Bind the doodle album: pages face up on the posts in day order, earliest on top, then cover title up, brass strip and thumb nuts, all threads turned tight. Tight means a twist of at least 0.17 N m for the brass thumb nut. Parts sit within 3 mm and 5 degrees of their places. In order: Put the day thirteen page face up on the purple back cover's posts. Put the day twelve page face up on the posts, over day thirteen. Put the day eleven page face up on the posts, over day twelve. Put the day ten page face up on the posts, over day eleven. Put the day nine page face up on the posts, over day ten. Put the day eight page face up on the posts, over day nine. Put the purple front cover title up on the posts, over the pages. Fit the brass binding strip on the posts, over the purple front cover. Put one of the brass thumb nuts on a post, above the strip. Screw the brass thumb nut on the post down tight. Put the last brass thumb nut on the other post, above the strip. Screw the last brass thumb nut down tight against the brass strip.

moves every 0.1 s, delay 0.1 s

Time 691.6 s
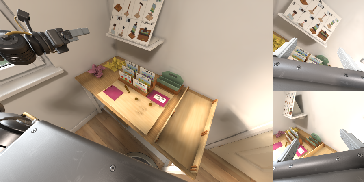C549 R621555286484507598598487517110e638593173 L440535364559507580576462448110e354569295

hold
R495512505496499500500 L506513501498502502500
R488530512491497499500 L516534502496505506500
R482545518487495498500 L523550504494508508500
R481549520485494498500 L525555504494508509500
R481550519484494498500 L525555504493508509500
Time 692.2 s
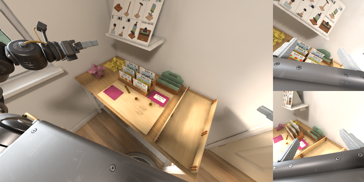C549 R615570292478522595596489525110e641589176 L448552365564518574575465444110e355573295

R481549518485494498500 L525555502493508509500
R483543516487495498500e518467516 L522547501494508508500
R486536513489496498500 L519539500495507507500
R488529511491497499500e515460516 L516531501496505506500
R489526509492497499500e512468519 L515529499496505506500
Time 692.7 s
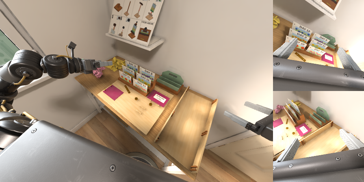C549 R607591300472543586594493534110e650573184 L459574365569534564572470438110e358574299

R491525508492498499500e508488522 L516526497496505507500
R492523509492498499500 L517523496496504507500
R490522509492497499500 L517521496497503507500
R490522508492497499500 L517522495497504507500
R483527511490498499500 L524526490495505510500
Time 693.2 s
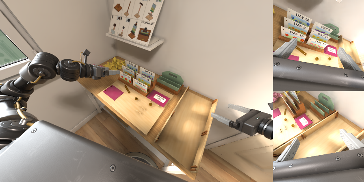C549 R603603305469554578592496539110e651577196 L467587363569546556571475434110e365579309

R475531515486500498500 L532530485493506514500e540501547
R468528518484501497500 L537529482493506517500e552491557
R467519518485504496500 L536525482494506517500e554480554
R466509515486505496500e487493585 L533520480494505516500e551466550
R468499511488507496500e490468577 L528516480495505515500e545454542
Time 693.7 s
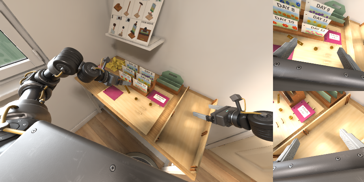C549 R587614313474573563593502536110e647587233 L484600354559568544569486429110e388574333

R470494508490507496500e492446569 L525514482496504514500e544451534
R471493508491508496500e488434565 L525515483495504513500e547454528
R469493509490509496500e477425568 L528517482495504514500e557455526
R465490510489510496500e462421571 L532518480494505516500e567458522
R473492507491508496500e463439552 L524514484496504513500e557469515
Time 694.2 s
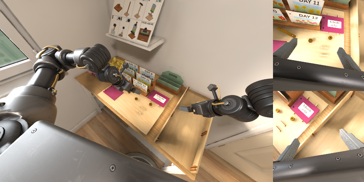C549 R571611318487584553598501522110e638555268 L498608345543583535566498425110e416551348

R488496503 L511507492498502507500
R498499499498501499500
hold
L500500499
B500500501
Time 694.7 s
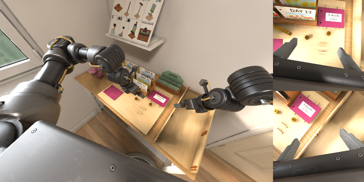C549 R568610319491587549598499518110e632547275 L501610343538587533565501424110e423547349

B497500507
B493500519
R499499499 L499499499 B488500533
R497498499 B484499545
R497499500500500500500 L497499499 B480499556
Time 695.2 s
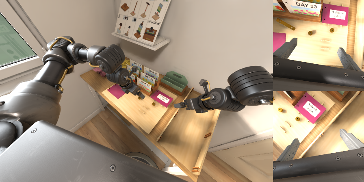C549 R568610319491587549598500518110e632547274 L501610343538587533565500424110e423547349

R498499500 B476499565
B473498571
L500499499 B471498577
R499499499 L499499499 B471498580
R499500500 B470498580
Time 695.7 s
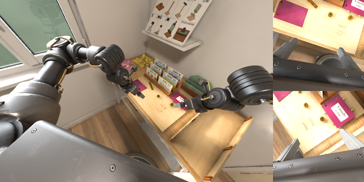C549 R568610319491587549598500518110e632547275 L501610343538587533565500424110e423547349

B471498578
B472498575
B474498570
B477498562
B480499553
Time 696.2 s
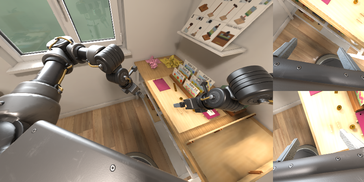C549 R568610319491587549598500518110e632548275 L501610343538586533565500424110e423548349

R501500500 L501500500 B485499541
B489499529
R503500500 B494499518
L502500501 B499500507
R502500499 B508500507
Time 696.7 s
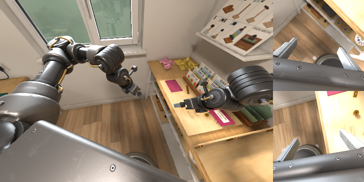C549 R568610319491587549598500518110e633547275 L501610343538586533565500424110e423548349

R501501500 L502501501 B518500514
B529500525
L499502503499500500500 B538501534
R498501503 B548501541
B555502546
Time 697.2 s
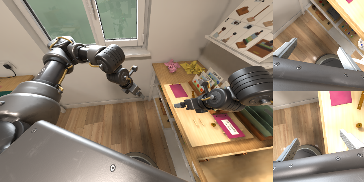C549 R568610319491587549598500518110e632548275 L501610343538587533565500424110e423547350

B561503551
L500501501 B567503556
B569503556
R499500501 B572504559
B572504560
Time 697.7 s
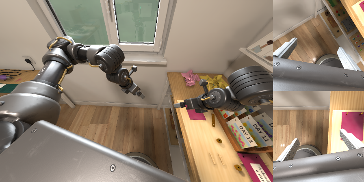C549 R568610319491587549598500518110e632548275 L501610343538587532565500424110e422548349

B570504557
B567504555
B563504552
B558503545
B550502538
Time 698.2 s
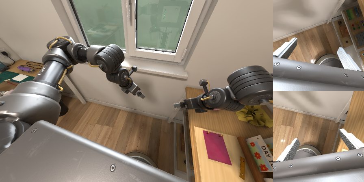C549 R568610319491587549598500518110e632547274 L501610343538587532565500424110e423548348

B541502532
B531501525
R500498496 B522501517
L500498497 B512501508
B503501501
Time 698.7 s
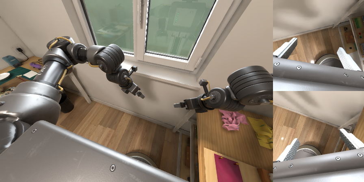C549 R568610319491587549598500518110e633547274 L501610343538587532565500424110e423548348

L501499498 B500501494
B500501487
B500501480
R501501501 L501501501 B500501472
B501501466
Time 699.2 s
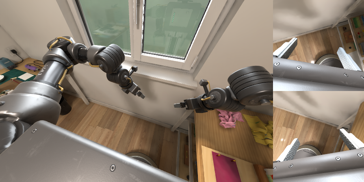C549 R568610319491587549598500518110e633547274 L501610343538587532565500424110e423548349

L501499499 B502501460
R501499499 B501501454
R501500500 B501501447
L501500500 B501501442
B502501438
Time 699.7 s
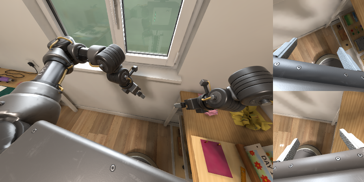C549 R569610319491587549598500518110e633548274 L501610343538587532565500424110e424548349

B502501432
B502501429
R500500499500501500500 B502501424
L500499499 B502501421
B502501418
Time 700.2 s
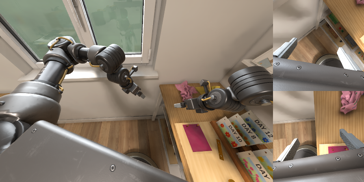C549 R569610319491587549598500517110e633547274 L502610343538587532565500424110e424548349

B503501416
B503501413
L501500500 B503501412
B503501409
R501499499 B503501410
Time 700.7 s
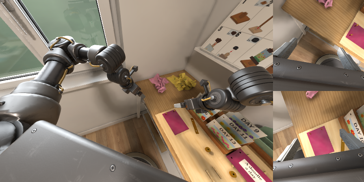C549 R569610319491587549598500517110e633547274 L502610343538587532565500424110e424548349

B503501410
B503501411
B503501412
B503501414
B503501416
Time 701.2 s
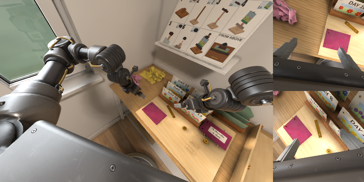C549 R569610319491587549598500517110e633547274 L502610343538587532565500424110e424548349

B503501418
B503501423
B503501426
B503501432
R499500500 L499500500 B502501437
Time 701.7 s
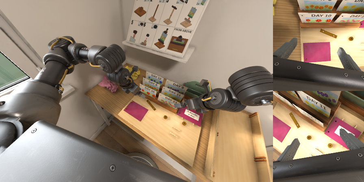C549 R569610319491587549598500517110e633547274 L502610343538587532565500424110e424548349

B502502442
B503502448
L499499499 B503502454
L499500500 B502502458
L499500500 B502502465
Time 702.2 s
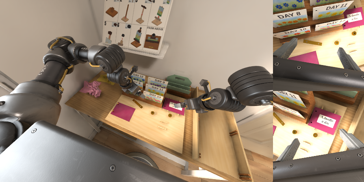C549 R569610319491587549598500517110e633547274 L502610343538587532565500424110e424547349

B502502472
R499499500 B501502479
R498500501500499500500 B501502485
L499500500 B501502493
hold
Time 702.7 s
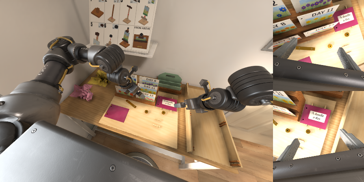C549 R568610319491587549598500518110e633548274 L501610343538587532565500424110e423548349

hold
hold
hold
R498501501500498500486 L497502499500502500500 B500500500
R489504509501490501500e505503495 L484511496500512499500e463507492
R479507518503481503475e506507493 L469522492500523498500e427514479
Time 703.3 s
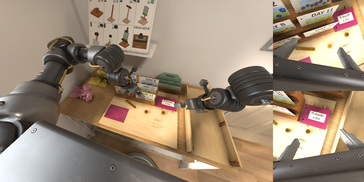C549 R568610319490587549598500520099e633548274 L500611343539587531563500422110e418549348

R474508524504476503500e506515493 L459528490499529497500e412525468
R472508525504475504485e503524495 L456529489499531496500e416533458
R473509525505474504500e500526499 L455529488500531495500e424528452
R474509523505474504485 L456529488501530495500e436520452
R474509522505474504500 L455529487501529495500
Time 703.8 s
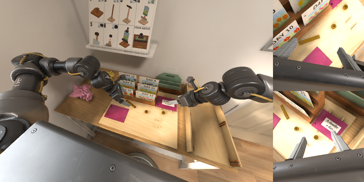C549 R555615331465582545581502558060e634558273 L480625338553584507518497402110e380561329

R474509523504474505485 L453529487501528495500
R473509523504475505500 L452529487501527494500
R474508522504475504486 L456527488501525494500
R475509521504475504500 L471518492501517496500
R477508520504476503500
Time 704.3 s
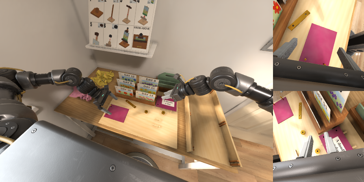C549 R542619343443577529548502588024e625564281 L457639332559579483472500404110e365563314

R486506513503485502500
R495501505502494501500 L501499499
R500500500
hold
hold
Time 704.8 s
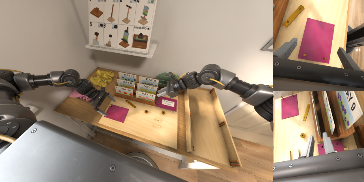C549 R537621347436574521531500595024e620565285 L456639331559579481469500405110e365563314

R490512503500500500497
R481522506500500500495
R477527506
R479523506500501500496
R484519505 L500500500
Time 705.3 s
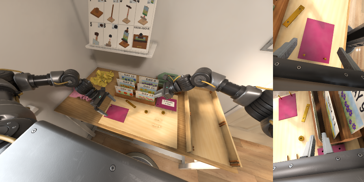C549 R530629349436574521531500595016e614571289 L456639331559579481469500405110e365563314

R490512503500500500485
R495506501
hold
hold
R500500500 L501498501501501500500
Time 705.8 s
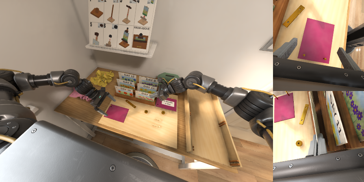C549 R526633351436574521531500595001e611573290 L456639331559579481469500405110e365563314

R500492500 L504488505506504497500
R500483500 L508477509511507495500
R500475499 L510470510514508493500
R498474496 L512469509515509493500
R492476483499501501500 L511470510515509493500
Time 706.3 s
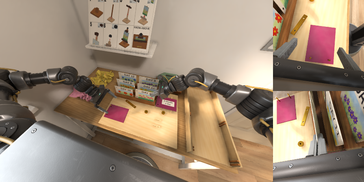C549 R526627351437575521531500595001e612568290 L459630335563577487461517409110e363561313

R485479470495502503500 L511470511514509493500
R477486471488504506500 L511469511514508492500
R472491483480506510500 L511469509514508492500
R469496493476507512500 L511469510515509493500
R470498499475507512500 L511472511514508493500
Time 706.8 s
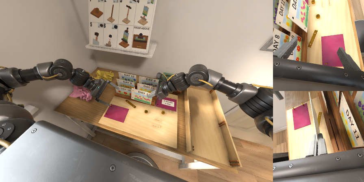C549 R516619341430571511536522591001e609570292 L465615340571570496452544424110e362558311

R471499501476508513500 L513484508509505495500
R472498501476508513500 L514498503
R472498500476508512500 L514506501e509501513
R472498501476508512500 L514508502
R471498502476508512500 L513508503500500500500
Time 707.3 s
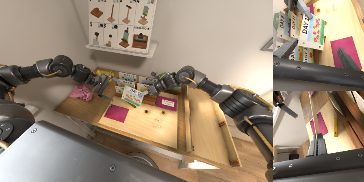C549 R501618341416555494538565566001e597579296 L472610342575566499451554432110e365558315

R473498502477507512500 L513507501
R482498501485505508500 L509504501
R494499500
hold
hold
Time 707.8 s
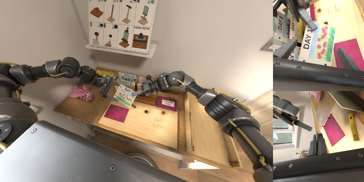C549 R493617342409540489532584544001e591584296 L476613343575566498451554432110e368559318

L500500499
hold
R500500500 L500502501
L502509504
L504516508
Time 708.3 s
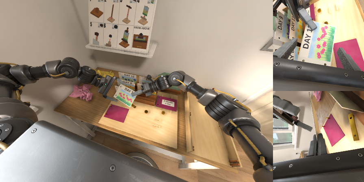C549 R493617342409540490532584544001e591584296 L476614344575566498451554432110e368560318

L505517509
L504513507
L503507504
L501503501500500501489
hold
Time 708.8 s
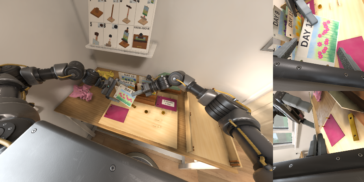C549 R493617342409540490532584544001e591584296 L478620347575566498450554432110e371562321

hold
hold
R500500500500500500525
L500499500500500500494
hold
hold
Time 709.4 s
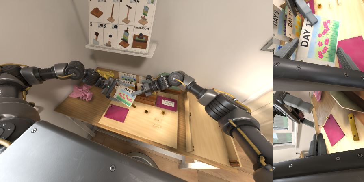C549 R493617342409540489532584544012e591584296 L478620347574567498450554432104e371562321

hold
hold
R502499500
R514493502
R528487504 L498503497499499501500
R537483505 L487516487489493505500
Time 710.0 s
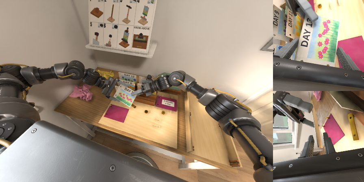C549 R496615342409540489532584544026e595582295 L478620347575567498450554432104e371562321

R535485504 L475530475478487510500
R522490502 L467538468472484513500
L465539469472484514500
L471537474476486512500
L478534480482489509500
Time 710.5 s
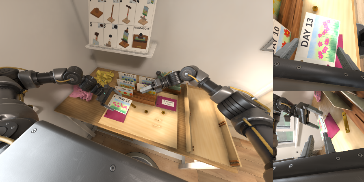C549 R507610343409540490532584544026e601579294 L464636335562577486463514408104e367565317

L489524488490494505500
L496512496
L500504499
hold
hold
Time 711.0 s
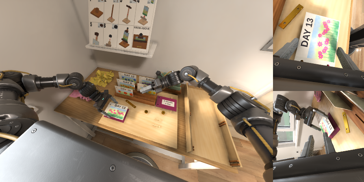C549 R507610343409540489532584544026e601579294 L460644330559579481469500405104e368567317

hold
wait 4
L501502500500500501500
L502504500
L501504500
L499502501
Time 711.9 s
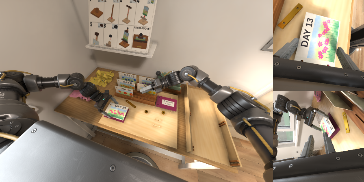C549 R507610343409540489532584544026e601579294 L460645330558579481469500405104e368567317

L498501501
L498501500
L499502498
L501502498
L501505499
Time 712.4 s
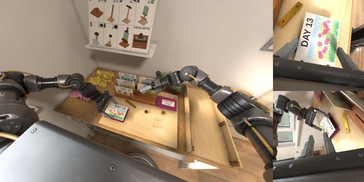C549 R507610343409540489532584544026e601579294 L460646330558579481469500405104e368568317

L501508500
L500511501
L500511501
hold
L500502500
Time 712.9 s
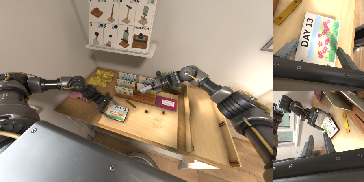C549 R507610343409540489532584544026e601579294 L460651330558579481469500405104e369570317

hold
hold
L500500499500500500510
hold
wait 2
R494504498503499498511 L500492501
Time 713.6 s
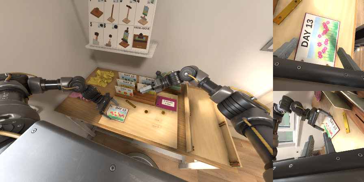C549 R507610343409540489532584544026e601579294 L460651330558579481469500405110e369570317

R483511494509497495500 L500479502499500499500
R474516491513495492517 L496472512498500496477
R470517490515494491500 L490476528496501490500e496488498
R470517491516494491510 L486482541495501485460
R471518492515494491500 L485485547494500483460
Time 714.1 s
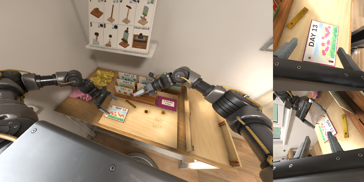C549 R495618340416553492537568563057e594578297 L457640340567571477468499405095e367565317

R472519491515494491511 L486486548494500483460
R471517491516494491500 L488485548494500483465
R471517491516495491510 L491484547494500483466
R472517492515495491500 L496483546494500483500
R472517492515494491511 L503482546494500482488
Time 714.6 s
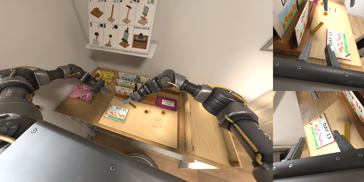C549 R481627336426567501539542582078e583577301 L452633364584545470468498405032e377568326

R472517491515494491500 L509482545495499482500e541508530
R471517491515494491510 L514482545495499482500e543511527
R471517491515495491500 L518481543495499482500e550519525
R474514493514495492511 L520483537496500484500e552523522
R481511495511496494500 L518487528497499487500e546523515
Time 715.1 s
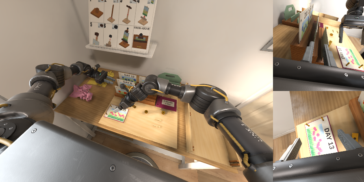C549 R466635332437577512535514593110e568576303 L459623386594514468468499405025e401575340

R486507497508497496500 L514490521497499491500e537520509
R487507496507498497500 L512490520497499491500e542523506
R489506496507498496500 L510492517498499492500
R493504497
L503500503
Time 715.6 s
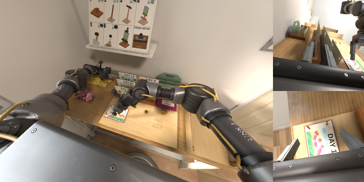C549 R460639330442579519531500595110e560576304 L464619395595500469469500405025e422586343

hold
hold
L503500500500500500494
L513500497e484492500
L524500493500500500491e472488498
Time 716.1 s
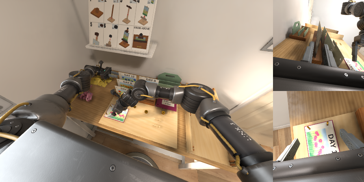C549 R460639330442579519531500595110e560576304 L466619395595500469469500405024e421585343

L523499491
L517500493500500500484
L509500497
hold
hold
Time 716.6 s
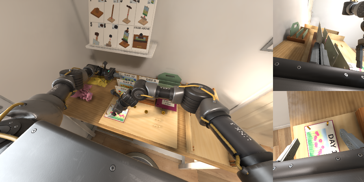C549 R460639330442579519531500595110e561576304 L473619392595500469469500405002e414583342

R501499500 L502499499
R503490503503500499500 L502492499
R504479507505500499500 L502482499
R505471508507500498500 L502474499
R505470508507500498500 L502473497
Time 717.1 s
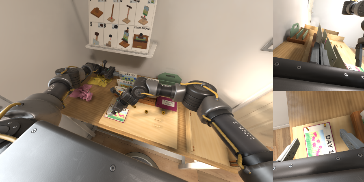C549 R461632332443579523531494595110e562571305 L473614392595500469469500405001e409579341

R506470508507500498500 L498475488
R506472509507500498500 L492477478
R504471509507499498500 L490471474
R504471509507500497500 L491465474499500500500
R505470508507500498500 L490476469490500503500
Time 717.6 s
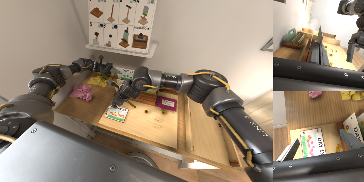C549 R464617337446578533531481593110e563559306 L471599383595500469469500405001e391573334

R506470508507500498500 L488497461479500507500
R506472509507500498500 L488517461466500510500e475522474
R504474509507500498500 L489527467458500512500e485525479
R502486510505500498500 L490534471453500514500e491525482
R501502510 L491534472452501515500
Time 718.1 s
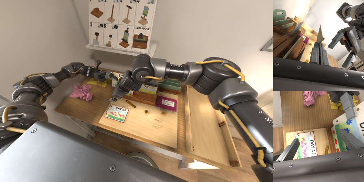C549 R466604342449575542529469591110e563548307 L465606365595500469475442423001e378582322

R500512509 L492533472453501514500
R499514509 L493532472454500514500
R499514510 L495522481469500510500
R499513509 L498509491487500504500
R500509506 L500501499498500501500
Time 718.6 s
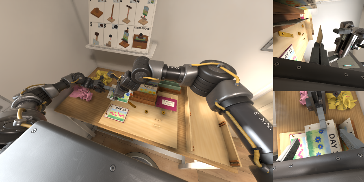C549 R466611346449575542529469591110e562553307 L461618355595500469490405470001e376590315

L501500500
hold
R500499499
hold
hold
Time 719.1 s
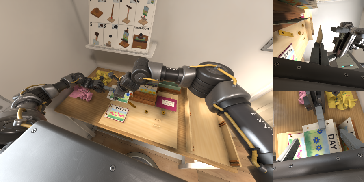C549 R466612347449575542529469590110e562554307 L461619355595500469491405471001e376590315

R503509502
R506517503
R506519504
R503513504
R501508502
hold
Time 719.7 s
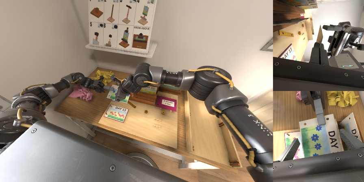C549 R467619349449575542529469590110e563558306 L461618355595500469491405471001e376590315

R500501500
hold
R500500500500500501489
hold
hold
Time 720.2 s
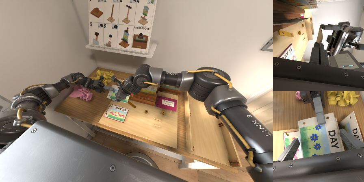C549 R467619349449575542530469590110e563559306 L461619355595500469491405471001e376590315

hold
hold
hold
R501500500500500500494 L500500500500500500525
hold
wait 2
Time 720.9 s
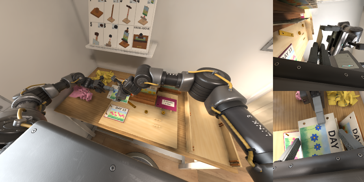C549 R468619349449575542530469590104e563559306 L461619355595500469491405471021e376590316

R500499499
hold
L490499503
L472500509
R497509493497500501500 L467499511
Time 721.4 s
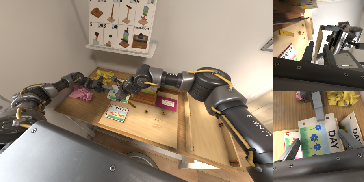C549 R467619349449575542530469590104e563559307 L456619356595500469491405471026e375587317

R492525479490500503500 L480500506
R488537467485500504500 L494500501
R487540463483499505500
R487539465484499505500
R490536472487500504500
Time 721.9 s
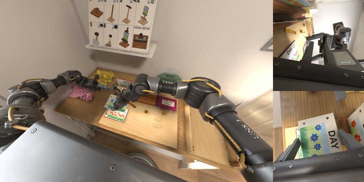C549 R462636334443579524531493595104e561573305 L451619358595500469491405471026e375583319

R494527483492500502500
R498517492
R500507498
hold
hold
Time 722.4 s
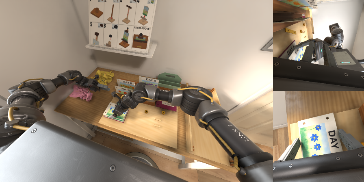C549 R460644330442579518531500595104e560579303 L451619358595500469491405471026e375583319

R500500501
hold
hold
R501502499
R501504499
R500504500
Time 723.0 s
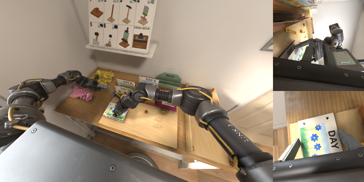C549 R460645330442579518531500595104e560579303 L451619358595500469491405471026e375583319

R499502502
R499501501
R499501499
R500501498
R501502498
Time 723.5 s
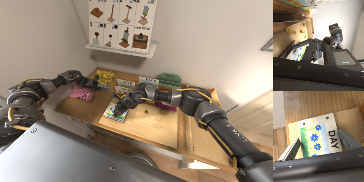C549 R460646330442579518531500595104e560580303 L451619358595500469491405471026e375583319

R501505499
R500508500
R500510500
R500509500
R501506500
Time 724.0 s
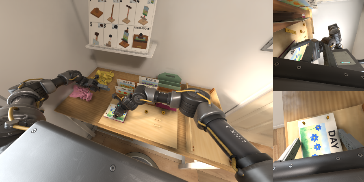C549 R460649330442579518530500595104e560582302 L451619358595500469491405471026e375583319

hold
hold
R500499500
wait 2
R500500500500500500510 L502503495506503502507
R500498500500500500505 L503506490512505503514
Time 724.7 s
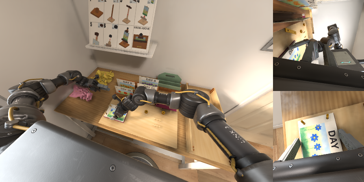C549 R460650330442579518531500595104e560583302 L451619358595501469491405470026e375582319

R502486499 L503508487516507505500
R507473499500500501488 L502508486516507505507
R523471497499499504500 L502507487516507505500
R539477493498498508488 L503508487516507505507
R551481492498497510500 L504508488516507505500
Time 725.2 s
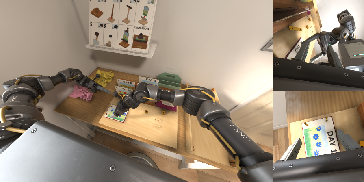C549 R466641329439577518530502595090e572579302 L453623352590517460492416447054e374576320

R553482491498497510488 L505508488516506505507
R552483491497497510500 L503508488516506505500
R550483490497497510489 L502508488516507505507
R550484491497497510500 L501508489516507505500
R552483492498497510488 L503508489516507505507
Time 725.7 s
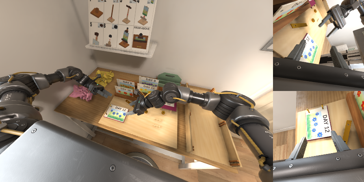C549 R492632324426566512524510596062e604580292 L454627346583536458491433426068e371571319

R552483492498497509500 L503508489515506505500
R551482491498497509488 L502507489516506505507
R551483492498497509500 L501508489516507505500
R551483496498497508490 L502508489516507504507
R550483507 L503508490515507505500
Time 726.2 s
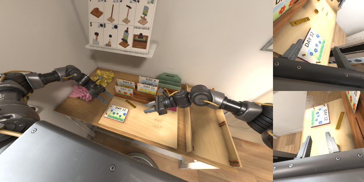C549 R518623320416553506518516597031e627578275 L455631340575554461486456411089e368569317

R545484520500500501496 L502507490515506505507
R534487535502502495500 L502507491515506505500
R523490547503504490500 L501508491516507504507
R513493555504505486500 L502508491516507504500
R509495557505506484500 L502508490516507505507
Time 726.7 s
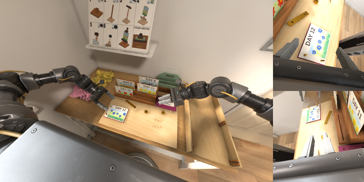C549 R536616335419558510521513597024e628566278 L456635335566569470477480405103e366567315

R506496557505507483500 L502507490515506505500
R506495554505506483500 L502506491515506504500
R503497536504504489500 L501504494510504503500
R501499514502502495500
hold
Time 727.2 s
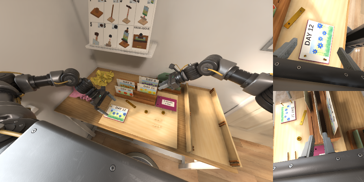C549 R540614358436574520530501595024e616555289 L457638331559579481469500405110e365566313

hold
hold
hold
hold
R499501500 L499501500
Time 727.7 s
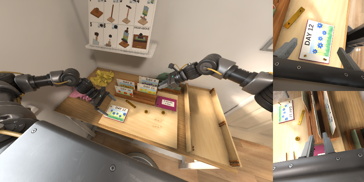C549 R540614358436574521531500595024e616555290 L457638331559579481469500405110e365566313

R499501500
hold
hold
R491510503500500500497
R482520505500500500495
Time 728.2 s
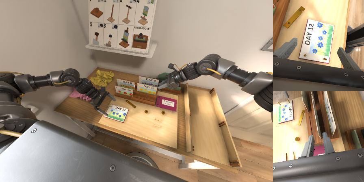C549 R539615358436574521531500595024e615556290 L457638331559579481469500405110e365566313

R478525506
R481521506
R486516504500500500497
R491511503500500500481
R495506502
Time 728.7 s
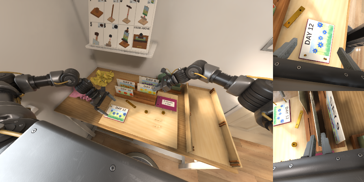C549 R530625361436574520531501595009e607562294 L457638331559579481469500405110e365566313

hold
hold
R500501499 L501499501501501499500
R500493499 L504492505505504497500
R500483499 L508484508511507495500
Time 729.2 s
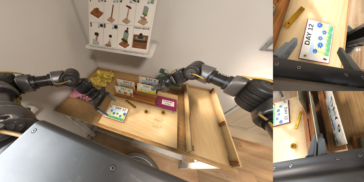C549 R530625362436574521531500595001e607562295 L457638332559579482468501405110e365566313

R500475500 L510478510514508493500
R498474496 L510477509515508493500
R492477482499501501500 L510477510515509493500
R485482468496502503500 L511478511515509493500
R477492466488504506500 L511478510514509492500
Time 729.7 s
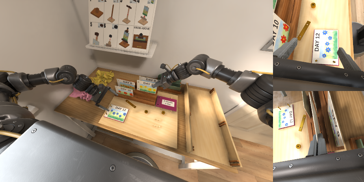C549 R527614357436574520532502595001e611557293 L462627337566574491457528414110e363563312

R470503474481506510500 L511478510514509492500
R466511483476507512500 L510478511515509493500
R466514489475507512500 L510480511514508493500
R468513491475507512500 L511489507509505495500
R468513490475508513500 L513500503
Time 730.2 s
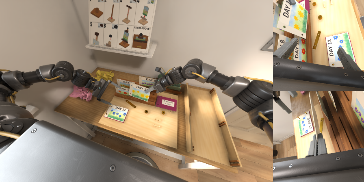C549 R512617347425566503538540584001e603568296 L467617342575567498450553431110e363562311

R468512490475508513500 L515507501
R468513491476508512500 L515508502
R468512492476508512500 L514508502
R470511492477508511500 L513507502
R481506495485505507500 L508504501
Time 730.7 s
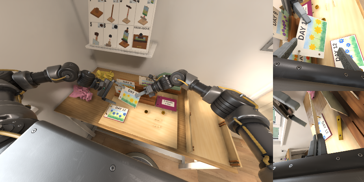C549 R496623342411545490534578552001e591584296 L474620343575566498450555433110e367566316

hold
hold
hold
hold
hold
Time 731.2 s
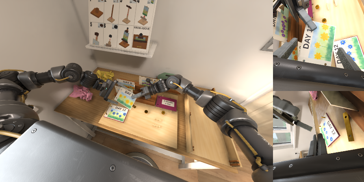C549 R492625342409541489532584544001e590586296 L476621343575566498450555432110e368567317

R501500500 L501499499
R502500499
hold
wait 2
L501505502
L503509504
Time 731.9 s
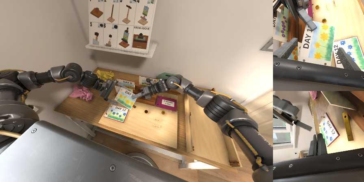C549 R493625341409541489532584544001e590586296 L476620343575566498450555432110e368567317

L504512505
L504512506
L504511505
L503510505499499500500
L502506503
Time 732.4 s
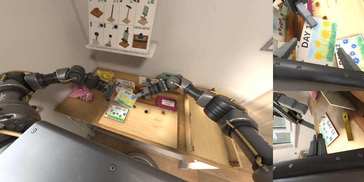C549 R493625341409541489532584544001e590586296 L478626345575566498450555432110e371570319

L502503502500500500489
hold
L500500500
hold
R500500500500500501525
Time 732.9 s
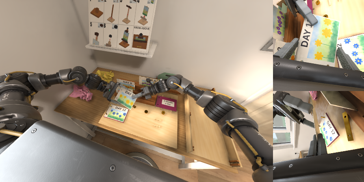C549 R493625342409541489532584544001e590586296 L478627346575566498451554432104e371571320

R500500500 L500500500500500500494
hold
hold
R502499500
R514493502
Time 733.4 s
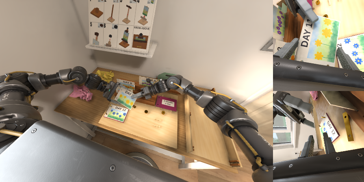C549 R493625342409540489532584544026e590586296 L478628346575566498451554432104e371571320

R528487504 L498501497498499501500
R537484505 L487509487489493506500
R535484504 L474519476479487511500
R522489502 L466524469473484514500
L465525469472484514500
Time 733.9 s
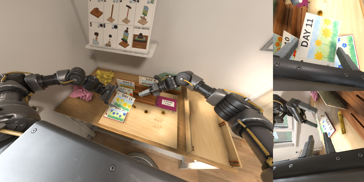C549 R507618343409540489532584544026e600581294 L469634339567574492457530415104e368570317

R500500500 L470525474476486512500
R500500501 L477525480481489509500
L488518488490494505500
L496511495
hold
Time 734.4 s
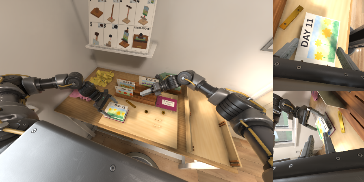C549 R507618343409540489532584544026e600580294 L460644330559579481470500405104e367571315

hold
hold
L501502500
L502504500
L501504500
L500502501
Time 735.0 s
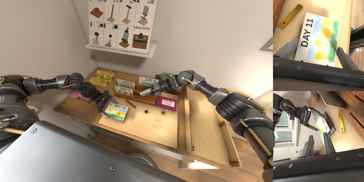C549 R507618343409540489532584544026e600580294 L460645330559579481469500405104e367572315

L499502501
L498502499
L499502499
L500501498
L501504499
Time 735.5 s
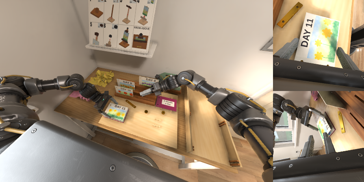C549 R507618343409540489532584544026e600580294 L460646330559579481469500405104e367572315

L501507500
L501509501
L500508500
L500505500
hold
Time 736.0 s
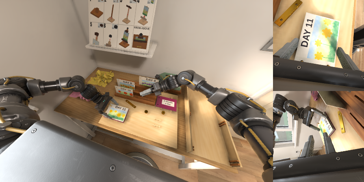C549 R507618343409540489532584544026e600580294 L460650330559579481469500405104e368574315

hold
hold
R487506495507498496512 L500500500500500500510
R474512491514495492524 L500497500500500500504
R465514489518493490500 L499485501
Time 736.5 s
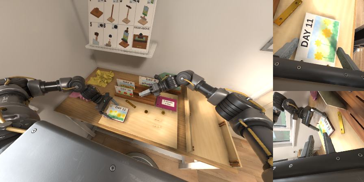C549 R502620342412546490534578552027e598580295 L460650330559579481469500405110e368574315

R465514489518493489535 L498472504500500500475
R467514489517494489500 L494466513499500499500
R468514489518494490518 L491465525499500499467
R468514490518493490500 L488466532e501482506
R467514491518493490512 L488467534500500499466
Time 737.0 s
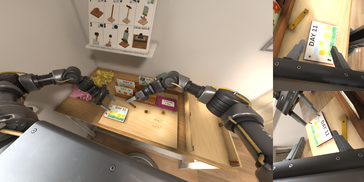C549 R485628337423564497539551577074e587578300 L457634339560578481469500405061e367566316

R467514491517494490500 L488468536500500498500
R467514490517494490512 L490470540499500498478
R467513490518493490500 L495476546499501498500
R467513491518493490512 L500486551499501498500
R467513491518494490500 L507498553499500498500
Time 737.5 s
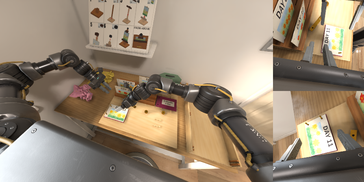C549 R469635332435575510535518592110e571575304 L453621360562575479469500405025e374562324

R469512492516494490500 L510505549500500498500e536496533
R480507494511496494500 L509506532e526494523
Le510494509
R501500499
R501500499500500500500
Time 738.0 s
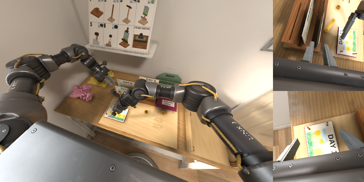C549 R460638330441579519531500595110e561573304 L456622374564574479469500405025e384560333

L500500500
L504506499500500500497
L513516496
L520523493500500500497
R501499500 L521523493
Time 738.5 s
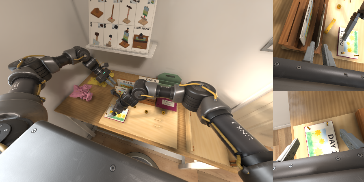C549 R460638330441579519531500595110e561573304 L461628372564574479469500405020e385564333

L517519495500500500497
L512514496
L507508498500500500484
hold
hold
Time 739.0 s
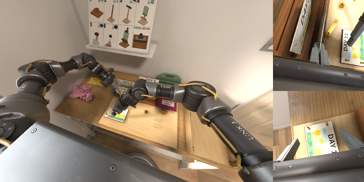C549 R460638330441579519531500595110e561573304 L466634371564574479469500405002e388568334

hold
R504496497503498499500 L500495500
R511488492509495498500 L500486500
R518480489515493498500 L501477500
R520478487517492498500 L501474499
R520477487516491498500 L498475489499500500500
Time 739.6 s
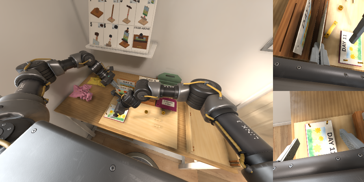C549 R465633327442577526524486596110e568568305 L466628371564574479469500405002e387564334

R519478487516491498500 L492479472497499501500
R518478488516491498500 L491485460491497501500
R518478487516491497500 L494493457482495502500
R519478487516492497500 L500500462475493503500
R520479488516492498500 L503505469473493504500
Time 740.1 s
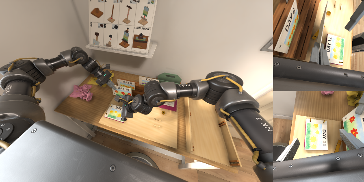C549 R475621321440571538508458590110e579560305 L463620356563572470474483405002e379564329

R513485493512493499500 L505505473473493504500
R501496501506496499500 L504505473472492504500
R492504507 L504505473472492504500
R488508509 L503505474473492503500
R489508510 L504505474473493503500
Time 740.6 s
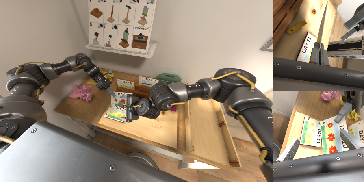C549 R477618320439566543500445584110e580560305 L465623341564557447490439422002e381570329

R490507509 L504505474473492504500
R493505507 L504503479479494503500
L502501489489497502500
hold
R500500500 L500500500500500500500
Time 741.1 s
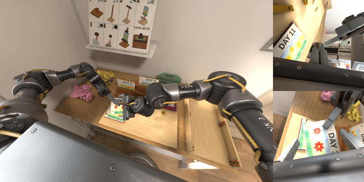C549 R473621323439566543500446584110e578562305 L466625332567540437500416446002e381575327

R500500500
R500501501
R500507505e502504500
R501515509e504511499
R502516510e504513498
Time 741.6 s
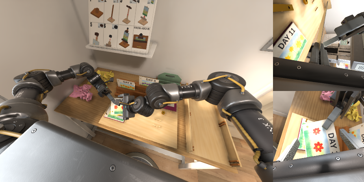C549 R473622325439566543500446584110e578564305 L466625332567540437500416446002e381575327

R501512508e502511498
R500506504500500501500e503506499
R500503501500500501489
hold
R500500500
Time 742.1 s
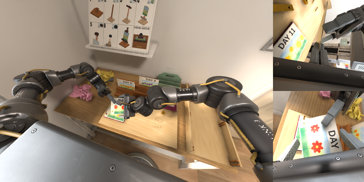C549 R473627327438566543500446584109e579567304 L466625332567540437500416446002e381575327

hold
L500500500500500500524
R500500500500500499494
hold
R500500500500500500500
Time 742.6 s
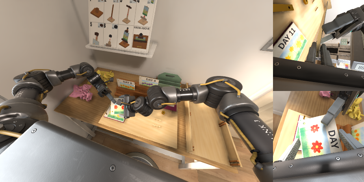C549 R473627327439566543500446584104e578567304 L466625332567540437500416446026e381575327

hold
R501500500
L499498501
L490493509e500489504
R498501500498501500500 L480487519e501477507
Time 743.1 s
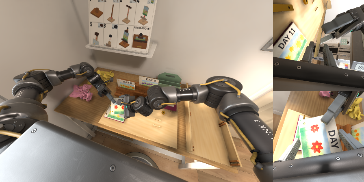C549 R473627327438566543500446584104e579567304 L465624333567540437500416446026e381574328

R490510502488507502500 L474484525e503468510
R482519503476512503500 L475485523e506470511
R476525504470515504500 L483490515e506481507
R476525504470516504500 Le503492503
R479525503474514503500
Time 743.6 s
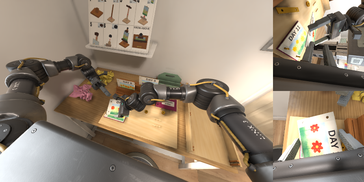C549 R465636329441576527520481596104e567573304 L455618342567540438500416446026e383562331

R484524502480511502500
R492518501489506501500
R497511500496502501500
R500504500
hold
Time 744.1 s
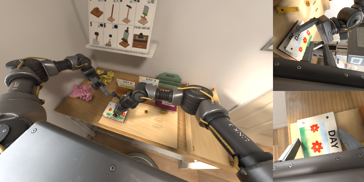C549 R460644330441579518530500595104e561578303 L455618342567540437500416446026e383562332

R501500500
hold
hold
R501502500498500495500
R501503499497500492500
R500503500498500493500
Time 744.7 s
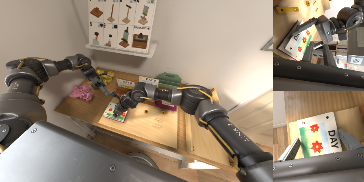C549 R460645330446582516530501595104e557576304 L455618342567540437500416446026e383562332

R499502501
R499502501
R499501499
R500501498
R500502498
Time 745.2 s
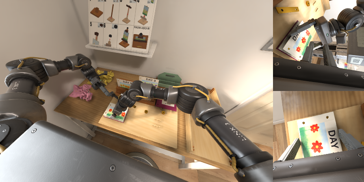C549 R460646330448584516530500595104e555575304 L455618342567540437500416446026e383562332

R501504499
R501507500
R501508501
R501508501
R500504500
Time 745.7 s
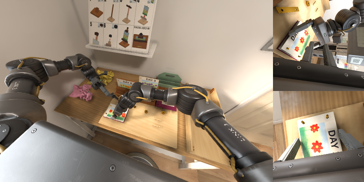C549 R460649330448584516530500595104e555577303 L455618342567540437500416446026e383562332

hold
hold
hold
R500500500500500500510
hold
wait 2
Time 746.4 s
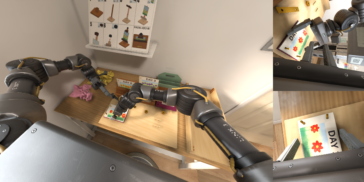C549 R460649330448584516530500595110e555578303 L455618342567540437500416446026e383562332

R502492499
R504478499
R516471497500500502489
R534475493499499504500
R550483491499498506480
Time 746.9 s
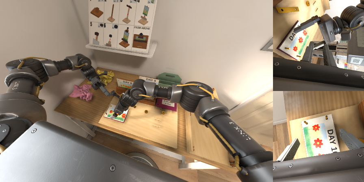C549 R467640328446583516530501595099e564573304 L456618342567540437500416446026e383562332

R555485490499498507500
R554487489499497506490
R554487489498497506500
R553486489498497506490
R554487489498498507500
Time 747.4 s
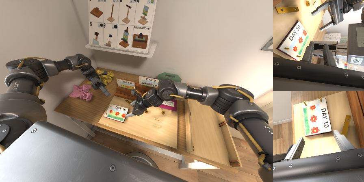C549 R494633323437576512525506597070e597573297 L455618342567540437500416446026e383562332

R554487489499498507490
R554487489499498507500
R553486489499497506490 L500503498504501500511
R554486489498497506500 L500507495510503499500e491496494
R553486489498497506491 L500511493516505499521e487494492
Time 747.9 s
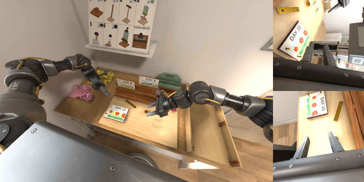C549 R521626317428569508521510597050e624572280 L455619341566544439498419441026e381562330

R554486490499498506500 L501512492518505499500e486495488
R553485492499498506490 L501512493518505499532
R553484498499498506500 L501512493518506498500
R546484511499499504494 L500512493518506498521
R533483530501501501500 L501512493517505499500
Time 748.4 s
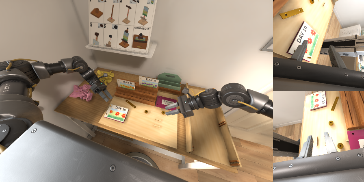C549 R547619315421561505517513598025e640567262 L456626338562560448489442419068e375561326

R517483545502502497500 L500512494518505499511
R500486553502503495500 L500512494517505499500
R490488556502504493500 L500512494517505498510
R487490557503505493500 L501512494518506498500
R487490555503505493500 L501511494518505499511
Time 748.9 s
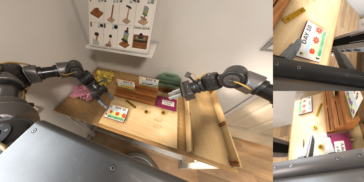C549 R550612340427567512523508597025e631559276 L456632334559572463479470407089e370561320

R487491555503505493500 L501510493517505499500
R486490556503505493500 L501510493517505499510
R486490556503505493500 L501511494517506499500
R489492544503504494500 L501509495514504499500
R494496524 L501504497508502499500
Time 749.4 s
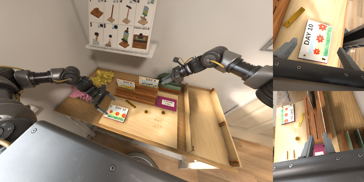C549 R544607367435574519530501595025e610549293 L457637331559579480470498404110e366562315

hold
hold
hold
R490511503500500500497
R481521506500500500494
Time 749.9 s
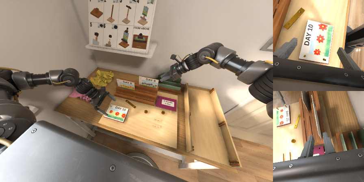C549 R542608369436574521531500595025e607550295 L457637331559579482470500405110e365562314

R478525506
R482521506500501500497
R486517504
R490511503501500500484
hold
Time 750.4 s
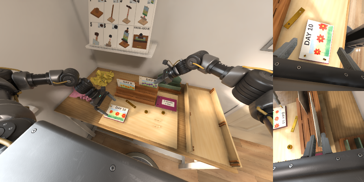C549 R534618372436574521531500595002e600556298 L457637331559579482470500405110e365562314

hold
hold
R500500500 L501499501501501500500
R500492500 L504492505506504497500
R500482500 L508484509511507494500
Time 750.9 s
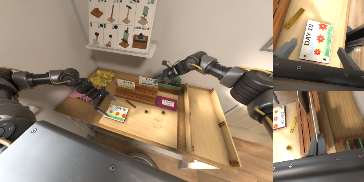C549 R533617372436574521531500595001e600556298 L458636332559579483468503405110e365561314

R500475500 L510480510514508493500
R499474496 L510479510515509493500
R493477481498500500500 L510479510515509493500
R485483466496501502500 L511478511515509493500
R475495462489504506500 L511478511515509493500
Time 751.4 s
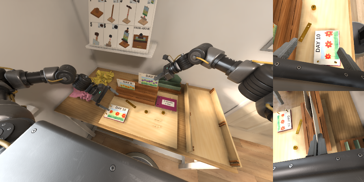C549 R530606365436574520532502595001e605550296 L463626337567574492456531416110e363559312

R469509467481506509500 L511478510514509493500
R464518473476507512500 L511479511514509492500
R463521478475508513500 L510482511513508493500
R464522480475508513500 L511491507509505495500
R465520480475508512500 L514499503
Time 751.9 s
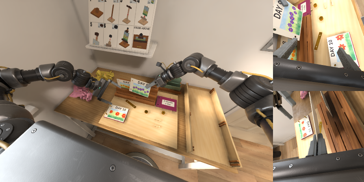C549 R513613352423564502539544581001e601564297 L468617342575566498451554432110e363559312

R465520480475508512500 L515506501
R464521480475508513500 L514508502e510502513
R465520481476508513500 L513508502
R468519482477507512500 L512506502
R479511488485505508500 L509504501
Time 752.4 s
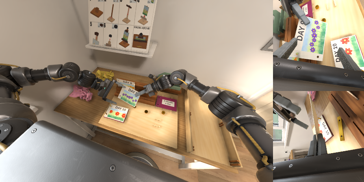C549 R495623342411543490534581549001e591584296 L475620343575566498451555432110e367560318

R491505495494502503500
hold
hold
hold
L501504502
L502509504
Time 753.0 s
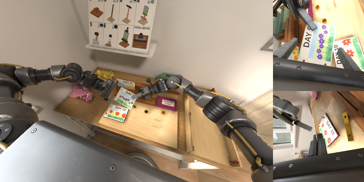C549 R493624341409540489532584544001e590587295 L476620343575566499451555432110e368561319

L503512506499500500500
L503512506
L503511506
L503509505
L502506503
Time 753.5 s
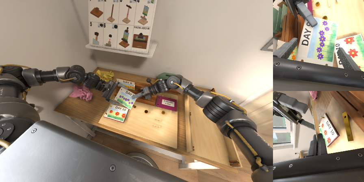C549 R493624341409541489532584544001e590587295 L478626346575566498451554432110e371563321

L501503501500500500489
hold
hold
L500500500
R500500500500500500525
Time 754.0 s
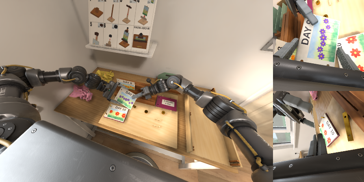C549 R493624341409541489532584544001e590587295 L478627347575566498451554432104e371564321

hold
L500500500500500500494
hold
R503498500
R515493501
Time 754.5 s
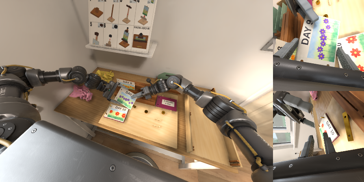C549 R493624342409541489532584544026e590587295 L478627347575566498451554432104e371564321

R528487503 L498501498498499501500
R536484505 L487509487489493506500
R535484505 L475519475479487511500
R523490503 L467524467473483514500
L466525467472484514500
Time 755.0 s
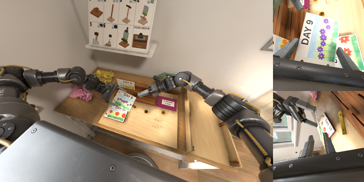C549 R507618343409541489532584544026e599581294 L471632340569572493456535417104e369563319

R500500500 L471525473476486512500
L478524480482490509500
L489518488490494505500
L496511495
hold
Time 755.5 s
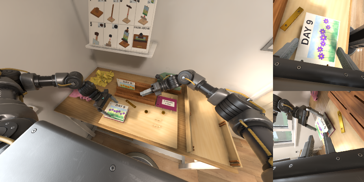C549 R508618343409541489532584544026e600581294 L460643330559579481470500405104e367565317

L500502500
hold
hold
hold
L501501500
L501503500
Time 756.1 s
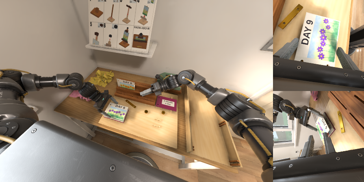C549 R508618343409541489532584544026e600581294 L460644330559579482470500405104e368565317

L500503500
L499502501
L499501500
L499501499
L499502499
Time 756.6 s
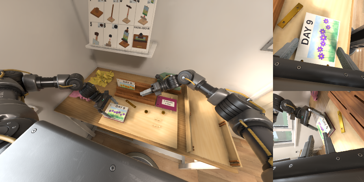C549 R508618343409541489532584544026e599581294 L460645330559579481470500405104e368566317

L500503499
L501506499
L501509500
L500508501
hold
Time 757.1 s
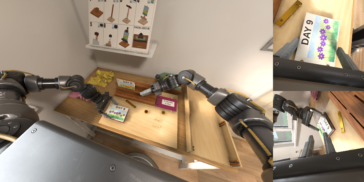C549 R508618343409541489532584544026e600581294 L460649330559579481470500405104e368567317

L500500500
hold
hold
R488505496506498497511 L500500500500500500510
R477510492512496493521 L500498500500500500504
R469512489515494491500 L499486501
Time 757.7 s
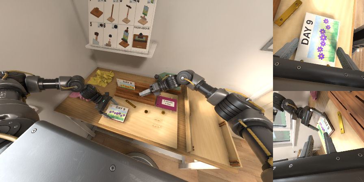C549 R503620342411545490534579551043e598581294 L460649330559579481470500405108e368567317

R470512490516494491515 L498475505500500499490
R471511491516494491500 L492474517498500496478
R472511491515494491510 L487480530497500492465e496490497
R472512491515494491500 L482485540497500490500e498492498
R471513491515495491510 L481487543497500490470
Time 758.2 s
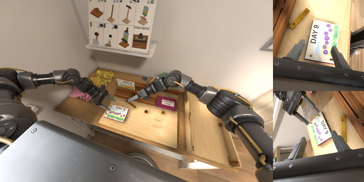C549 R488626338421561495539556573068e589579299 L455638341566572479470500405063e366563316

R470512491516494491500 L482487544497500489500
R471510491516494492511 L486485545497500488478
R472511492515494492500 L492484547496501488500
R472511492515495491510 L500483547496501487496
R472511492515495491500 L510482547496500486500
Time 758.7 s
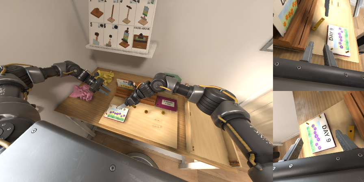C549 R473632333432573506537528589099e576577302 L450631364579555474469500405024e374564324

R472511492515494491511 L517482546496500486500
R471510491516494491500 L523481545496500486500
R473509492515495492500 L524482541496500487500e544503530
R483506494509497495500 L516489526497500491500
hold
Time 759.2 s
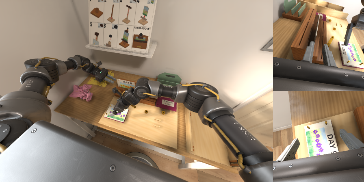C549 R460637330441579518531501595110e561574304 L459622384589535470468500405024e395565338

L501500501
hold
hold
hold
R500500500 L514506495500500500496
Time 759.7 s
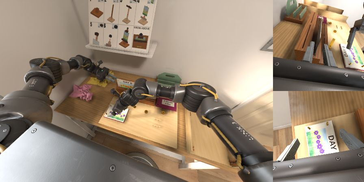C549 R460637330441579519531500595110e561574304 L459622385589534471469500405024e395566339

L527510491500500500492
L528510491
L519506495500500500484
L509503497
hold
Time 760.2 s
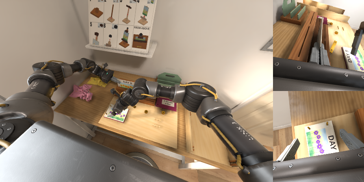C549 R460637330441579519531500595110e561574304 L469626381589534470469500405002e395570338

hold
R502498501502499500500 L501499500
R509486505511494499500 L501491500
R516474510521489497500 L501482499
R521466513526486496500 L501474499
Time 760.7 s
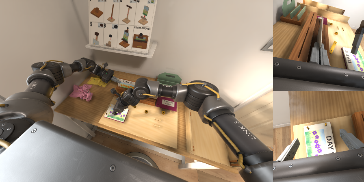C549 R463632332441577525523486596110e565570305 L469622381589534470469500405002e394568337

R521465513527486496500 L500474496
R521464513527486496500 L495477480497499500500
R518468513525487497500 L488484463491497501500
R507481511517491498500 L484496455478493503500
R495497509 L486509459465490505500
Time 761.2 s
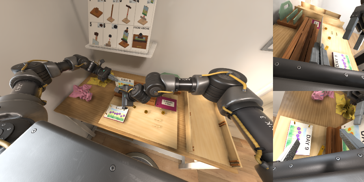C549 R472616338439566543501446584110e577559305 L466613370590532470473486405002e380567329

R490507510 L489518466457488506500
R490509511 L490521471456488506500
R490508510 L491522472455487506500
R490506508 L491520473458488506500
R494504504 L494512482473492503500
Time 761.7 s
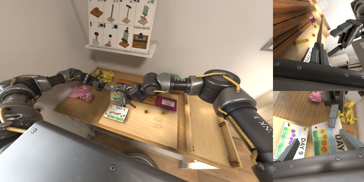C549 R467620343438566543500446584110e571561306 L460623354593520470497422438002e371578316

R498502502
hold
hold
hold
R501508504
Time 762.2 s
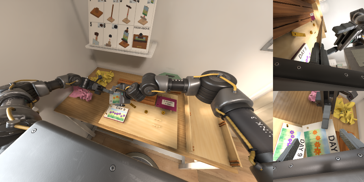C549 R466620344438566543500446584110e570562306 L460625352594518471500416446002e369580314

R503516510
R503517511
R502512508
R500507503
R500503502500500500489
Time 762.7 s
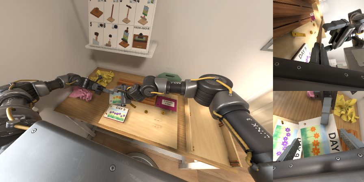C549 R467627348438566543500446584110e570566305 L460625352594518471500416445002e369580314

hold
hold
hold
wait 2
R500500499500500500494 L500500500500500501525
hold
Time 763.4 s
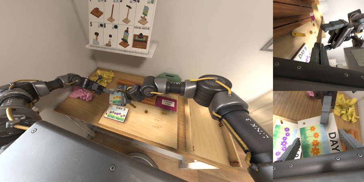C549 R467627348438566543500446584104e570566305 L460625352594518471499416445002e370579314

hold
hold
L498499500
L489497503
R500501498498501500500 L479495506
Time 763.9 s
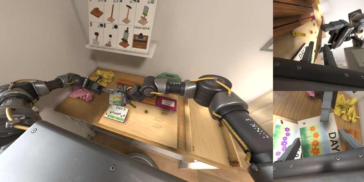C549 R467627348438566543500446584104e570566305 L459624352594519471500416445027e369579314

R495509487488507501500 L473494508
R490519474476512503500 L474495507
R487525465469516504500 L483496505
R488525466470516504500
R490525470474514504500
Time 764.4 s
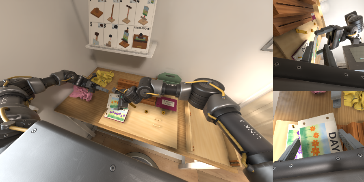C549 R463635337441575530518476595104e564573304 L448622356594519471500416445027e368575315

R492524477480510503500
R496518487488506502500
R498511495 L500500500
R500505499
hold
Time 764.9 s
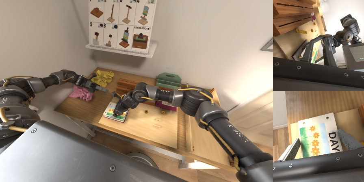C549 R460644330441579518530500595104e561580302 L448622356594519471500416445027e368575315

hold
hold
R500502500
R501504500
R500504500
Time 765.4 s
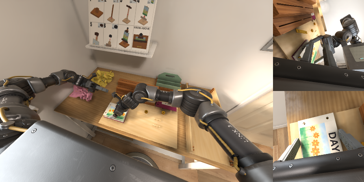C549 R460645330441579519530500595104e561581302 L448622356594519471500416445027e368575315

R500503501
R499502501
R499501500
R499501498
R500502498
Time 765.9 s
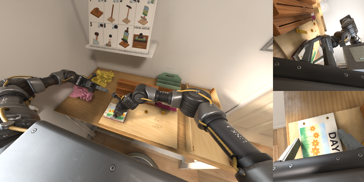C549 R460646330441579519530500595104e560581302 L449622356594519471500416445027e368575315

R501504499
R501506500
R501505501
hold
hold
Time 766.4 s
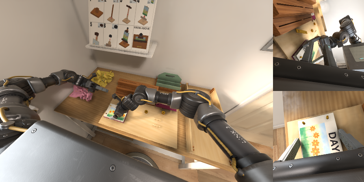C549 R460648330441579519530500595104e560583302 L448622356594519471500416445027e368575315

R500500499
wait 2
R500500500500500500510 L516505492503497504495
R501497500 L533509485507495509490
R504485500499501501500 L542510480508493512500
R510473500498505503495 L542508481509492512486
R528475501495513507500 L541509481509492512500
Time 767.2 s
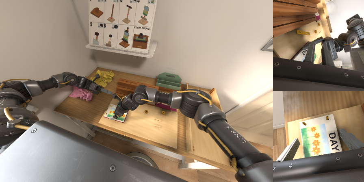C549 R461644330441578519531501595110e563580302 L461626350592532480514422439012e365576310

R546486501492521511491 L541509482509492512497
R557493501490526514500 L542510482508492512500
R559494501489527516495 L542509483508493512500
R559494501489527516500 L542509485509493512500
R559495502490527515496 L541509488509493512493
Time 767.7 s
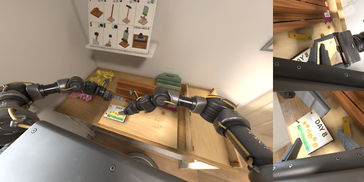C549 R485638330435569532562524574096e594591292 L481630341585552498537437431007e369582313

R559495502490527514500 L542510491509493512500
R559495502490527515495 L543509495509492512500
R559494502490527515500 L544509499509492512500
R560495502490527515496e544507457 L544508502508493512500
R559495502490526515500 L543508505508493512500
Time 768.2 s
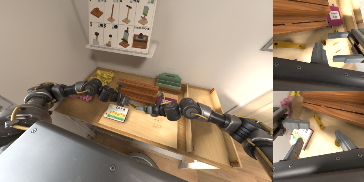C549 R515635330438559552578553532083e620598270 L503635337572567517556458429000e394593328

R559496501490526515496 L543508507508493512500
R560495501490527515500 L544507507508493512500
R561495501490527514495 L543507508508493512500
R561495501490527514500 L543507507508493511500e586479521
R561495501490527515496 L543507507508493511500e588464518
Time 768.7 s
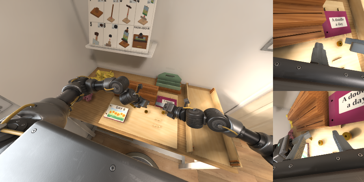C549 R546632331452555568566574486074e636597249 L525639340554576535571480432000e434591342

R561496500490527515500 L543507507508493512500e591454512
R558496500491525514500 L540506507508494511500e586455500
R537497500494516509500 L526503505505496507500e555471496
R515499500 L509501502502498503500e523487497
R499500501
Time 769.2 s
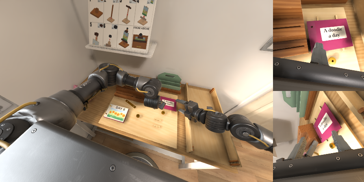C549 R570631331467556576537582455070e643591237 L543642344538579549579500438000e466574344

hold
hold
hold
hold
R500500500 L501500500
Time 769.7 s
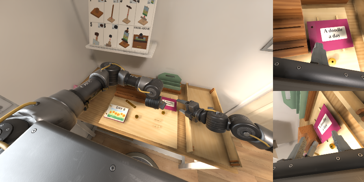C549 R571631330467556576537581455070e644591237 L543642343538579548579500438000e466575344

hold
hold
hold
R500503499 L500510499e501499500
R499507499 L499518500e501500499
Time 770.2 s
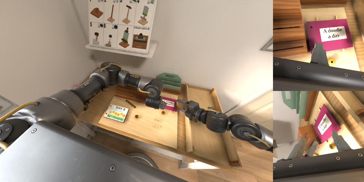C549 R571631330467556576537581455070e644591237 L543642343538579548579500438000e467574343

R499510499 L499517500e500502499
R500510500 L499510500
R500509500 L499507499
R500509500 L499507500
R499509500500501501500 L500506500
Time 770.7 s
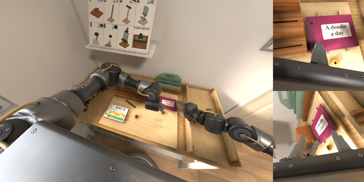C549 R571636330467557576537581455070e643595235 L543649343538579548579500438000e466576343

R499509500 L500506500
R500506500
hold
hold
hold
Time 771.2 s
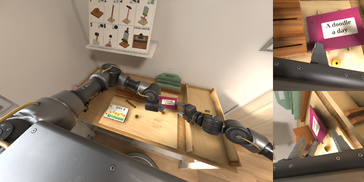C549 R571638330468556576536582455070e642596235 L543650343539578549579500438000e466577343

R500500500
hold
R499500501
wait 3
R498503506
R495505511
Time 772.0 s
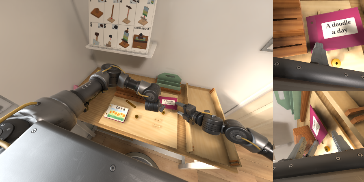C549 R571639331468556576536582455070e642597235 L543650343539578549579500438000e466577343

R493507514
R494507513
R494507513
R495505513500500499497 L500502500
R495499509499499498500 L498494497
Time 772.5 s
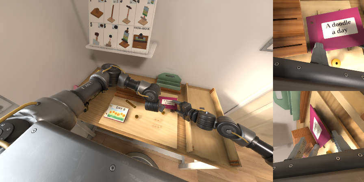C549 R567642338468556576537582455070e638600241 L543650343539578549579500438000e466577343

R496493504498498497500e501490514 L495484495500500501510
R496488501498498496500e502487515 L492475493500501500506e506472505
R496487500499498495487e501487515 L486473492500504500512e499461508
R495488499499497493500 L471480493500510500500e470470513
R494488499500496490485 L455489494500516501523
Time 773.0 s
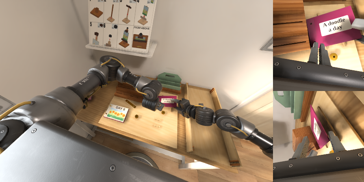C549 R565637339470561574544577455054e638594249 L536640340541578546574500433015e463565347

R493488499501496489500 L445496496499520501500
R491487499502495488488 L443497496499521500514
R491488499504496488500 L445496495500521499500
R492488500506497488490 L446496494500522499514
R491489500507497489500 L445497495500522500500
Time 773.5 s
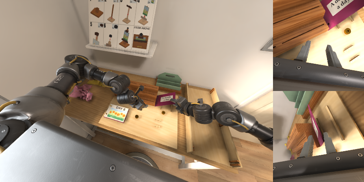C549 R562631338477562575562568462018e636590256 L509638338554579529547500412056e416568346

R491488501508497489482 L444497496500522500513
R491491501510497491500 L444497495500521499500e424491461
R494494500512498492500 L444497495500521499514
R499500499508500495500 L444497495500522500500
L445497495500522500514
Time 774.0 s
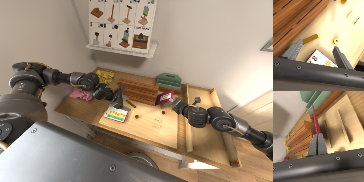C549 R558627339483552583573563476002e634598254 L481637336561579507511500401083e378565328

L444497496500522500500
R501502501500500499500 L443498495500521500513
L443497495499521501500
L447497494499520501500
R501502500 L467498497500513500500
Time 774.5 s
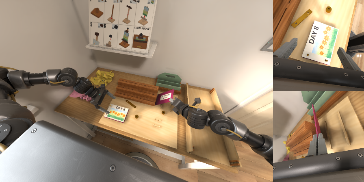C549 R558627339483552584573564476002e634598253 L453635334560579485475500403110e362558311

L486500499
hold
hold
hold
hold
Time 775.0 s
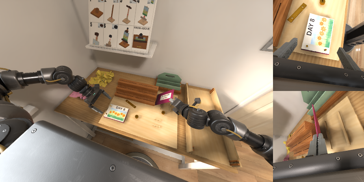C549 R558627339483552584573564476002e634598253 L449635333559579482470501405110e361558310

hold
L499501501
hold
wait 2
R502488497500500500500
R503477491500501503500
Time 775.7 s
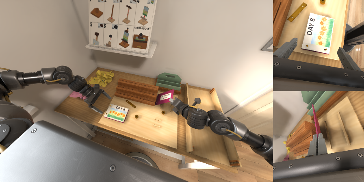C549 R558626338483552584573563476002e634597253 L449635334559579482470500405110e361558310

R508483476500502510500
R512502461501502516500 L500500500
R517513451502503520500
R518515449503504521500
R513517449504504521500
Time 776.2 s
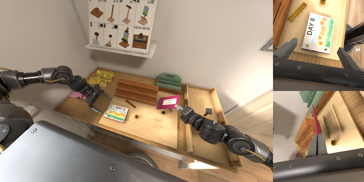C549 R564626319473545585553581474002e640603225 L448635334559579482470500405110e361558310

R503517453504503520500
R484515462504503518500
R464511474504502514500
R450507489504501509500e453552490
R444503500504500504500e445553503
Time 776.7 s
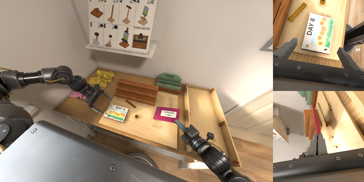C549 R553632303466530589528594479002e628619202 L448635334559579482470500405110e361558310

R442500507503499502500e438551509
R441500508503499501500e433546507
R443500508503499501500
R443499507503499501500
R444500507503499501500
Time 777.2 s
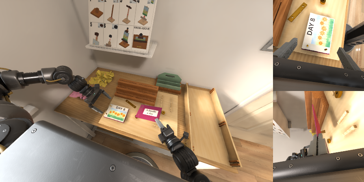C549 R524632307464525590526595484002e595641206 L449635334559579482470500405110e361558310

R442500507503498501500
R444499508503498501500
R444499508503499501500e442509509
R443500507503499501500e444505509
R445501506e450501508
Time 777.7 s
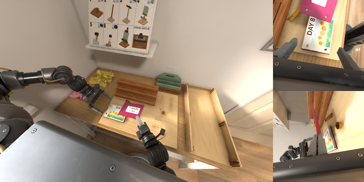C549 R495632312462519590525596490002e564647210 L449635334559579482470500405110e361558310

R455505505502499501500e463499507
R470509504e479499505
R486509502501499500500e492500502
Re498499501
hold
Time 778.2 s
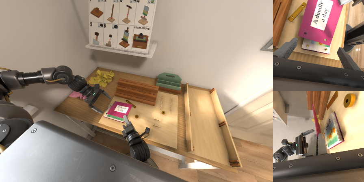C549 R481635314461517590525597492002e552647212 L449635334559579482470500405110e361558310

hold
hold
R494500501499498500500
R489500503499495501500
R486500504499494501500
R487501504498494500500
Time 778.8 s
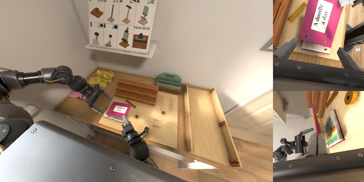C549 R478635315457518589525597492002e553647215 L449635334559579482470500405110e361558310

R489502502
R493503502
R497505500
R500504500
R501503500
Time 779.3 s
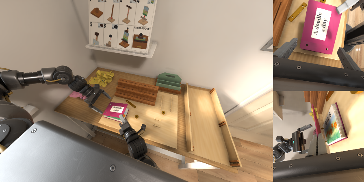C549 R475637316454520586525596492002e553647217 L449635334559579482470500405110e361558310

R500502501
R499502500
hold
R500501499
R500501498
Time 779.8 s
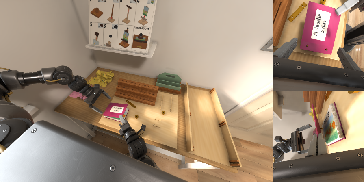C549 R474638316454520586525596492002e553647217 L449635334559579482470500405110e361558310

R501503499
R501505500
hold
hold
R500500500
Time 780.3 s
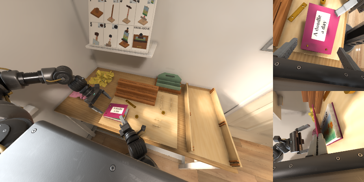C549 R475639316454520586525596492002e553647217 L449635334559579482470500405110e361558310

hold
hold
R500500500500500500524
hold
hold
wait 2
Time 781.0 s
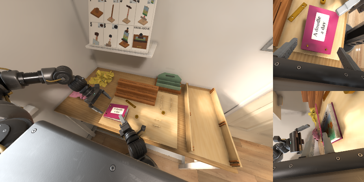C549 R474639316454520586525596492026e553647217 L449635334559579482470500405110e361558310

hold
R500499500500500501526
hold
hold
hold
R505500499 L509501502501503503487
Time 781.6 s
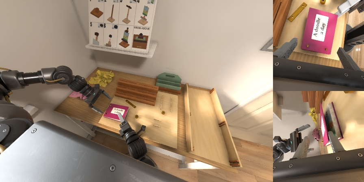C549 R474639316453519586524597492052e553647217 L449635334559579482470500405110e361558310

R513500496 L525504507504507508500
R520500494 L539506512506511511474e541499549
R523500494 L544506513507512512500
R525492495500498497500 L543506513507512513486
R529476497500496491500 L542506512507512513500
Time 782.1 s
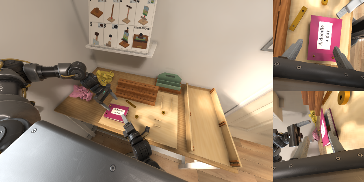C549 R482639313453520586525597491052e562647214 L463637338544588481456503410077e381558331

R537468501499493484497 L542506513507512513487
R544472505498490477500 L542506513507512512500
R541481505498489477500 L537505511506510510487
R531488504499492482497 L527503509505507508500
R522493503499494487500 L518502506503505506500
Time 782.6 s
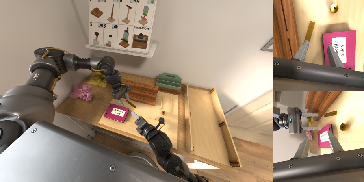C549 R500627314450537579554584495046e584642231 L483640344522596485439502421044e412555346

R516493502499494488500e551467551 L514501505503505505500
R516493502499495489500e556451564 L515502505503504504500
R517495502499495490500e556431576 L515502505502504504500
R519497502499495489500e551411583
R519498502498495489500e535402578
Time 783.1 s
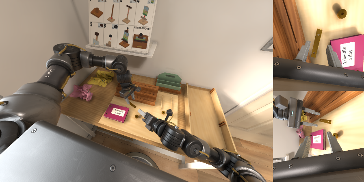C549 R510623315452547574570572500046e610616262 L491641346513598488433500426044e425554349

R518499502498496489500e520403568
R518500502498496490500e508411551
R519500503498496490500e501424539
R526499504498494486500e499423531
R538497505497491479500e500416522
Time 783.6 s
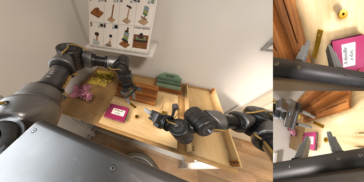C549 R519621316456556570581558504046e616576286 L491641346513598488433500426044e425554349

R548496506497488472500
R554497507497488470500
R554498507497487470500
R554499507496488471500
R544498505497490475500 L501500500
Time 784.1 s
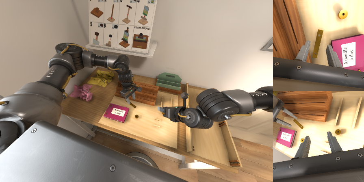C549 R544620319474576560596516521046e622546285 L491641346513598488433500426044e425554350

R523499503498494486500
R506500501
hold
hold
hold
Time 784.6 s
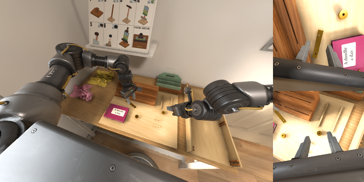C549 R553619320484581556596500528046e622542284 L491641346513598488433500426044e425554349

hold
hold
R499500499 L499499499
hold
hold
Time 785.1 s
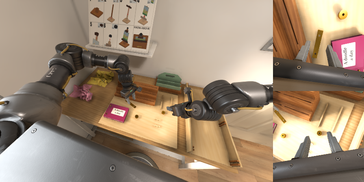C549 R552619320484581556596500528046e622542284 L491641346513598488433500426044e425554349

R500500500
hold
L500501500500500500495
L501508499
L502517498500500500490
L502522498
L502523498500499500496e505513500
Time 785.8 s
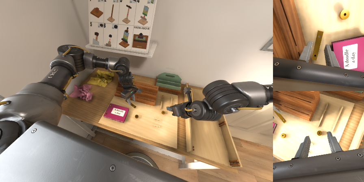C549 R552619320484581556596500528046e622542284 L492646346513598488433499426034e426558349

L502519498e505510500
L501515498e504508500
L501508498
L500504499501500500478
L500501500
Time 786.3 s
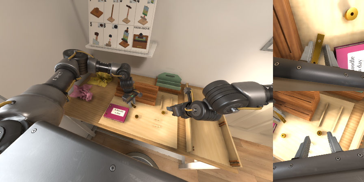C549 R552619320484581556596500528046e622542284 L492653345513599489434500425018e427561349

L500501500
hold
L500500500
L499489499500498500500
L497477499500495500500
L490474497500482500500
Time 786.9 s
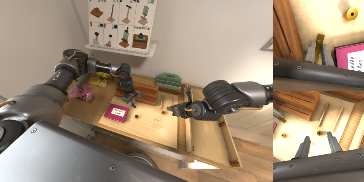C549 R552619319484581556596500528046e622542284 L492650344513598489435500424017e426559349

L482481495500468500500
L476489493500460500500
L474494494500458500500
L474497494499457500500
L475498493500457500500e474500492
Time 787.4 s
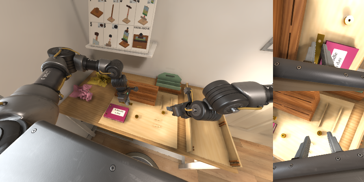C549 R552619320484581556596500528046e622542284 L482643342517599498488500401017e411558346

L475498493500457500500e480496493
L474497493500456500500
L474497494500457500500e488492495
L473497493500457500500e491488496
L473498493500457500500e493485499
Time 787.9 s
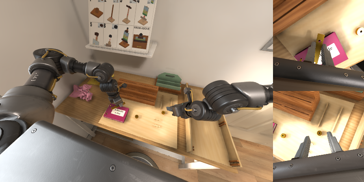C549 R552620320484581556596500528046e622543284 L469642339514598511560500420017e402555343

L474498493499458500500e498482500
L479502494499465500500e501487501
L484507495500473501500e501498501
Re498497501 L491507497500485501500e501504500
L496503499500494500500
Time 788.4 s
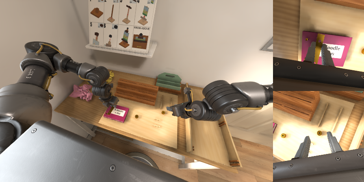C549 R552621320484581556596500528046e622544284 L458645336506598517595500468017e402553343

hold
hold
hold
hold
L494501502
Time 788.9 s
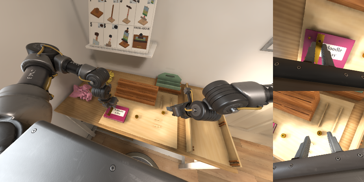C549 R552620320484581556596500528046e622542284 L457644336505598517595500470017e401552343

L488501503499500500500
L484501503
L484501503
L489502502
L494502502
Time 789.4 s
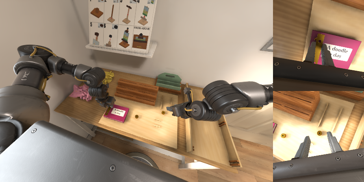C549 R553620320484581556596500528046e622542284 L451644338506599516595500470017e393553339

L499503501
L500503500
L500503500
hold
L499501500
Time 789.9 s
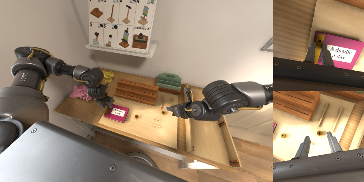C549 R552620320484581556596500528046e622542284 L451646338505599516595500470017e392554338

L499501500
L499501499
L500502498
L501504499
L501507500
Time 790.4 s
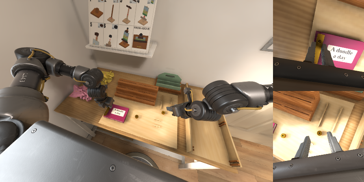C549 R552620320484581556596500528046e622542284 L450647338506599516595500470017e392555338

L500506501
hold
hold
hold
L500499500500500501513
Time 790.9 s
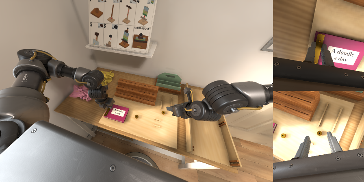C549 R552620320484581556596500528046e622542284 L450649338505599516595500470017e392556338

hold
hold
L500500499
hold
hold
L501492500
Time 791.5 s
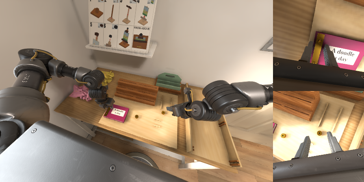C549 R552620320484581556596500528046e622542284 L450649338505599516595500470030e393555339

L504478499
L515469495499501500506e516474508
L530469489497502500500e540463517
L543474485496502501511e555464522
L549478484495502502500e563472520
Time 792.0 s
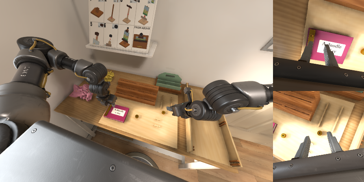C549 R553619320484581556596500528046e622542284 L461636335505599513595500468041e406542344

R496501501500499500484 L551486482495502502503e566484516
R486500504500497500500 L550495482495502502500e565493512
R479499506500495500471 L550506482495502501500e562503509
R476500507500494500500 L550516483495502501500
R477500506500494500484 L548523483495501501500
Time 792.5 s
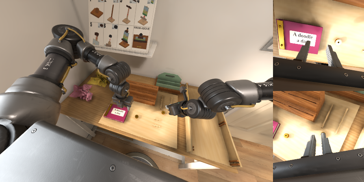C549 R546619322481581555594500533014e618542288 L486635325501600505594500465044e438540350

R477500506500495500500 L548525483496502501500
R482500505501496500500 L536520487497501501500
L518511493
L504503498
hold
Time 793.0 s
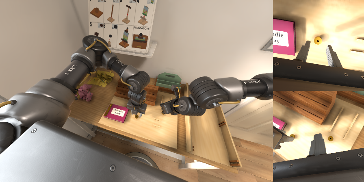C549 R539620324477581554592500539000e612544291 L500643320499600500593501464044e455548349

hold
hold
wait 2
R501499500
hold
hold
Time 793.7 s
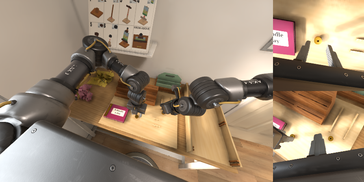C549 R539619324477581555592500539000e613544291 L500643320500600500593500464044e455548349

hold
L499513501500500500494
L499525501500500500492
L499526501
L499517501
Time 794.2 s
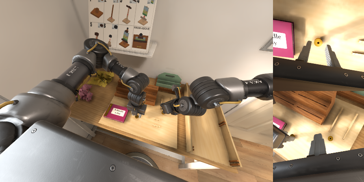C549 R539619324477581555592500539000e613544291 L500649320500600500593500464036e455554349

L500509500
L500505499500500500478
hold
hold
hold
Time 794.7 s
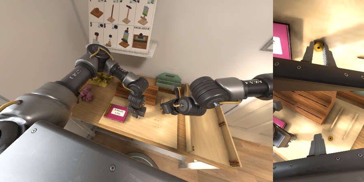C549 R539619324477581555592500539000e613544291 L500653320500600500593500464024e455556349

L500498500
L498485501500496499500e497485501
L495473503500490499500
L486474507500475500500
R496501500 L478485511500460501500
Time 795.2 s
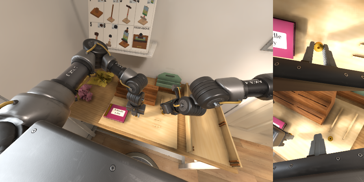C549 R539619324477581555592500539000e613544291 L498645322500600500598500479024e451549350

R477508502501498501500 L473494513500452500500
R457515504502495502500 L473497514500450500500
R445518504504494502500e457523523 L473499514500450500500e467498499
R444518504504494502500e455523520 L473499514499450500500e468498498
R444518503504494502500e456526517 L473498513500450500500e466498497
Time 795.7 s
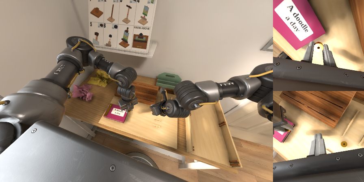C549 R519626326471578556589500545000e597552299 L484643328500600500579500561024e434548350

R445519504504494503500e460530511 L474498513500449500500e468499497
R445518504504494503500 L474498513500450500500
R445519504504495503500 L474498514500450500500
R444518503504494503500 L473498514500450500500
R445519503504494502500 L473498514500450501500
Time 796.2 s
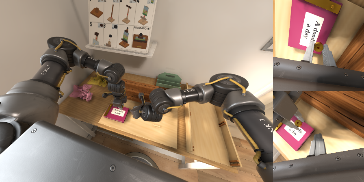C549 R491636328463573557584501554000e577567304 L471642336500600500503500600024e417549348

R454521503504495502500 L473498513500449500500e471498491
R465524502503496502500 L474498513500450500500
R482523501 L474498513500450500500
R494519500 L475499513500451500500
R500514500 L479503511500458500500
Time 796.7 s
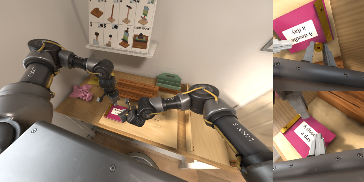C549 R476647329458570558581500559000e567578303 L458642343500600500425500566024e402549343

R501511500 L483507509500467500500
R502510500 L490507505500481500500
hold
R502510501 L500501502
hold
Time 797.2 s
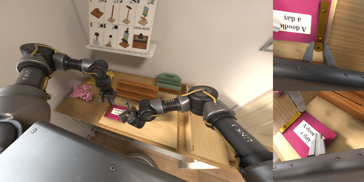C549 R476648330457568559581500558000e567579303 L453644345500600500408500540024e398551342

hold
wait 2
L500501502
Le501495501
hold
hold
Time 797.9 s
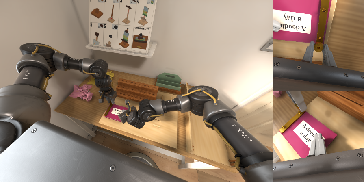C549 R476648330457568559581500558000e567579303 L453645346500600500408500540024e398551342

R502510500 L500501501
hold
L498501498
L495502490
L494503488
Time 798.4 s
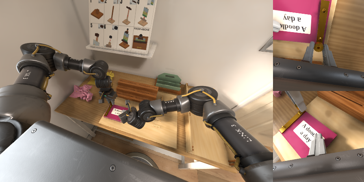C549 R476648330457568559581500558000e567579303 L452645344500600500408500540024e397551341

L496504493
L499504499
L501505502
L501505502
L500505501
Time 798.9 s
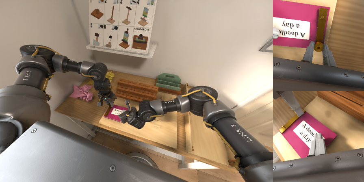C549 R476648330457568559581500558000e567579303 L451647342500600500408500540024e397553341

L499504501
hold
hold
L500502501500524500500
L500502501500549500500
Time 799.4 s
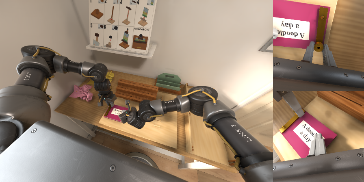C549 R476648330457568559581500558000e567579303 L451648342500600500413500550024e396553341

L500502501500562500500e503496502
L500502501500564501500
L500502501500566501500
L499502502500564500500
L499502502500565500500e502495501
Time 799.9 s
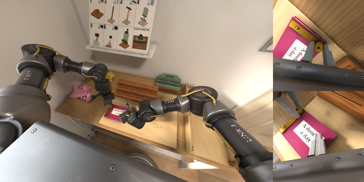C549 R476649330457568559581500558000e567579303 L452648342500600500504500600024e397552342

L499502502500565500500
L499502502500565500500
L499502502501563500500
L500502503501565500500e502498501
L500502503500565500500
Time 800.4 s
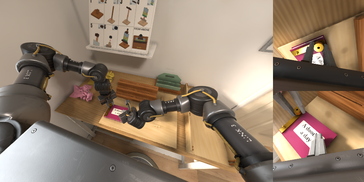C549 R476649330457568559581500558000e567579303 L452648342500600500592500539024e398550342

L500502503500564500500
L500502503500565500500e502497501
L500502503500564500500
L500502503500564500500e502496501
L501502503500565500500
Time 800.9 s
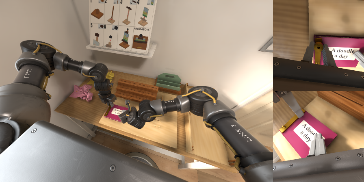C549 R476648330457568559581500558000e567579304 L451648342500600500576500435024e399549342

L501502503500564500500e504495502
L501502502500565499500
L501502502500564499500
L501502502500564499500e501497500
L501502502500564500500
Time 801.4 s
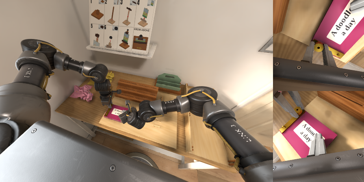C549 R476649330457568559581500558000e568579303 L451648342500600500474500403024e400547343

L501502502500564500500
L501502501500560500500
L501502501500539499500
L501502501500517499500
hold
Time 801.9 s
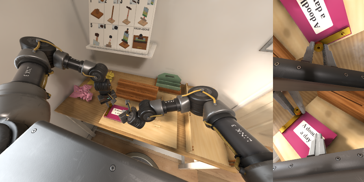C549 R476648330457568559581500558000e568579303 L451648342500600500413500451024e400546343

hold
L501502501500500500510
L501502501500500500508
hold
hold
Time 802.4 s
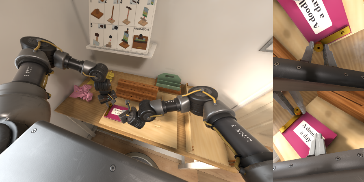C549 R476648330457568559581500558000e567579303 L452648342500600500412500452032e400546343

L500501502500496499500e502498500
L500500501500475499500e501497500
L500500501500452500500
L500501501499438500500
L500501502499436500500
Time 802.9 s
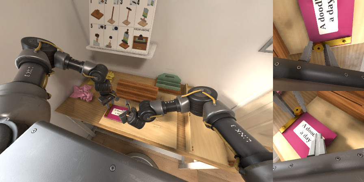C549 R476649330457568559581500558000e567579303 L452649342500600500451500413032e400547343

L499501501500436500500e498504499
L499501501500436500500
L500500501500436500500
L500500501500436500500e500500500
L500501501500436500500
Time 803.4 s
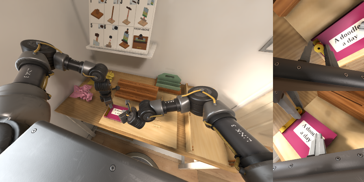C549 R476649330457568559581500558000e568579303 L452648342500600500557500418032e399549342

L500501501500437500500
L500501501500437500500
L500501501500436500500e499503499
L500500501500436500500
L500500501500436500500
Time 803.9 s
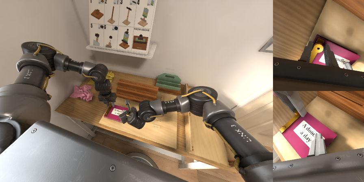C549 R476648330457568559581500558000e568579303 L452648342500600500599500515032e398550342

L500500501500436500500e499501499
L500501501500436500500
L500501501500436500500
L500501501500436500500e500502498
L500501501499436499500
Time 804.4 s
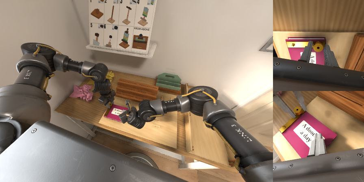C549 R476648330457568559581500558000e568579303 L452648342500600501531500595032e398551342

L500501501500436499500
L499501501500436500500e498503500
L500501501499436500500
L500501501499436500500
L500501501500441500485e499502500
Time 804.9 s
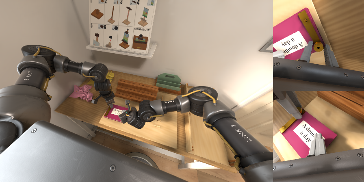C549 R476649330457568559581500558000e567579303 L452648342500600500428500569032e397553341

L500500501500461500500
L500500501500484500500
hold
L500500501500504500500
L500500501499525500491
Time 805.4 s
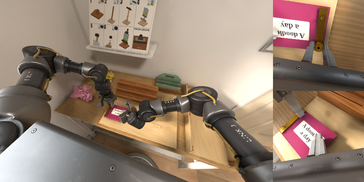C549 R476649330457568559581500558000e567579303 L452648342500600500409500542024e397554341

L500500501500548500500e501496501
L500500501500561500500
L500500501500563500500
L500500502500563500500e501498501
L500500502500564500500
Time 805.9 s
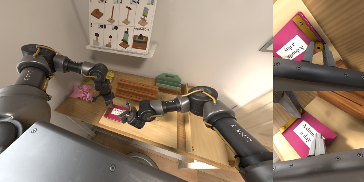C549 R476649330457568559581500558000e568579303 L452648342500600500483500599024e397552341

L500500502500565500500e502495501
L500500502500563500500
L500500502500564500500
L500500502500564500500e502495501
L500500502500564500500
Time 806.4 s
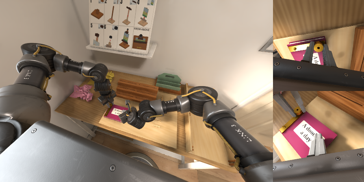C549 R476649330457568559581500558000e568579303 L452648342500600500581500558024e398551342

L500500502501564500500
L500500502501564500500
L500500502500564500500e502495501
L500500502500564500500
L500500502500565500500
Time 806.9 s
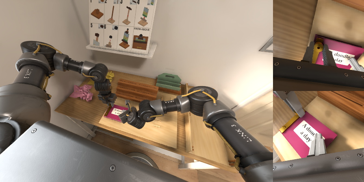C549 R476648330457568559581500558000e568579303 L452648342500600500588500453024e399549342

L500500502500565500500e503495501
L500500502500564500500
L500500502500564500500
L500500501500564500500
L500500501500564500500e503495501
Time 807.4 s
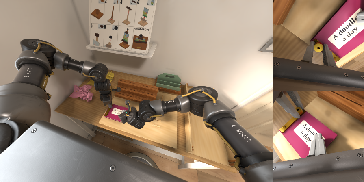C549 R476648330457568559581500558000e568579303 L451648342500600500495500400024e400548342

L500500501500563500500
L501500501500563500500
L500500501500560500500
L500500501500539499500e502495500
L500500501500517500500
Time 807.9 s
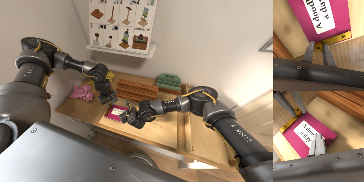C549 R476649330457568559581500558000e568579303 L452648342500600500414500449024e401546343

hold
hold
L500500501500499500510
L500500501500500500508
hold
hold
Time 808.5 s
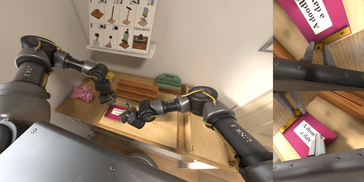C549 R476649330457568559581500558000e568579303 L452648342500600500412500452024e401545343

hold
hold
L500501501500495500500
L500501501500475500500
L500501501500452499500
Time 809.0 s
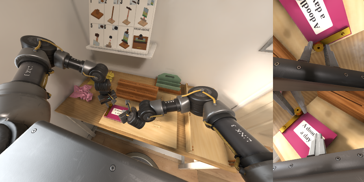C549 R476649330457568559581500558000e568579303 L452648342500600500420500441032e401546343

L499501501500440499500
L499501501500436500500
L500501501499436500500e500502500
L501501501499436500500
L500501502500435500500
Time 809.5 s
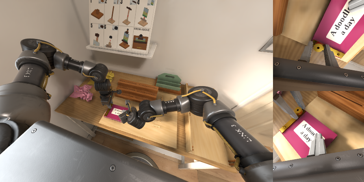C549 R476649330457568559581500558000e568579303 L452648342500600500515500401032e400548342

L499501501500436500500e498503499
L499501501500435500500
L500501501500436500500
L501501502500437500500e500502500
L500501501500436500500
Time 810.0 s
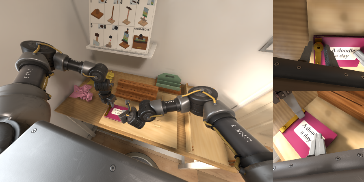C549 R476648330457568559581500558000e568579303 L452648342500600500595500470032e399550342

L500500501500435500500
L499501501500435500500e499503499
L500501502500437500500
L500501501500437500500
Re499503499 L500501501499437500500e499502499
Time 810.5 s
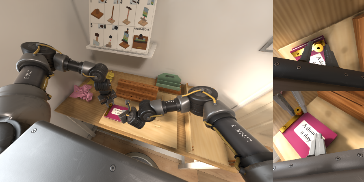C549 R476648330457568559581500558000e568579303 L452648342500600501568500573032e398551342

L500501501500436500500
L500501501500435500500
L500501501500437499500e498503500
L500501501500437499500
L499501501500436500500
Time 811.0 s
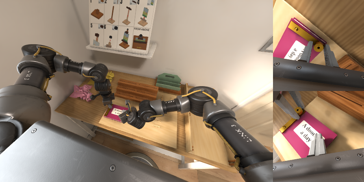C549 R476649330457568559581500558000e568579303 L452648342500600501464499593032e397553342

L499501501499437500500e499502500
L500500502499441500485
L501500501500461500500
L500501501500484500500
hold
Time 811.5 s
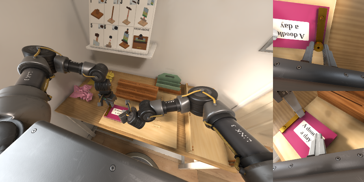C549 R476648330457568559581500558000e568579303 L452648342500600500408500540024e397553341

L500501501500504500500
L500501501500525500491
L500501501499548500500e502497501
L500501501500561500500
L500501501500564500500
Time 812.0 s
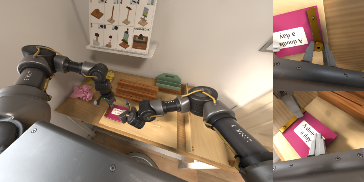C549 R476648330457568559581500558000e568579303 L452648342500600500442500582024e397552342

L500501501500565500500e501496501
L500501501500564500500
L500501501500563500500
L500501501500564500500e503497501
L500501501500564500500
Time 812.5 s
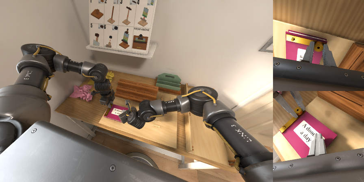C549 R476648330457568559581500558000e568579303 L452648342500600500548500588024e398551342

L500501501500565500500
L500501501500564500500e503497501
L500501501500564500500
L500501502500564500500
L500501502501565500500e503496501
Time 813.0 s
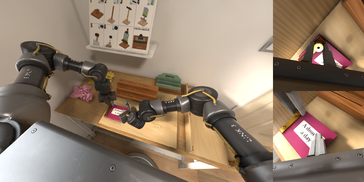C549 R476648330457568559581500558000e568579303 L452648342500600500600500495024e398550342

L500501502501564500500
L500501502500563500500
L500501501500564500500
L500501501500564500500e503496501
L500501501500564500500
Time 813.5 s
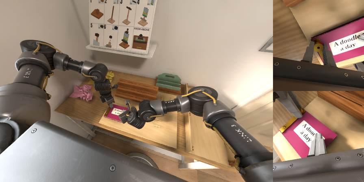C549 R476648330457568559581500558000e568579303 L452648342500600500539500408024e399548342

L500501501500564500500
L500501501500563500500e503496501
L500501501500564500500
L500501501500564500500
L500501501500559500500
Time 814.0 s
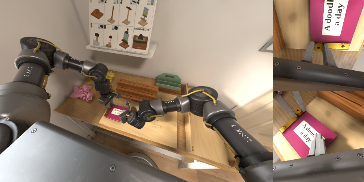C549 R476648330457568559581500558000e568579303 L451648342500600500435500424024e400546343

L500501501500539500500
L500501501500517500500
hold
hold
L500501501500499500510
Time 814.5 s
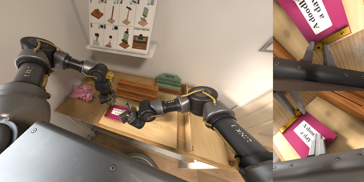C549 R476648330457568559581500558000e568579303 L452648342500600500412500452024e400546343

L500501501500499500508
hold
hold
L500501501500496500500
L500501501500476500500e500500500
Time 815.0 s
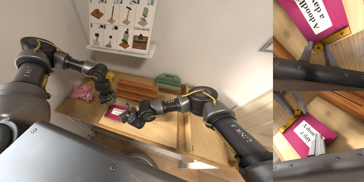C549 R476648330457568559581500558000e568579303 L452648342500600500414500450032e400546343

L500501501500453500500
L500501502500439500500e500500500
L500501502500436500500
L500501501500436500500
L499501501500435500500
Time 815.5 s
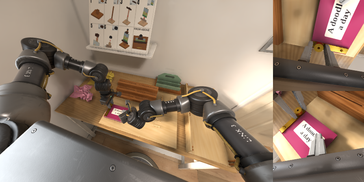C549 R476649330457568559581500558000e568580303 L452648342500600500492500400032e400548343

L499501501500436500500e498503499
L499501501500436500500
L501501501500436500500
L500501501500436500500e500501500
L500501502500436500500
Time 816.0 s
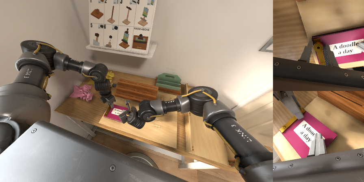C549 R476649330457568559581500558000e568580303 L452649342500600500587500451032e399549342

L500501501500437500500
L500502501500437500500
Re499503500 L500501501500437500500e499502499
L500501501500436500500
L500500501500435500500
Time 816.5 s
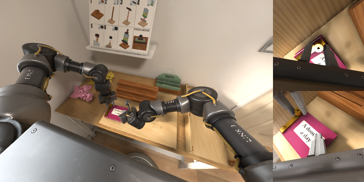C549 R476649330457568559581500558000e568579303 L452649342500600501583500556032e398551342

Re498503500 L500501501500436500500e498503499
L499501501499435499500
L500501501499436499500
Re499503499 L500501501500436500500e500501500
L500501502500436500500
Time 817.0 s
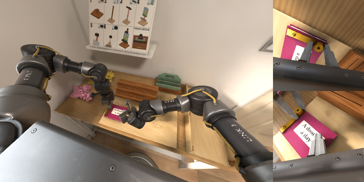C549 R476648330457568559581500558000e568579303 L452648342500600500486500599032e397552342

L500501501500436500500
L500501501499436500500e499503500
L500501501499441500485
L500501502500461500500
L500501501500483500500
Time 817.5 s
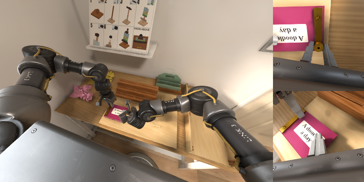C549 R476648330457568559581500558000e567579303 L452648342500600500410500543024e397554341

hold
L500501501500504500500
L500501501500526500491
L500501501500548500500e501495502
L500501501500561500500
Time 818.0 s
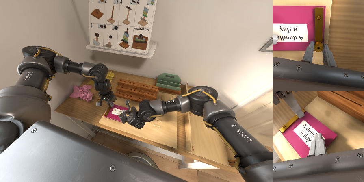C549 R476648330457568559581500558000e567579303 L452648342500600500426500567024e397553342

L500501501500564500500
L500501501500565500500
L499501501500563500500e502496501
L499501501500564500500
L499501501500564500500
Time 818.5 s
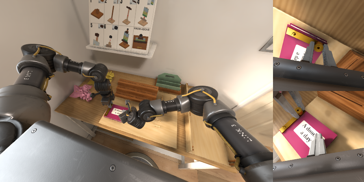C549 R476649330457568559581500558000e567579303 L452649342500600500528500596024e397552342

L500501501500563500500
L500501501500564500500e502497501
L500501502501564500500
L500501502501565500500e502496501
L500501502500563500500
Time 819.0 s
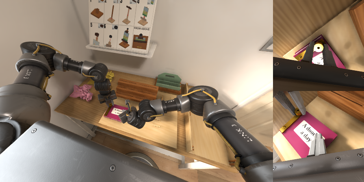C549 R476648330457568559581500558000e567579303 L452648342500600500599500517024e398550342

L500501502500564500500e502496501
L500501502500564500500
L500501502500564500500e502495501
L500501501500563500500
L500501501500565500500
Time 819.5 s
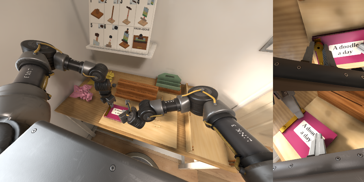C549 R476648330457568559581500558000e567579303 L452649342500600500558500419024e399549342

L500501501500564500500e503497501
L500501501500563500500
L500501501500563500500
L500501501500564500500e503496501
L500501501500565500500
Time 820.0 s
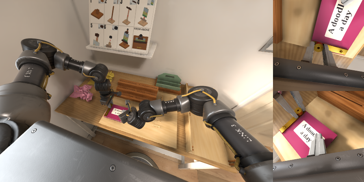C549 R476648330457568559581500558000e568579303 L452649342500600500453500412024e400547343

L500501501500560500500
L500501501500539500500
L500501501500516500500
hold
hold
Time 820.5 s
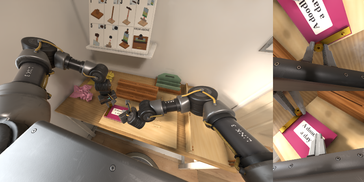C549 R476649330457568559581500558000e567579303 L452649342500600500412500452024e401547343

L500501501500499500510
L500501501500499500508
hold
hold
L500501501500496500500
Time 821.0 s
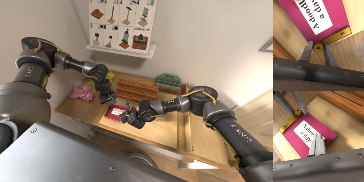C549 R476649330457568559581500558000e567579303 L452649342500600500413500451032e401547343

L500501501500476500500e499498500
L500501502500453499500
L500501502500439500500
L499501501500436500500
L499501501500436500500e498503499
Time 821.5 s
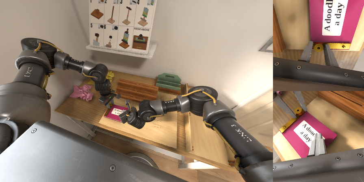C549 R476648330457568559581500558000e567579303 L452649342500600500470500404032e400548343

L500501501500435500500
L500501501500435500500e499501500
L500500501500437500500
L500501502500437499500
Re498504499 L500501501500436499500e498503499
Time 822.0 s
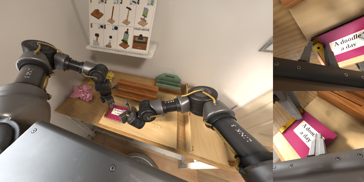C549 R476649330457568559581500558000e567579303 L452649342500600500573500432032e399550342

L499501501500436500500
L500501501499436500500
L500501501499436500500e499504499
L500501501500436500500
Re499504499 L500501501500436500500e500501500
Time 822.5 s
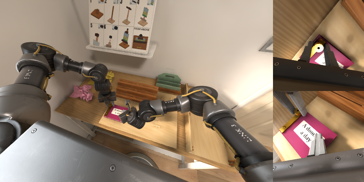C549 R476648330457568559581500558000e567579303 L452648342500600500594500535032e398551342

L500501501500435500500
L500501502500437500500
L500501501500436500500
Re498503499 L500501501499436500500e499501500
L500501501499435499500
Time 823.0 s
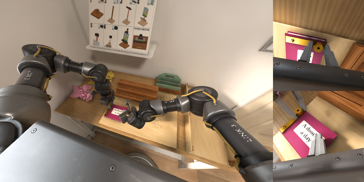C549 R476648330457568559581500558000e568579303 L452649342500600500509500600032e398552342

L500501501500436500500
L500501501500437500500e499502500
L500501501500437500500
L500501502500441500468
L499501501499460500500
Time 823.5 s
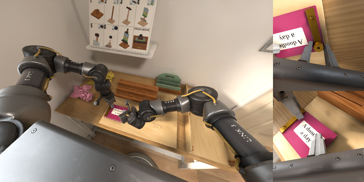C549 R476649330457568559581500558000e568579303 L452649342500600501415499553032e397554342

hold
L500501501500497500500
L500501501500504500500
L500501501500525500500e502496501
L500501501500548500500
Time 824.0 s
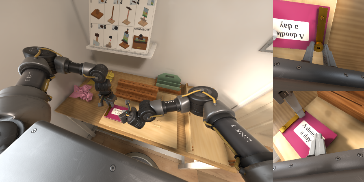C549 R476648330457568559581500558000e568579303 L452649342500600500414500552024e397554342

L500501501500561500500
L499501501500564500500
L499501501500564500500e501496501
L499501501500564500500
L499501501500564500500
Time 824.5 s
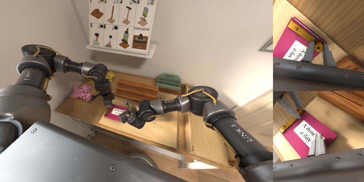C549 R476648330457568559581500558000e567579303 L452649342500600500506500600024e397552342

L499501501500564500500e502496501
L499501502500564500500
L499501502500564500500
L499500502501564500500
L500500502501564500500e502495501
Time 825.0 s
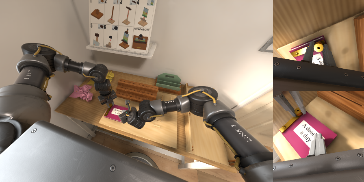C549 R476648330457568559581500558000e567579303 L452649342500600500592500539024e398551342

L500501502500565500500
L500500502500565500500
L500500502500564500500e502495501
L500500502500564500500
L500500502501564500500
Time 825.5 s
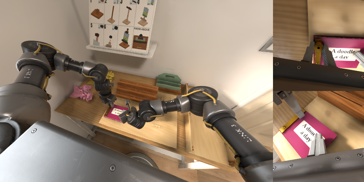C549 R476648330457568559581500558000e568579303 L452649342500600500575500433024e399549342

L500500502501563500500
L500501501500565500500e502495501
L500501501500566500500
L500500501500565500500
L500501501500564500500e503496501
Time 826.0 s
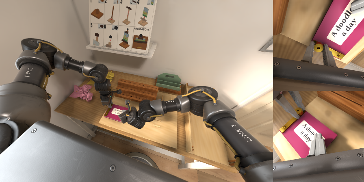C549 R476648330457568559581500558000e567579303 L452649342500600500474500403024e400548343

L500501501500565500500
L500501501500561500500
L500501501500539500500
L500501501499517500500
hold
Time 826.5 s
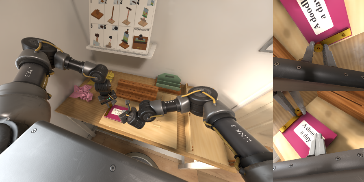C549 R476649330457568559581500558000e568579303 L452649342500600500413500450024e400547343

hold
R502501501 L500500501500501500510
R505492501498500498500 L500498501500500500515
R516484501498503499500 L501484500500496499500
R529481500498505499500 L503467498499489498514
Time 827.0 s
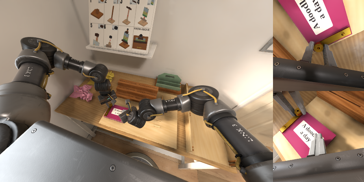C549 R478646329459570559582500558000e569577302 L452647342501600500414501449039e400545341

R541484499498507499500 L508454493498476495500e484472489
R546488499498507499500 L512452490497464492500e480473485
R547490500498508499500 L514452490497457490500e479476483
R547491501498508499500 L515453490496454490503e481478484
R546491501498508499500 L519457490496454491500e491479489
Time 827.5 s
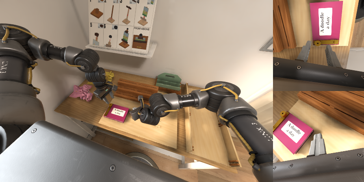C549 R500639329467572561588501547000e584571302 L457623338515599500459506409043e390532335

R548491500498508499500 L525463491496454492500e503480496
R548490500498508499500 L537475492496455494500e525478508
R548491500498508499500 L547487493496455496500
R548492500498508499500 L553503494495462499500
R549491500498508499500 L555514496495468501500
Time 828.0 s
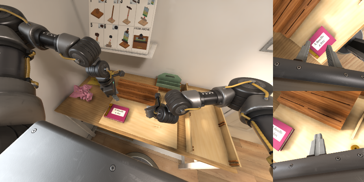C549 R524634329476574562594501534000e601563298 L476612334520598508533501406043e407522340

R548491500498508499500e533481486 L554522497496473502500
R547491500498508499500 L553524496496475502500
R547490499498508499500 L552524496496477502500
R547490499498508499500 L552524496496477503500e570515505
R547490499498508499500 L553524497496477503500e569515499
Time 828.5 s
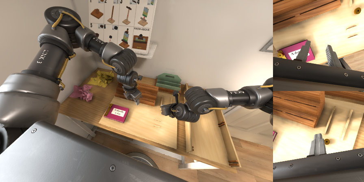C549 R548629328486577562598501521000e618555288 L503624332512599508570497429043e445527347

R547491500498508500500 L553525496496476503500
R547491499497508500500 L552524496497476502500
R547490499497508499500 L552523496497477502500
R547490499498508499500 L552523496496477502500
R547490499498508499500e527490469 L552524496496477503500
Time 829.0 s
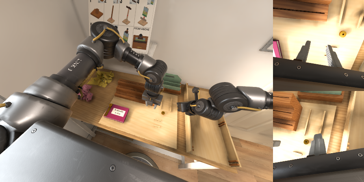C549 R572624327495579560600501507000e634550273 L530636329504600504593498463043e475538342

R548490500498508499500e524487469 L553524496496477503500
R545491500498508499500 L550522496497478502500
R529495499 L532514498498486501500
hold
R499499500
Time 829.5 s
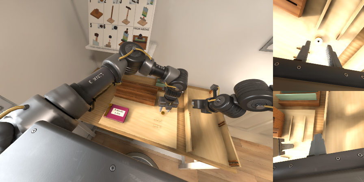C549 R589621327501581559600500497000e641546262 L548644327500600499600500491043e493549333

L497500501
hold
hold
hold
R500500500 L500500499
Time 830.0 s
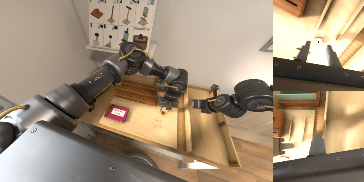C549 R589621327502581559600500497000e641546262 L548644327500600500600500491043e493549333

hold
hold
L501500500
hold
L500500500
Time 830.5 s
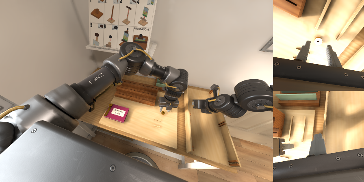C549 R589621327502581559600500497000e642546262 L549644327500600500600500491043e494549333

L499507500500499500495
L500519500
L501525499500500500493
L501522499
L500513500
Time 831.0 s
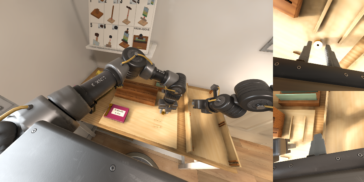C549 R589621327502581559600500497000e642546262 L549652327500600500600500491036e495555332

L500507500
L500503500501500500478
hold
L500500500500500500500
hold
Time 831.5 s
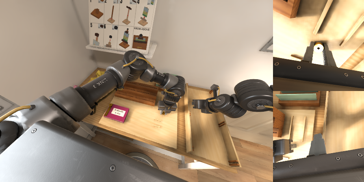C549 R589621327502581559600500497000e642546262 L549654327500600500600500491024e495556332

R489502500501499500500 L498491500500499500500
R468506500501495500500 L496477500500497500500
R452509501502492501500 L484472500500488500500e483478513
R445510501502491501500 L464479501500474500500
R445510501502491501500 L448490501500462500500
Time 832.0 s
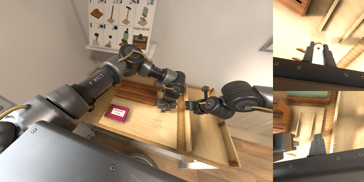C549 R573624327496579561600501506000e634549273 L542646327500600501600500509024e488550337

R445510501502491500500 L443496501499457500500
R445510501503491501500e463509534 L442498500499456500500e450499521
R446510501503491501500e462510531 L442499500499456500500e450493516
R447509500502491501500 L443498500500456501500e450496515
R447509500502491501500 L442498500499456501500e447500512
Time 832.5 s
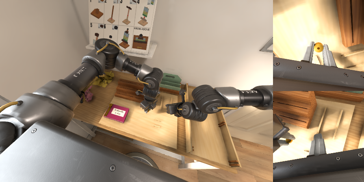C549 R546629328485577562598501522000e615554290 L514644328500600500566499575024e462550348

R446510501502491501500 L442499500499456500500e447500508
R446510501503491501500 L442499501500455500500e449491505
R446510500503491501500 L443498500500456500500e448490502
R447510499503491501500 L443498499499456501500e446495499
R446509500502491501500 L442498499499456501500e441499496
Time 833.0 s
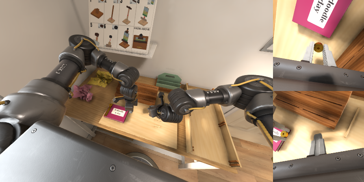C549 R519634329475574562593501537000e595563300 L484643328501600500495500600024e435547350

R446509500502491501500 L442499500500456500500e439498492
R446509500502491501500 L442498501500456500500e437498487
R447509500503491501500 L444498500500456500500
R448510499503491501500 L450501500500461501500
R448510500503491501500 L459506500500468501500
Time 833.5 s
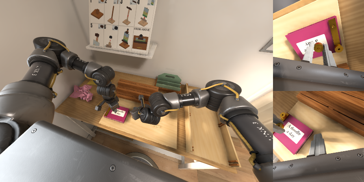C549 R491640330464571560586500551000e578572303 L456643329500600500428500569024e404548344

R455513500502492501500 L473507500500479500500
R468518500501494501500 L488505500500490500500
R483521500501496501500
R495518500
R501513500
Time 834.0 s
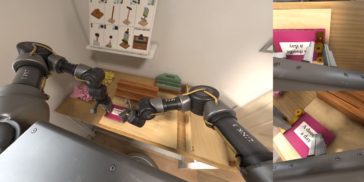C549 R476648330458570558581500558000e568579302 L449646329500600500416500554024e396550340

R501511499
R500511499 L499500500
hold
hold
hold
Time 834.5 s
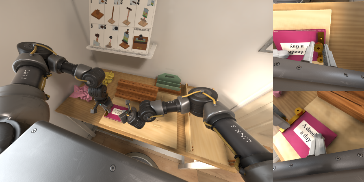C549 R476649330457568560581500558000e568580303 L449646329500600501416500554024e396550341

hold
hold
L499500502
L499500503
hold
hold
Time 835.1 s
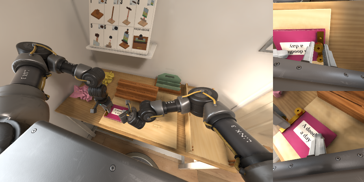C549 R476649330457568560581500558000e568580303 L449645330500600500416500554024e396550341

hold
L495502494
L491503488
L492504490
L497504497
L500505501
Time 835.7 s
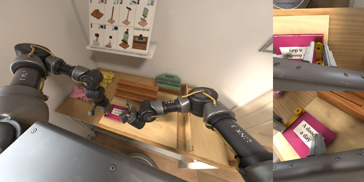C549 R476649330457568560581500558000e568580303 L446646326500600501416500554024e394551340

L501505502
L500505501
L500505501
hold
hold
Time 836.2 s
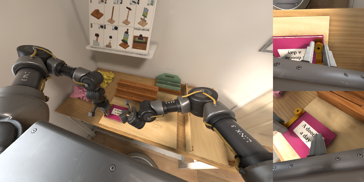C549 R476649330457568560581500558000e568580303 L446649326500600500416500554024e394553340

L500501501500525500500e501498502
L500501501500550500500
L500501502500563500500
L500501502500563500500
L500501502500563500500e500499501
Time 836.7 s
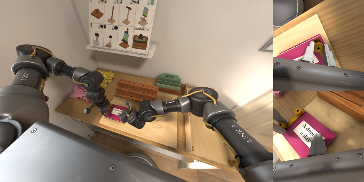C549 R476648330457568560581500558000e568580303 L446648326500600500467500594024e393553340

L500501502500563500500
L500501502500564500500
L500501503500565500500
L500501503501564500500e501499501
L500501503501564500500
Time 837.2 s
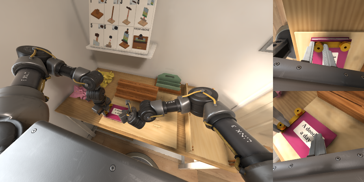C549 R476648330457568560581500558000e568580303 L447648326500600500570500571024e393553340

L500501503501563500500
L501501503500564500500
L501501503500564500500e501500501
L501501503501565500500
L501501502501565500500e501499501
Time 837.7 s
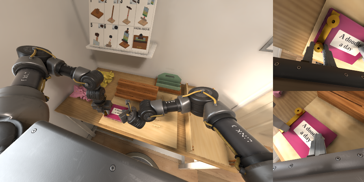C549 R476648330457568560581500558000e568580303 L447648326500600500595500469024e394553340

L501501502500563500500
L501501502500563500500
L502501502500564500500e500502501
L502501502500565499500
L502501501500564499500e499499500
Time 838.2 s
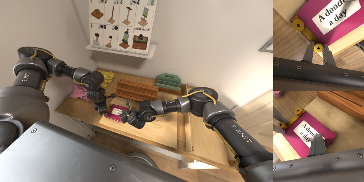C549 R476648330457568560581500558000e568580303 L446648326499600500513500401024e394554340

L502501501500563500500
L501501501500564500500
L501501501500565500500e499501500
L501501501500560500500
L501501501499540500500
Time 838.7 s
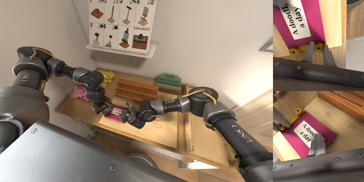C549 R476648330457568560581500558000e568580303 L446648326500600501417500445024e394554340

L501501501499518500500
hold
hold
L501501501500500500510
L501501501500500500508
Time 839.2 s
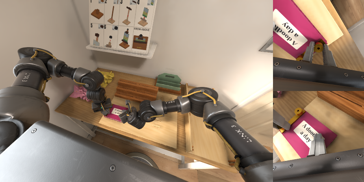C549 R476648330457568560581500558000e568580303 L446648326500600500405500468024e394554340

hold
hold
L499501501499495500500
L499501501500475500500
L500501501500452500500e500498501
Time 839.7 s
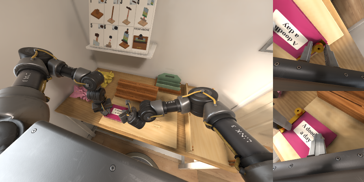C549 R476648330457568560581500558000e568580303 L447649326500600500407500463032e393555340

L500500501500439499500
L500500502500436499500
L500501501500435500500e500499501
L500501501500436500500
L500500501500437500500e502496502
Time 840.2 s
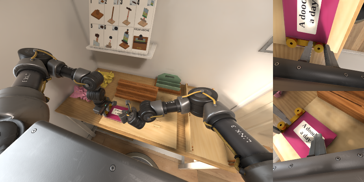C549 R476650330457568560581500558000e568581303 L447650326500600500487500401032e394555340

L500501501500436500500
L500500501500435500500
Re499503499 L500500501499436500500e499498500
L499501501500437499500
L500500501500436500500
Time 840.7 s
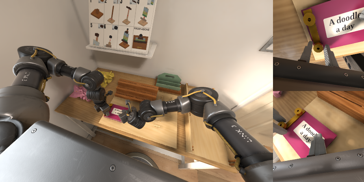C549 R476648330457568560581500558000e568580303 L447648326500600500583500444032e394553340

L500500501500436500500e501498501
L500500501500436500500
L500501502500437500500
L500501501499436500500e501499501
Re497502500 L500501501500436500500
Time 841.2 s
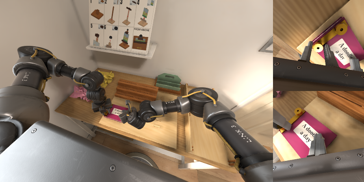C549 R476649330457568560581500558000e568581303 L447649326500600500587500550032e394553340

L500500501500436500500
L500500501500437500500
Re498503499 L499500501500436500500e499498500
L499500501500436500500
L500500502500435499500
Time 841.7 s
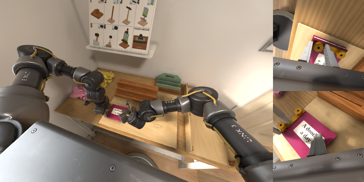C549 R476648330457568560581500558000e568580303 L446648326500600501494499600032e394552340

L500501501499435499500e499498500
L500501501499441500485
L500501501500462500500
L500501501500484500500
hold
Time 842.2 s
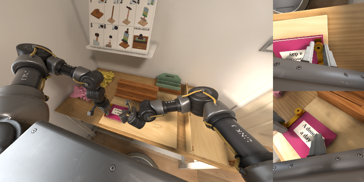C549 R476648330457568560581500558000e568580303 L446648326500600500418500557024e394551340

L500501501500504500500
L500501501500525500491
L500501501500548500500
L500501501500561500500e500500501
L500501501500564500500
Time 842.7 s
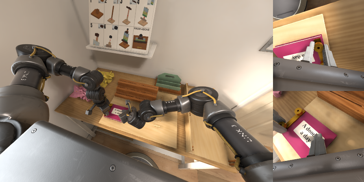C549 R476648330457568560581500558000e568580303 L446648326500600500448500586024e394552340

L500501501500564500500
L500501501500564500500e500500501
L500501502500564500500
L500501502500564500500
L500501502500564500500
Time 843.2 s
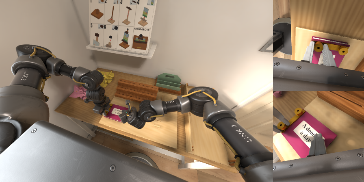C549 R476648330457568560581500558000e568580303 L446648326500600500554500584024e393552340

L500501502500564500500e501499501
L500501502501563500500
L500501502501564500500
L500501502500565500500
L500501502500564500500e500499500
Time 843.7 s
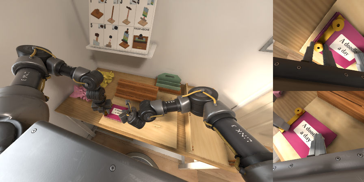C549 R476648330457568560581500558000e568580303 L446648326500600500599500489024e393553340

L500501502500564500500
L501501502500565500500
L501501502500565500500
L501501501500564500500e500501501
L501501501500563500500
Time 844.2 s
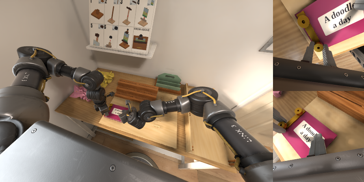C549 R476649330457568560581500558000e568580303 L447648326500600500533500405024e394554340

L501501501500564500500e500500501
L501501501500564500500
Re499504499 L501501501500564500500e500499500
L501501501500564500500
L501501501500560500500
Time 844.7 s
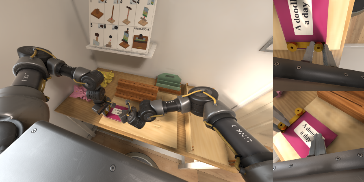C549 R476648330457568560581500558000e568580303 L447648326500600500430500429024e394553340

L501501501500539500500
L500501501499516500500
hold
hold
hold
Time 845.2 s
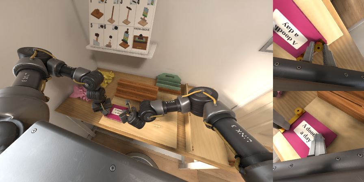C549 R476648330457568560581500558000e568580303 L446648326500600500405500468024e393554339

L500501501500500500510
L500501501500500500508
hold
hold
L500500501500486500500
L500500501500463500500e501498501
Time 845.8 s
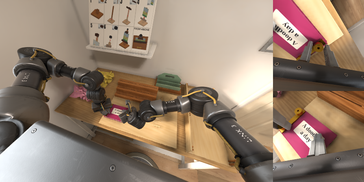C549 R476648330457568560581500558000e568580303 L446648326500600500406500467032e393554339

L500501501500444500500
L500501502500438499500e500498499
L500501501500436499500
L500500501500436500500
L500501501499436500500e502498501
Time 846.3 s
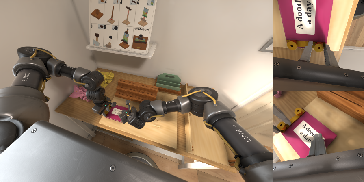C549 R476649330457568560581500558000e568580303 L447648326500600501475501403032e393554340

L500501501500436500500
L500501501500435500500
L500500501500436500500
L500501501500435499500e500497500
L500501501500436500500
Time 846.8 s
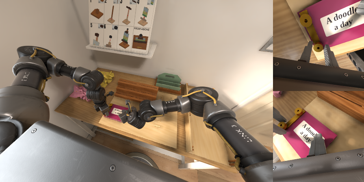C549 R476648330457568560581500558000e568580303 L447648326500600500576500435032e394553340

L500501501500436500500
L500500502500436500500
Re498503499 L499501501500436500500e499498500
L499501501500436500500
L500501501500436500500
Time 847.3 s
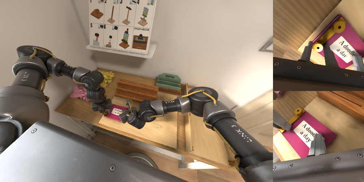C549 R476648330457568560581500558000e568580303 L446648326500600500591500541032e394552340

L501500501500437500500
L500501501499436500500e501498501
L500501501499436499500
L500501502500436500500
L500500501500436500500e501499501
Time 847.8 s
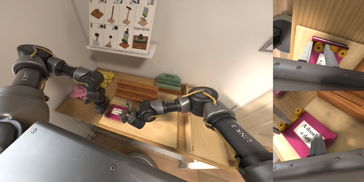C549 R476648330457568560581500558000e568580303 L447648326500600500504500600032e394552340

L500500501500436500500
L500501501500437500500
L500501501500449500485e500498500
L500501501500473500500
hold
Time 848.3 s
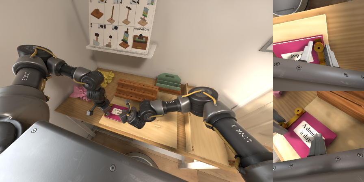C549 R476650330457568560581500558000e568581302 L447650326500600500418500558025e395553340

L500502501
L500502501499514500500
L500502501499537500492
L500502501500556500500
L500502501500564500500e499501501
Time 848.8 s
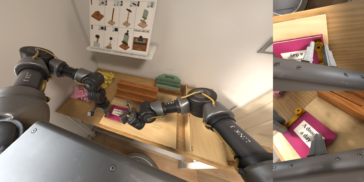C549 R476651330457568560581500558000e568581303 L447650327500600500438499578024e394554340

L500502501499566500500
L499502501500565500500
L499502501500565500500e499500500
L499502502500565500500
L499502502500566500500
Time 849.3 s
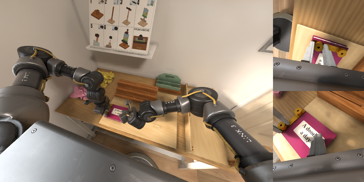C549 R476649330457568560581500558000e568580303 L447648326500600500543500590023e394552340

L500502502500566500500
L500502502500565500500e501499501
L500502502500565500500
L500502502500565500500
L500502502500565500500
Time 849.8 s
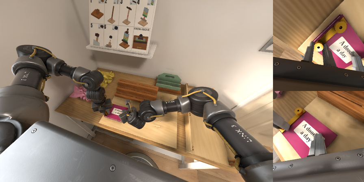C549 R476648330457568560581500558000e568580303 L446648326500600500600500501023e393553340

L500502502500566500500e501499501
L500502502500566500500
L501502502501566500500
L501502502500565500500
L501502502500565500500e501502500
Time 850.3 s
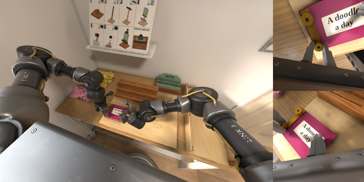C549 R476648330457568560581500558000e568580303 L446648326500600500544500410023e394553340

L501502502500564500500
L501502501500564500500
L501502501500565500500e501500501
L501502501500565500500
L501502501499566500500
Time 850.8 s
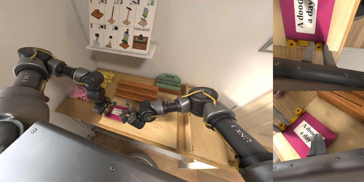C549 R476648330457568560581500558000e568580303 L446648326500600501438500421023e394553340

L501502501499551500500
L501502501499527500500
L500502501500509500500
hold
hold
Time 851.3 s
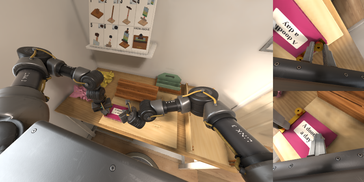C549 R476648330457568560581500558000e568580303 L446648327500600501406500467023e393554339

L500502501499500500510
L500502501499500500509
hold
hold
L500500501500496500500
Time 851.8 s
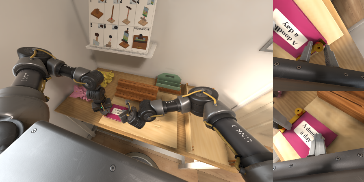C549 R476648330457568560581500558000e568580303 L446648326500600500406500467032e393554339

L500500501500476500500e500497501
L500500501500453500500
L500501501500439500500
L500501501500436500500e501498501
L500501501500436500500
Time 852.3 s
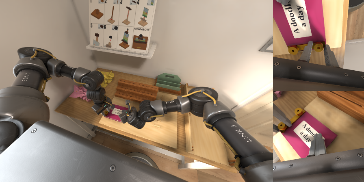C549 R476648330457568560581500558000e568580303 L447648326500600500455500411032e393554340

L500501501500436500500
Re499503499 L500501501500437500500e500499500
L500501501500436500500
L500501501500436500500
L500501501500436500500e501498501
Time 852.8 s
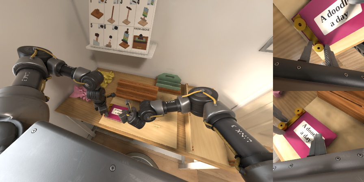C549 R476648330457568560581500558000e568580303 L447648326500600500560500420032e394554340

L500501501500436500500
L500500501500436500500
L500501501500436500500
L500501501500436500500e501499501
L500501501500437500500
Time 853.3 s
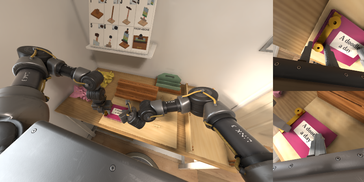C549 R476648330457568560581500558000e568580303 L447648326500600500598500518032e394553340

L500500502500435500500
Re498503499 L500501501500435500500e500498500
L499501501500435500500
L499501501500436500500
L500500501500436500500e501499501
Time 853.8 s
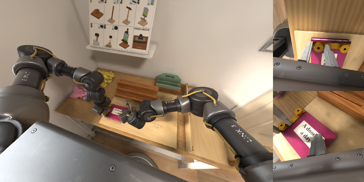C549 R476648330457568560581500558000e568580303 L446648326500600501526499597032e394553340

L500501501499437500500
L500501501499436499500e500497501
L500501501500437499500
L500500502500440500485
L500500502500461500500
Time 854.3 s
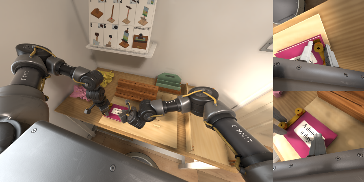C549 R476648330457568560581500558000e568580303 L447647326500600500426500567032e394551340

hold
L500501501500497500500
L500501501499504500500
L500501501499525500492
L500501501500548500500e500499501
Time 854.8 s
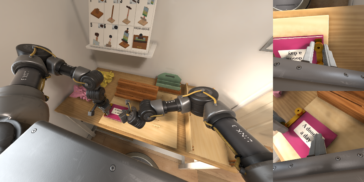C549 R476648330457568560581500558000e568580303 L447648327500600500425500566024e394552340

L500501501500560500500
L499501501500563500500
L499501501500564500500e499500500
L499501501500564500500
L499501501500564500500
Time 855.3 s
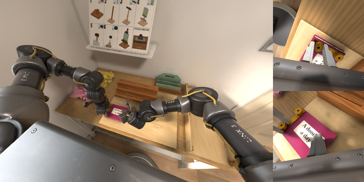C549 R476648330457568560581500558000e568580303 L447648326500600500524500597024e394552340

L499501502500564500500
L499501502501565500500e501500502
Re498501500 L499501502501563500500
L500501502500564500500
L500501502500564500500
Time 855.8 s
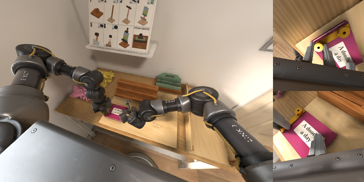C549 R476648330457568560581500558000e568579303 L446648326500600500598500521024e393552340

L500501502500564500500
L500501502500564500500e500500500
L500501502500564500500
L500501502500564500500
L500501502500565500500
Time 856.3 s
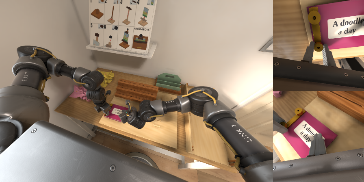C549 R476648330457568560581500558000e568580303 L446648326500600500563500422024e393553340

L501501502500564500500e502501500
L501501501500564500500
L501501501500565500500e501500501
L501501501500564499500
L501501501500564499500e499498500
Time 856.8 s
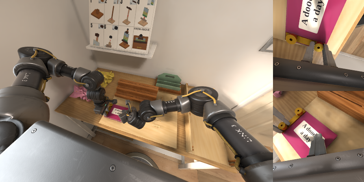C549 R476648330457568560581500558000e568579303 L446648326500600500457500410024e393554339

L501501501500563500500
L501501501500559500500
L501501501500539500500
hold
hold
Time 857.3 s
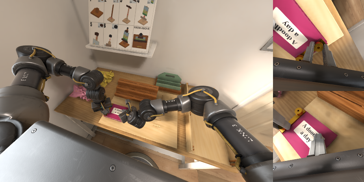C549 R476647330457568560581500558000e568579303 L447647327500600500405500468023e394553340

hold
L500501500500500500510
L500501500500500500509
hold
L500501501
L500501501499486500500
L500501501499463499500
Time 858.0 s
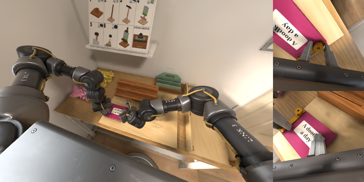C549 R476647330457568560581500558000e568579303 L447647326500600501406500467032e394553340

L500501501500444499500
L499501501500437500500e501497501
L499501501500436500500
L500500502500436500500
L501500501500435500500
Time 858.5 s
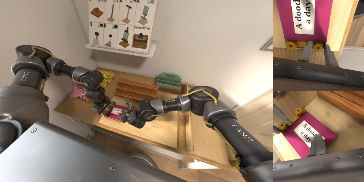C549 R476647330457568560581500558000e568579303 L446647326500600500476500403032e393552340

Re499503499 L500501501500437500500e501498501
L500501501500436500500
L500501502500435500500
Re498503499 L500501501500436500500e500498500
L500501501500436499500
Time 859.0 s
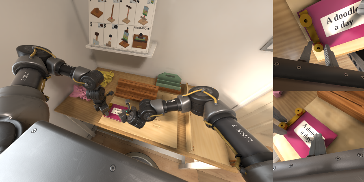C549 R476647330457568560581500558000e568579303 L447647326500600500576500435032e394552340

L500500501500436499500
L499501501499436500500e500499501
L500501501499436500500
L500501501500437500500
L500500501500436500500e501499501
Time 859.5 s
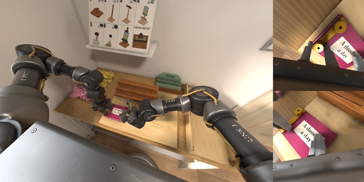C549 R476647330457568560581500558000e568579303 L447647326500600500592500540032e393552340

L499501501500435500500
Re498503499 L500501502500436500500e502497501
L500501501499436500500
L500500501499436500500
Re498503499 L500501501500435500500e501498500
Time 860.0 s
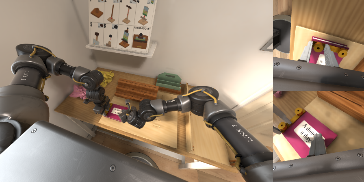C549 R476647330457568560581500558000e568579303 L447647326500600500504500600032e394551340

L500501501500436500500
L500500501500436500500
L500500501500450500468
L500501501500473500500
hold
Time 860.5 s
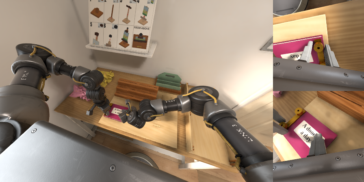C549 R476647330457568560581500558000e568579303 L447647326500600501418499558025e394551340

hold
L500501501499514500500e500497500
L500501501499537500500
L500501501500556500500
L500501501500562499500e498502500
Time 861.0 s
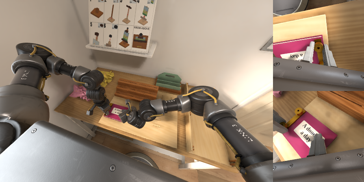C549 R476647330457568560581500558000e568579303 L446647326500600500439500579024e394551340

L500501501500564500500
L500501501500565500500
L500501501500564500500e499501500
L500501501500564500500
L500501501500564500500
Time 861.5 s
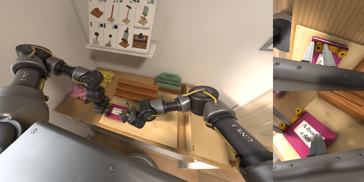C549 R476647330457568560581500558000e568579303 L447647326500600500545500589024e394552340

L500501501500563500500e501499501
L500501501500564500500
L500501501500564500500
L500501501500564500500
L500501501500564500500e501500501
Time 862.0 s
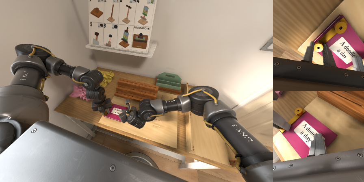C549 R476647330457568560581500558000e568579303 L447647326500600500600500499024e393552339

L500501501500564500500
L500501501500564500500
L500501501500563500500
L500501501500564500500e501500501
L500501501500565500500
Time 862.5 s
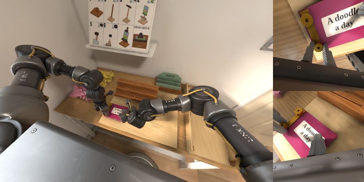C549 R476646330457568560581500558000e568579303 L447647326500600500544500410024e393552340

L500501501500565500500
L500501501500565500500e499500500
L500501501500566500500
L500501501500565500500
L500501501500564500500
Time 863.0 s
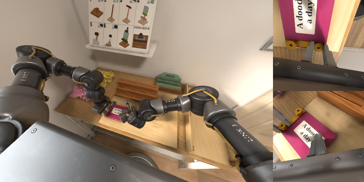C549 R476647330457568560581500558000e568579303 L447647326500600500438500421024e393553339

L500501501500551500500e500498501
L500501502500528500500
hold
hold
hold
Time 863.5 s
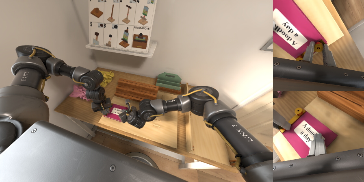C549 R476647330457568560581500558000e568579303 L447647326500600500406500467023e393553340

hold
L500500501500515500500
L500500501500527500500
L500501501500524500500
hold
hold
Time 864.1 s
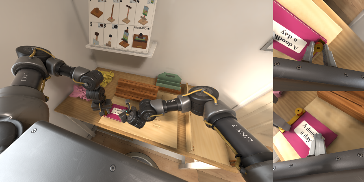C549 R476647330457568560581500558000e568579303 L447647326500600501400500492024e393553339

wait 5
L500502501499501500512
hold
hold
L500501501500500500500
R504503500498500498512 L500493502500500500510
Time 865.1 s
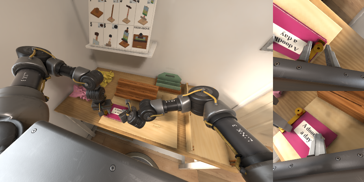C549 R476647330457568560581500558000e568579303 L447647326500600500400500493036e393553339

R505491499 L501480503
R508478497498500499535 L503468511500500500517
R513469490 L506463520e503465499
R518469485500500499540 L509461528500500500520e507461499
R520472483 L511462533e509466499
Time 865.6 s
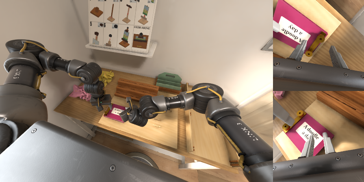C549 R480638327458569558581500559039e572573304 L448635331500600500400500493070e394540338

R520474484500501500534 L509471527e507479499
R520474484 L504485515e504489499
R516479488 L501496504
R509489493
hold
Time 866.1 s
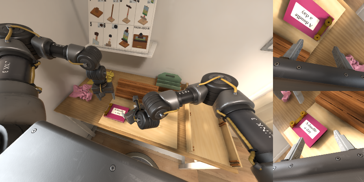C549 R489626319458569559581500558081e574562306 L451625340500600500400500493080e395534338

hold
hold
hold
hold
R499500500 L500500499
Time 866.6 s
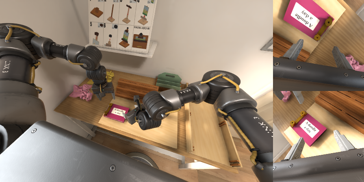C549 R489626319458569559581500558081e573562306 L451625340500600500400500493080e395534338

L500500499
L500500499
hold
hold
hold
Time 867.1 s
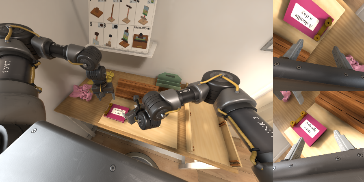C549 R489626319458569559581500558081e573562306 L451625340500600500400500493080e395534338

hold
hold
hold
hold
hold
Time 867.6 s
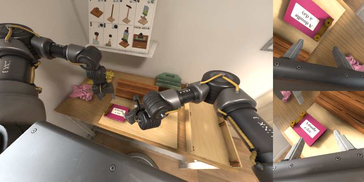C549 R489626319458569559581500558081e573562306 L451625340500600500400500493080e395534338

done
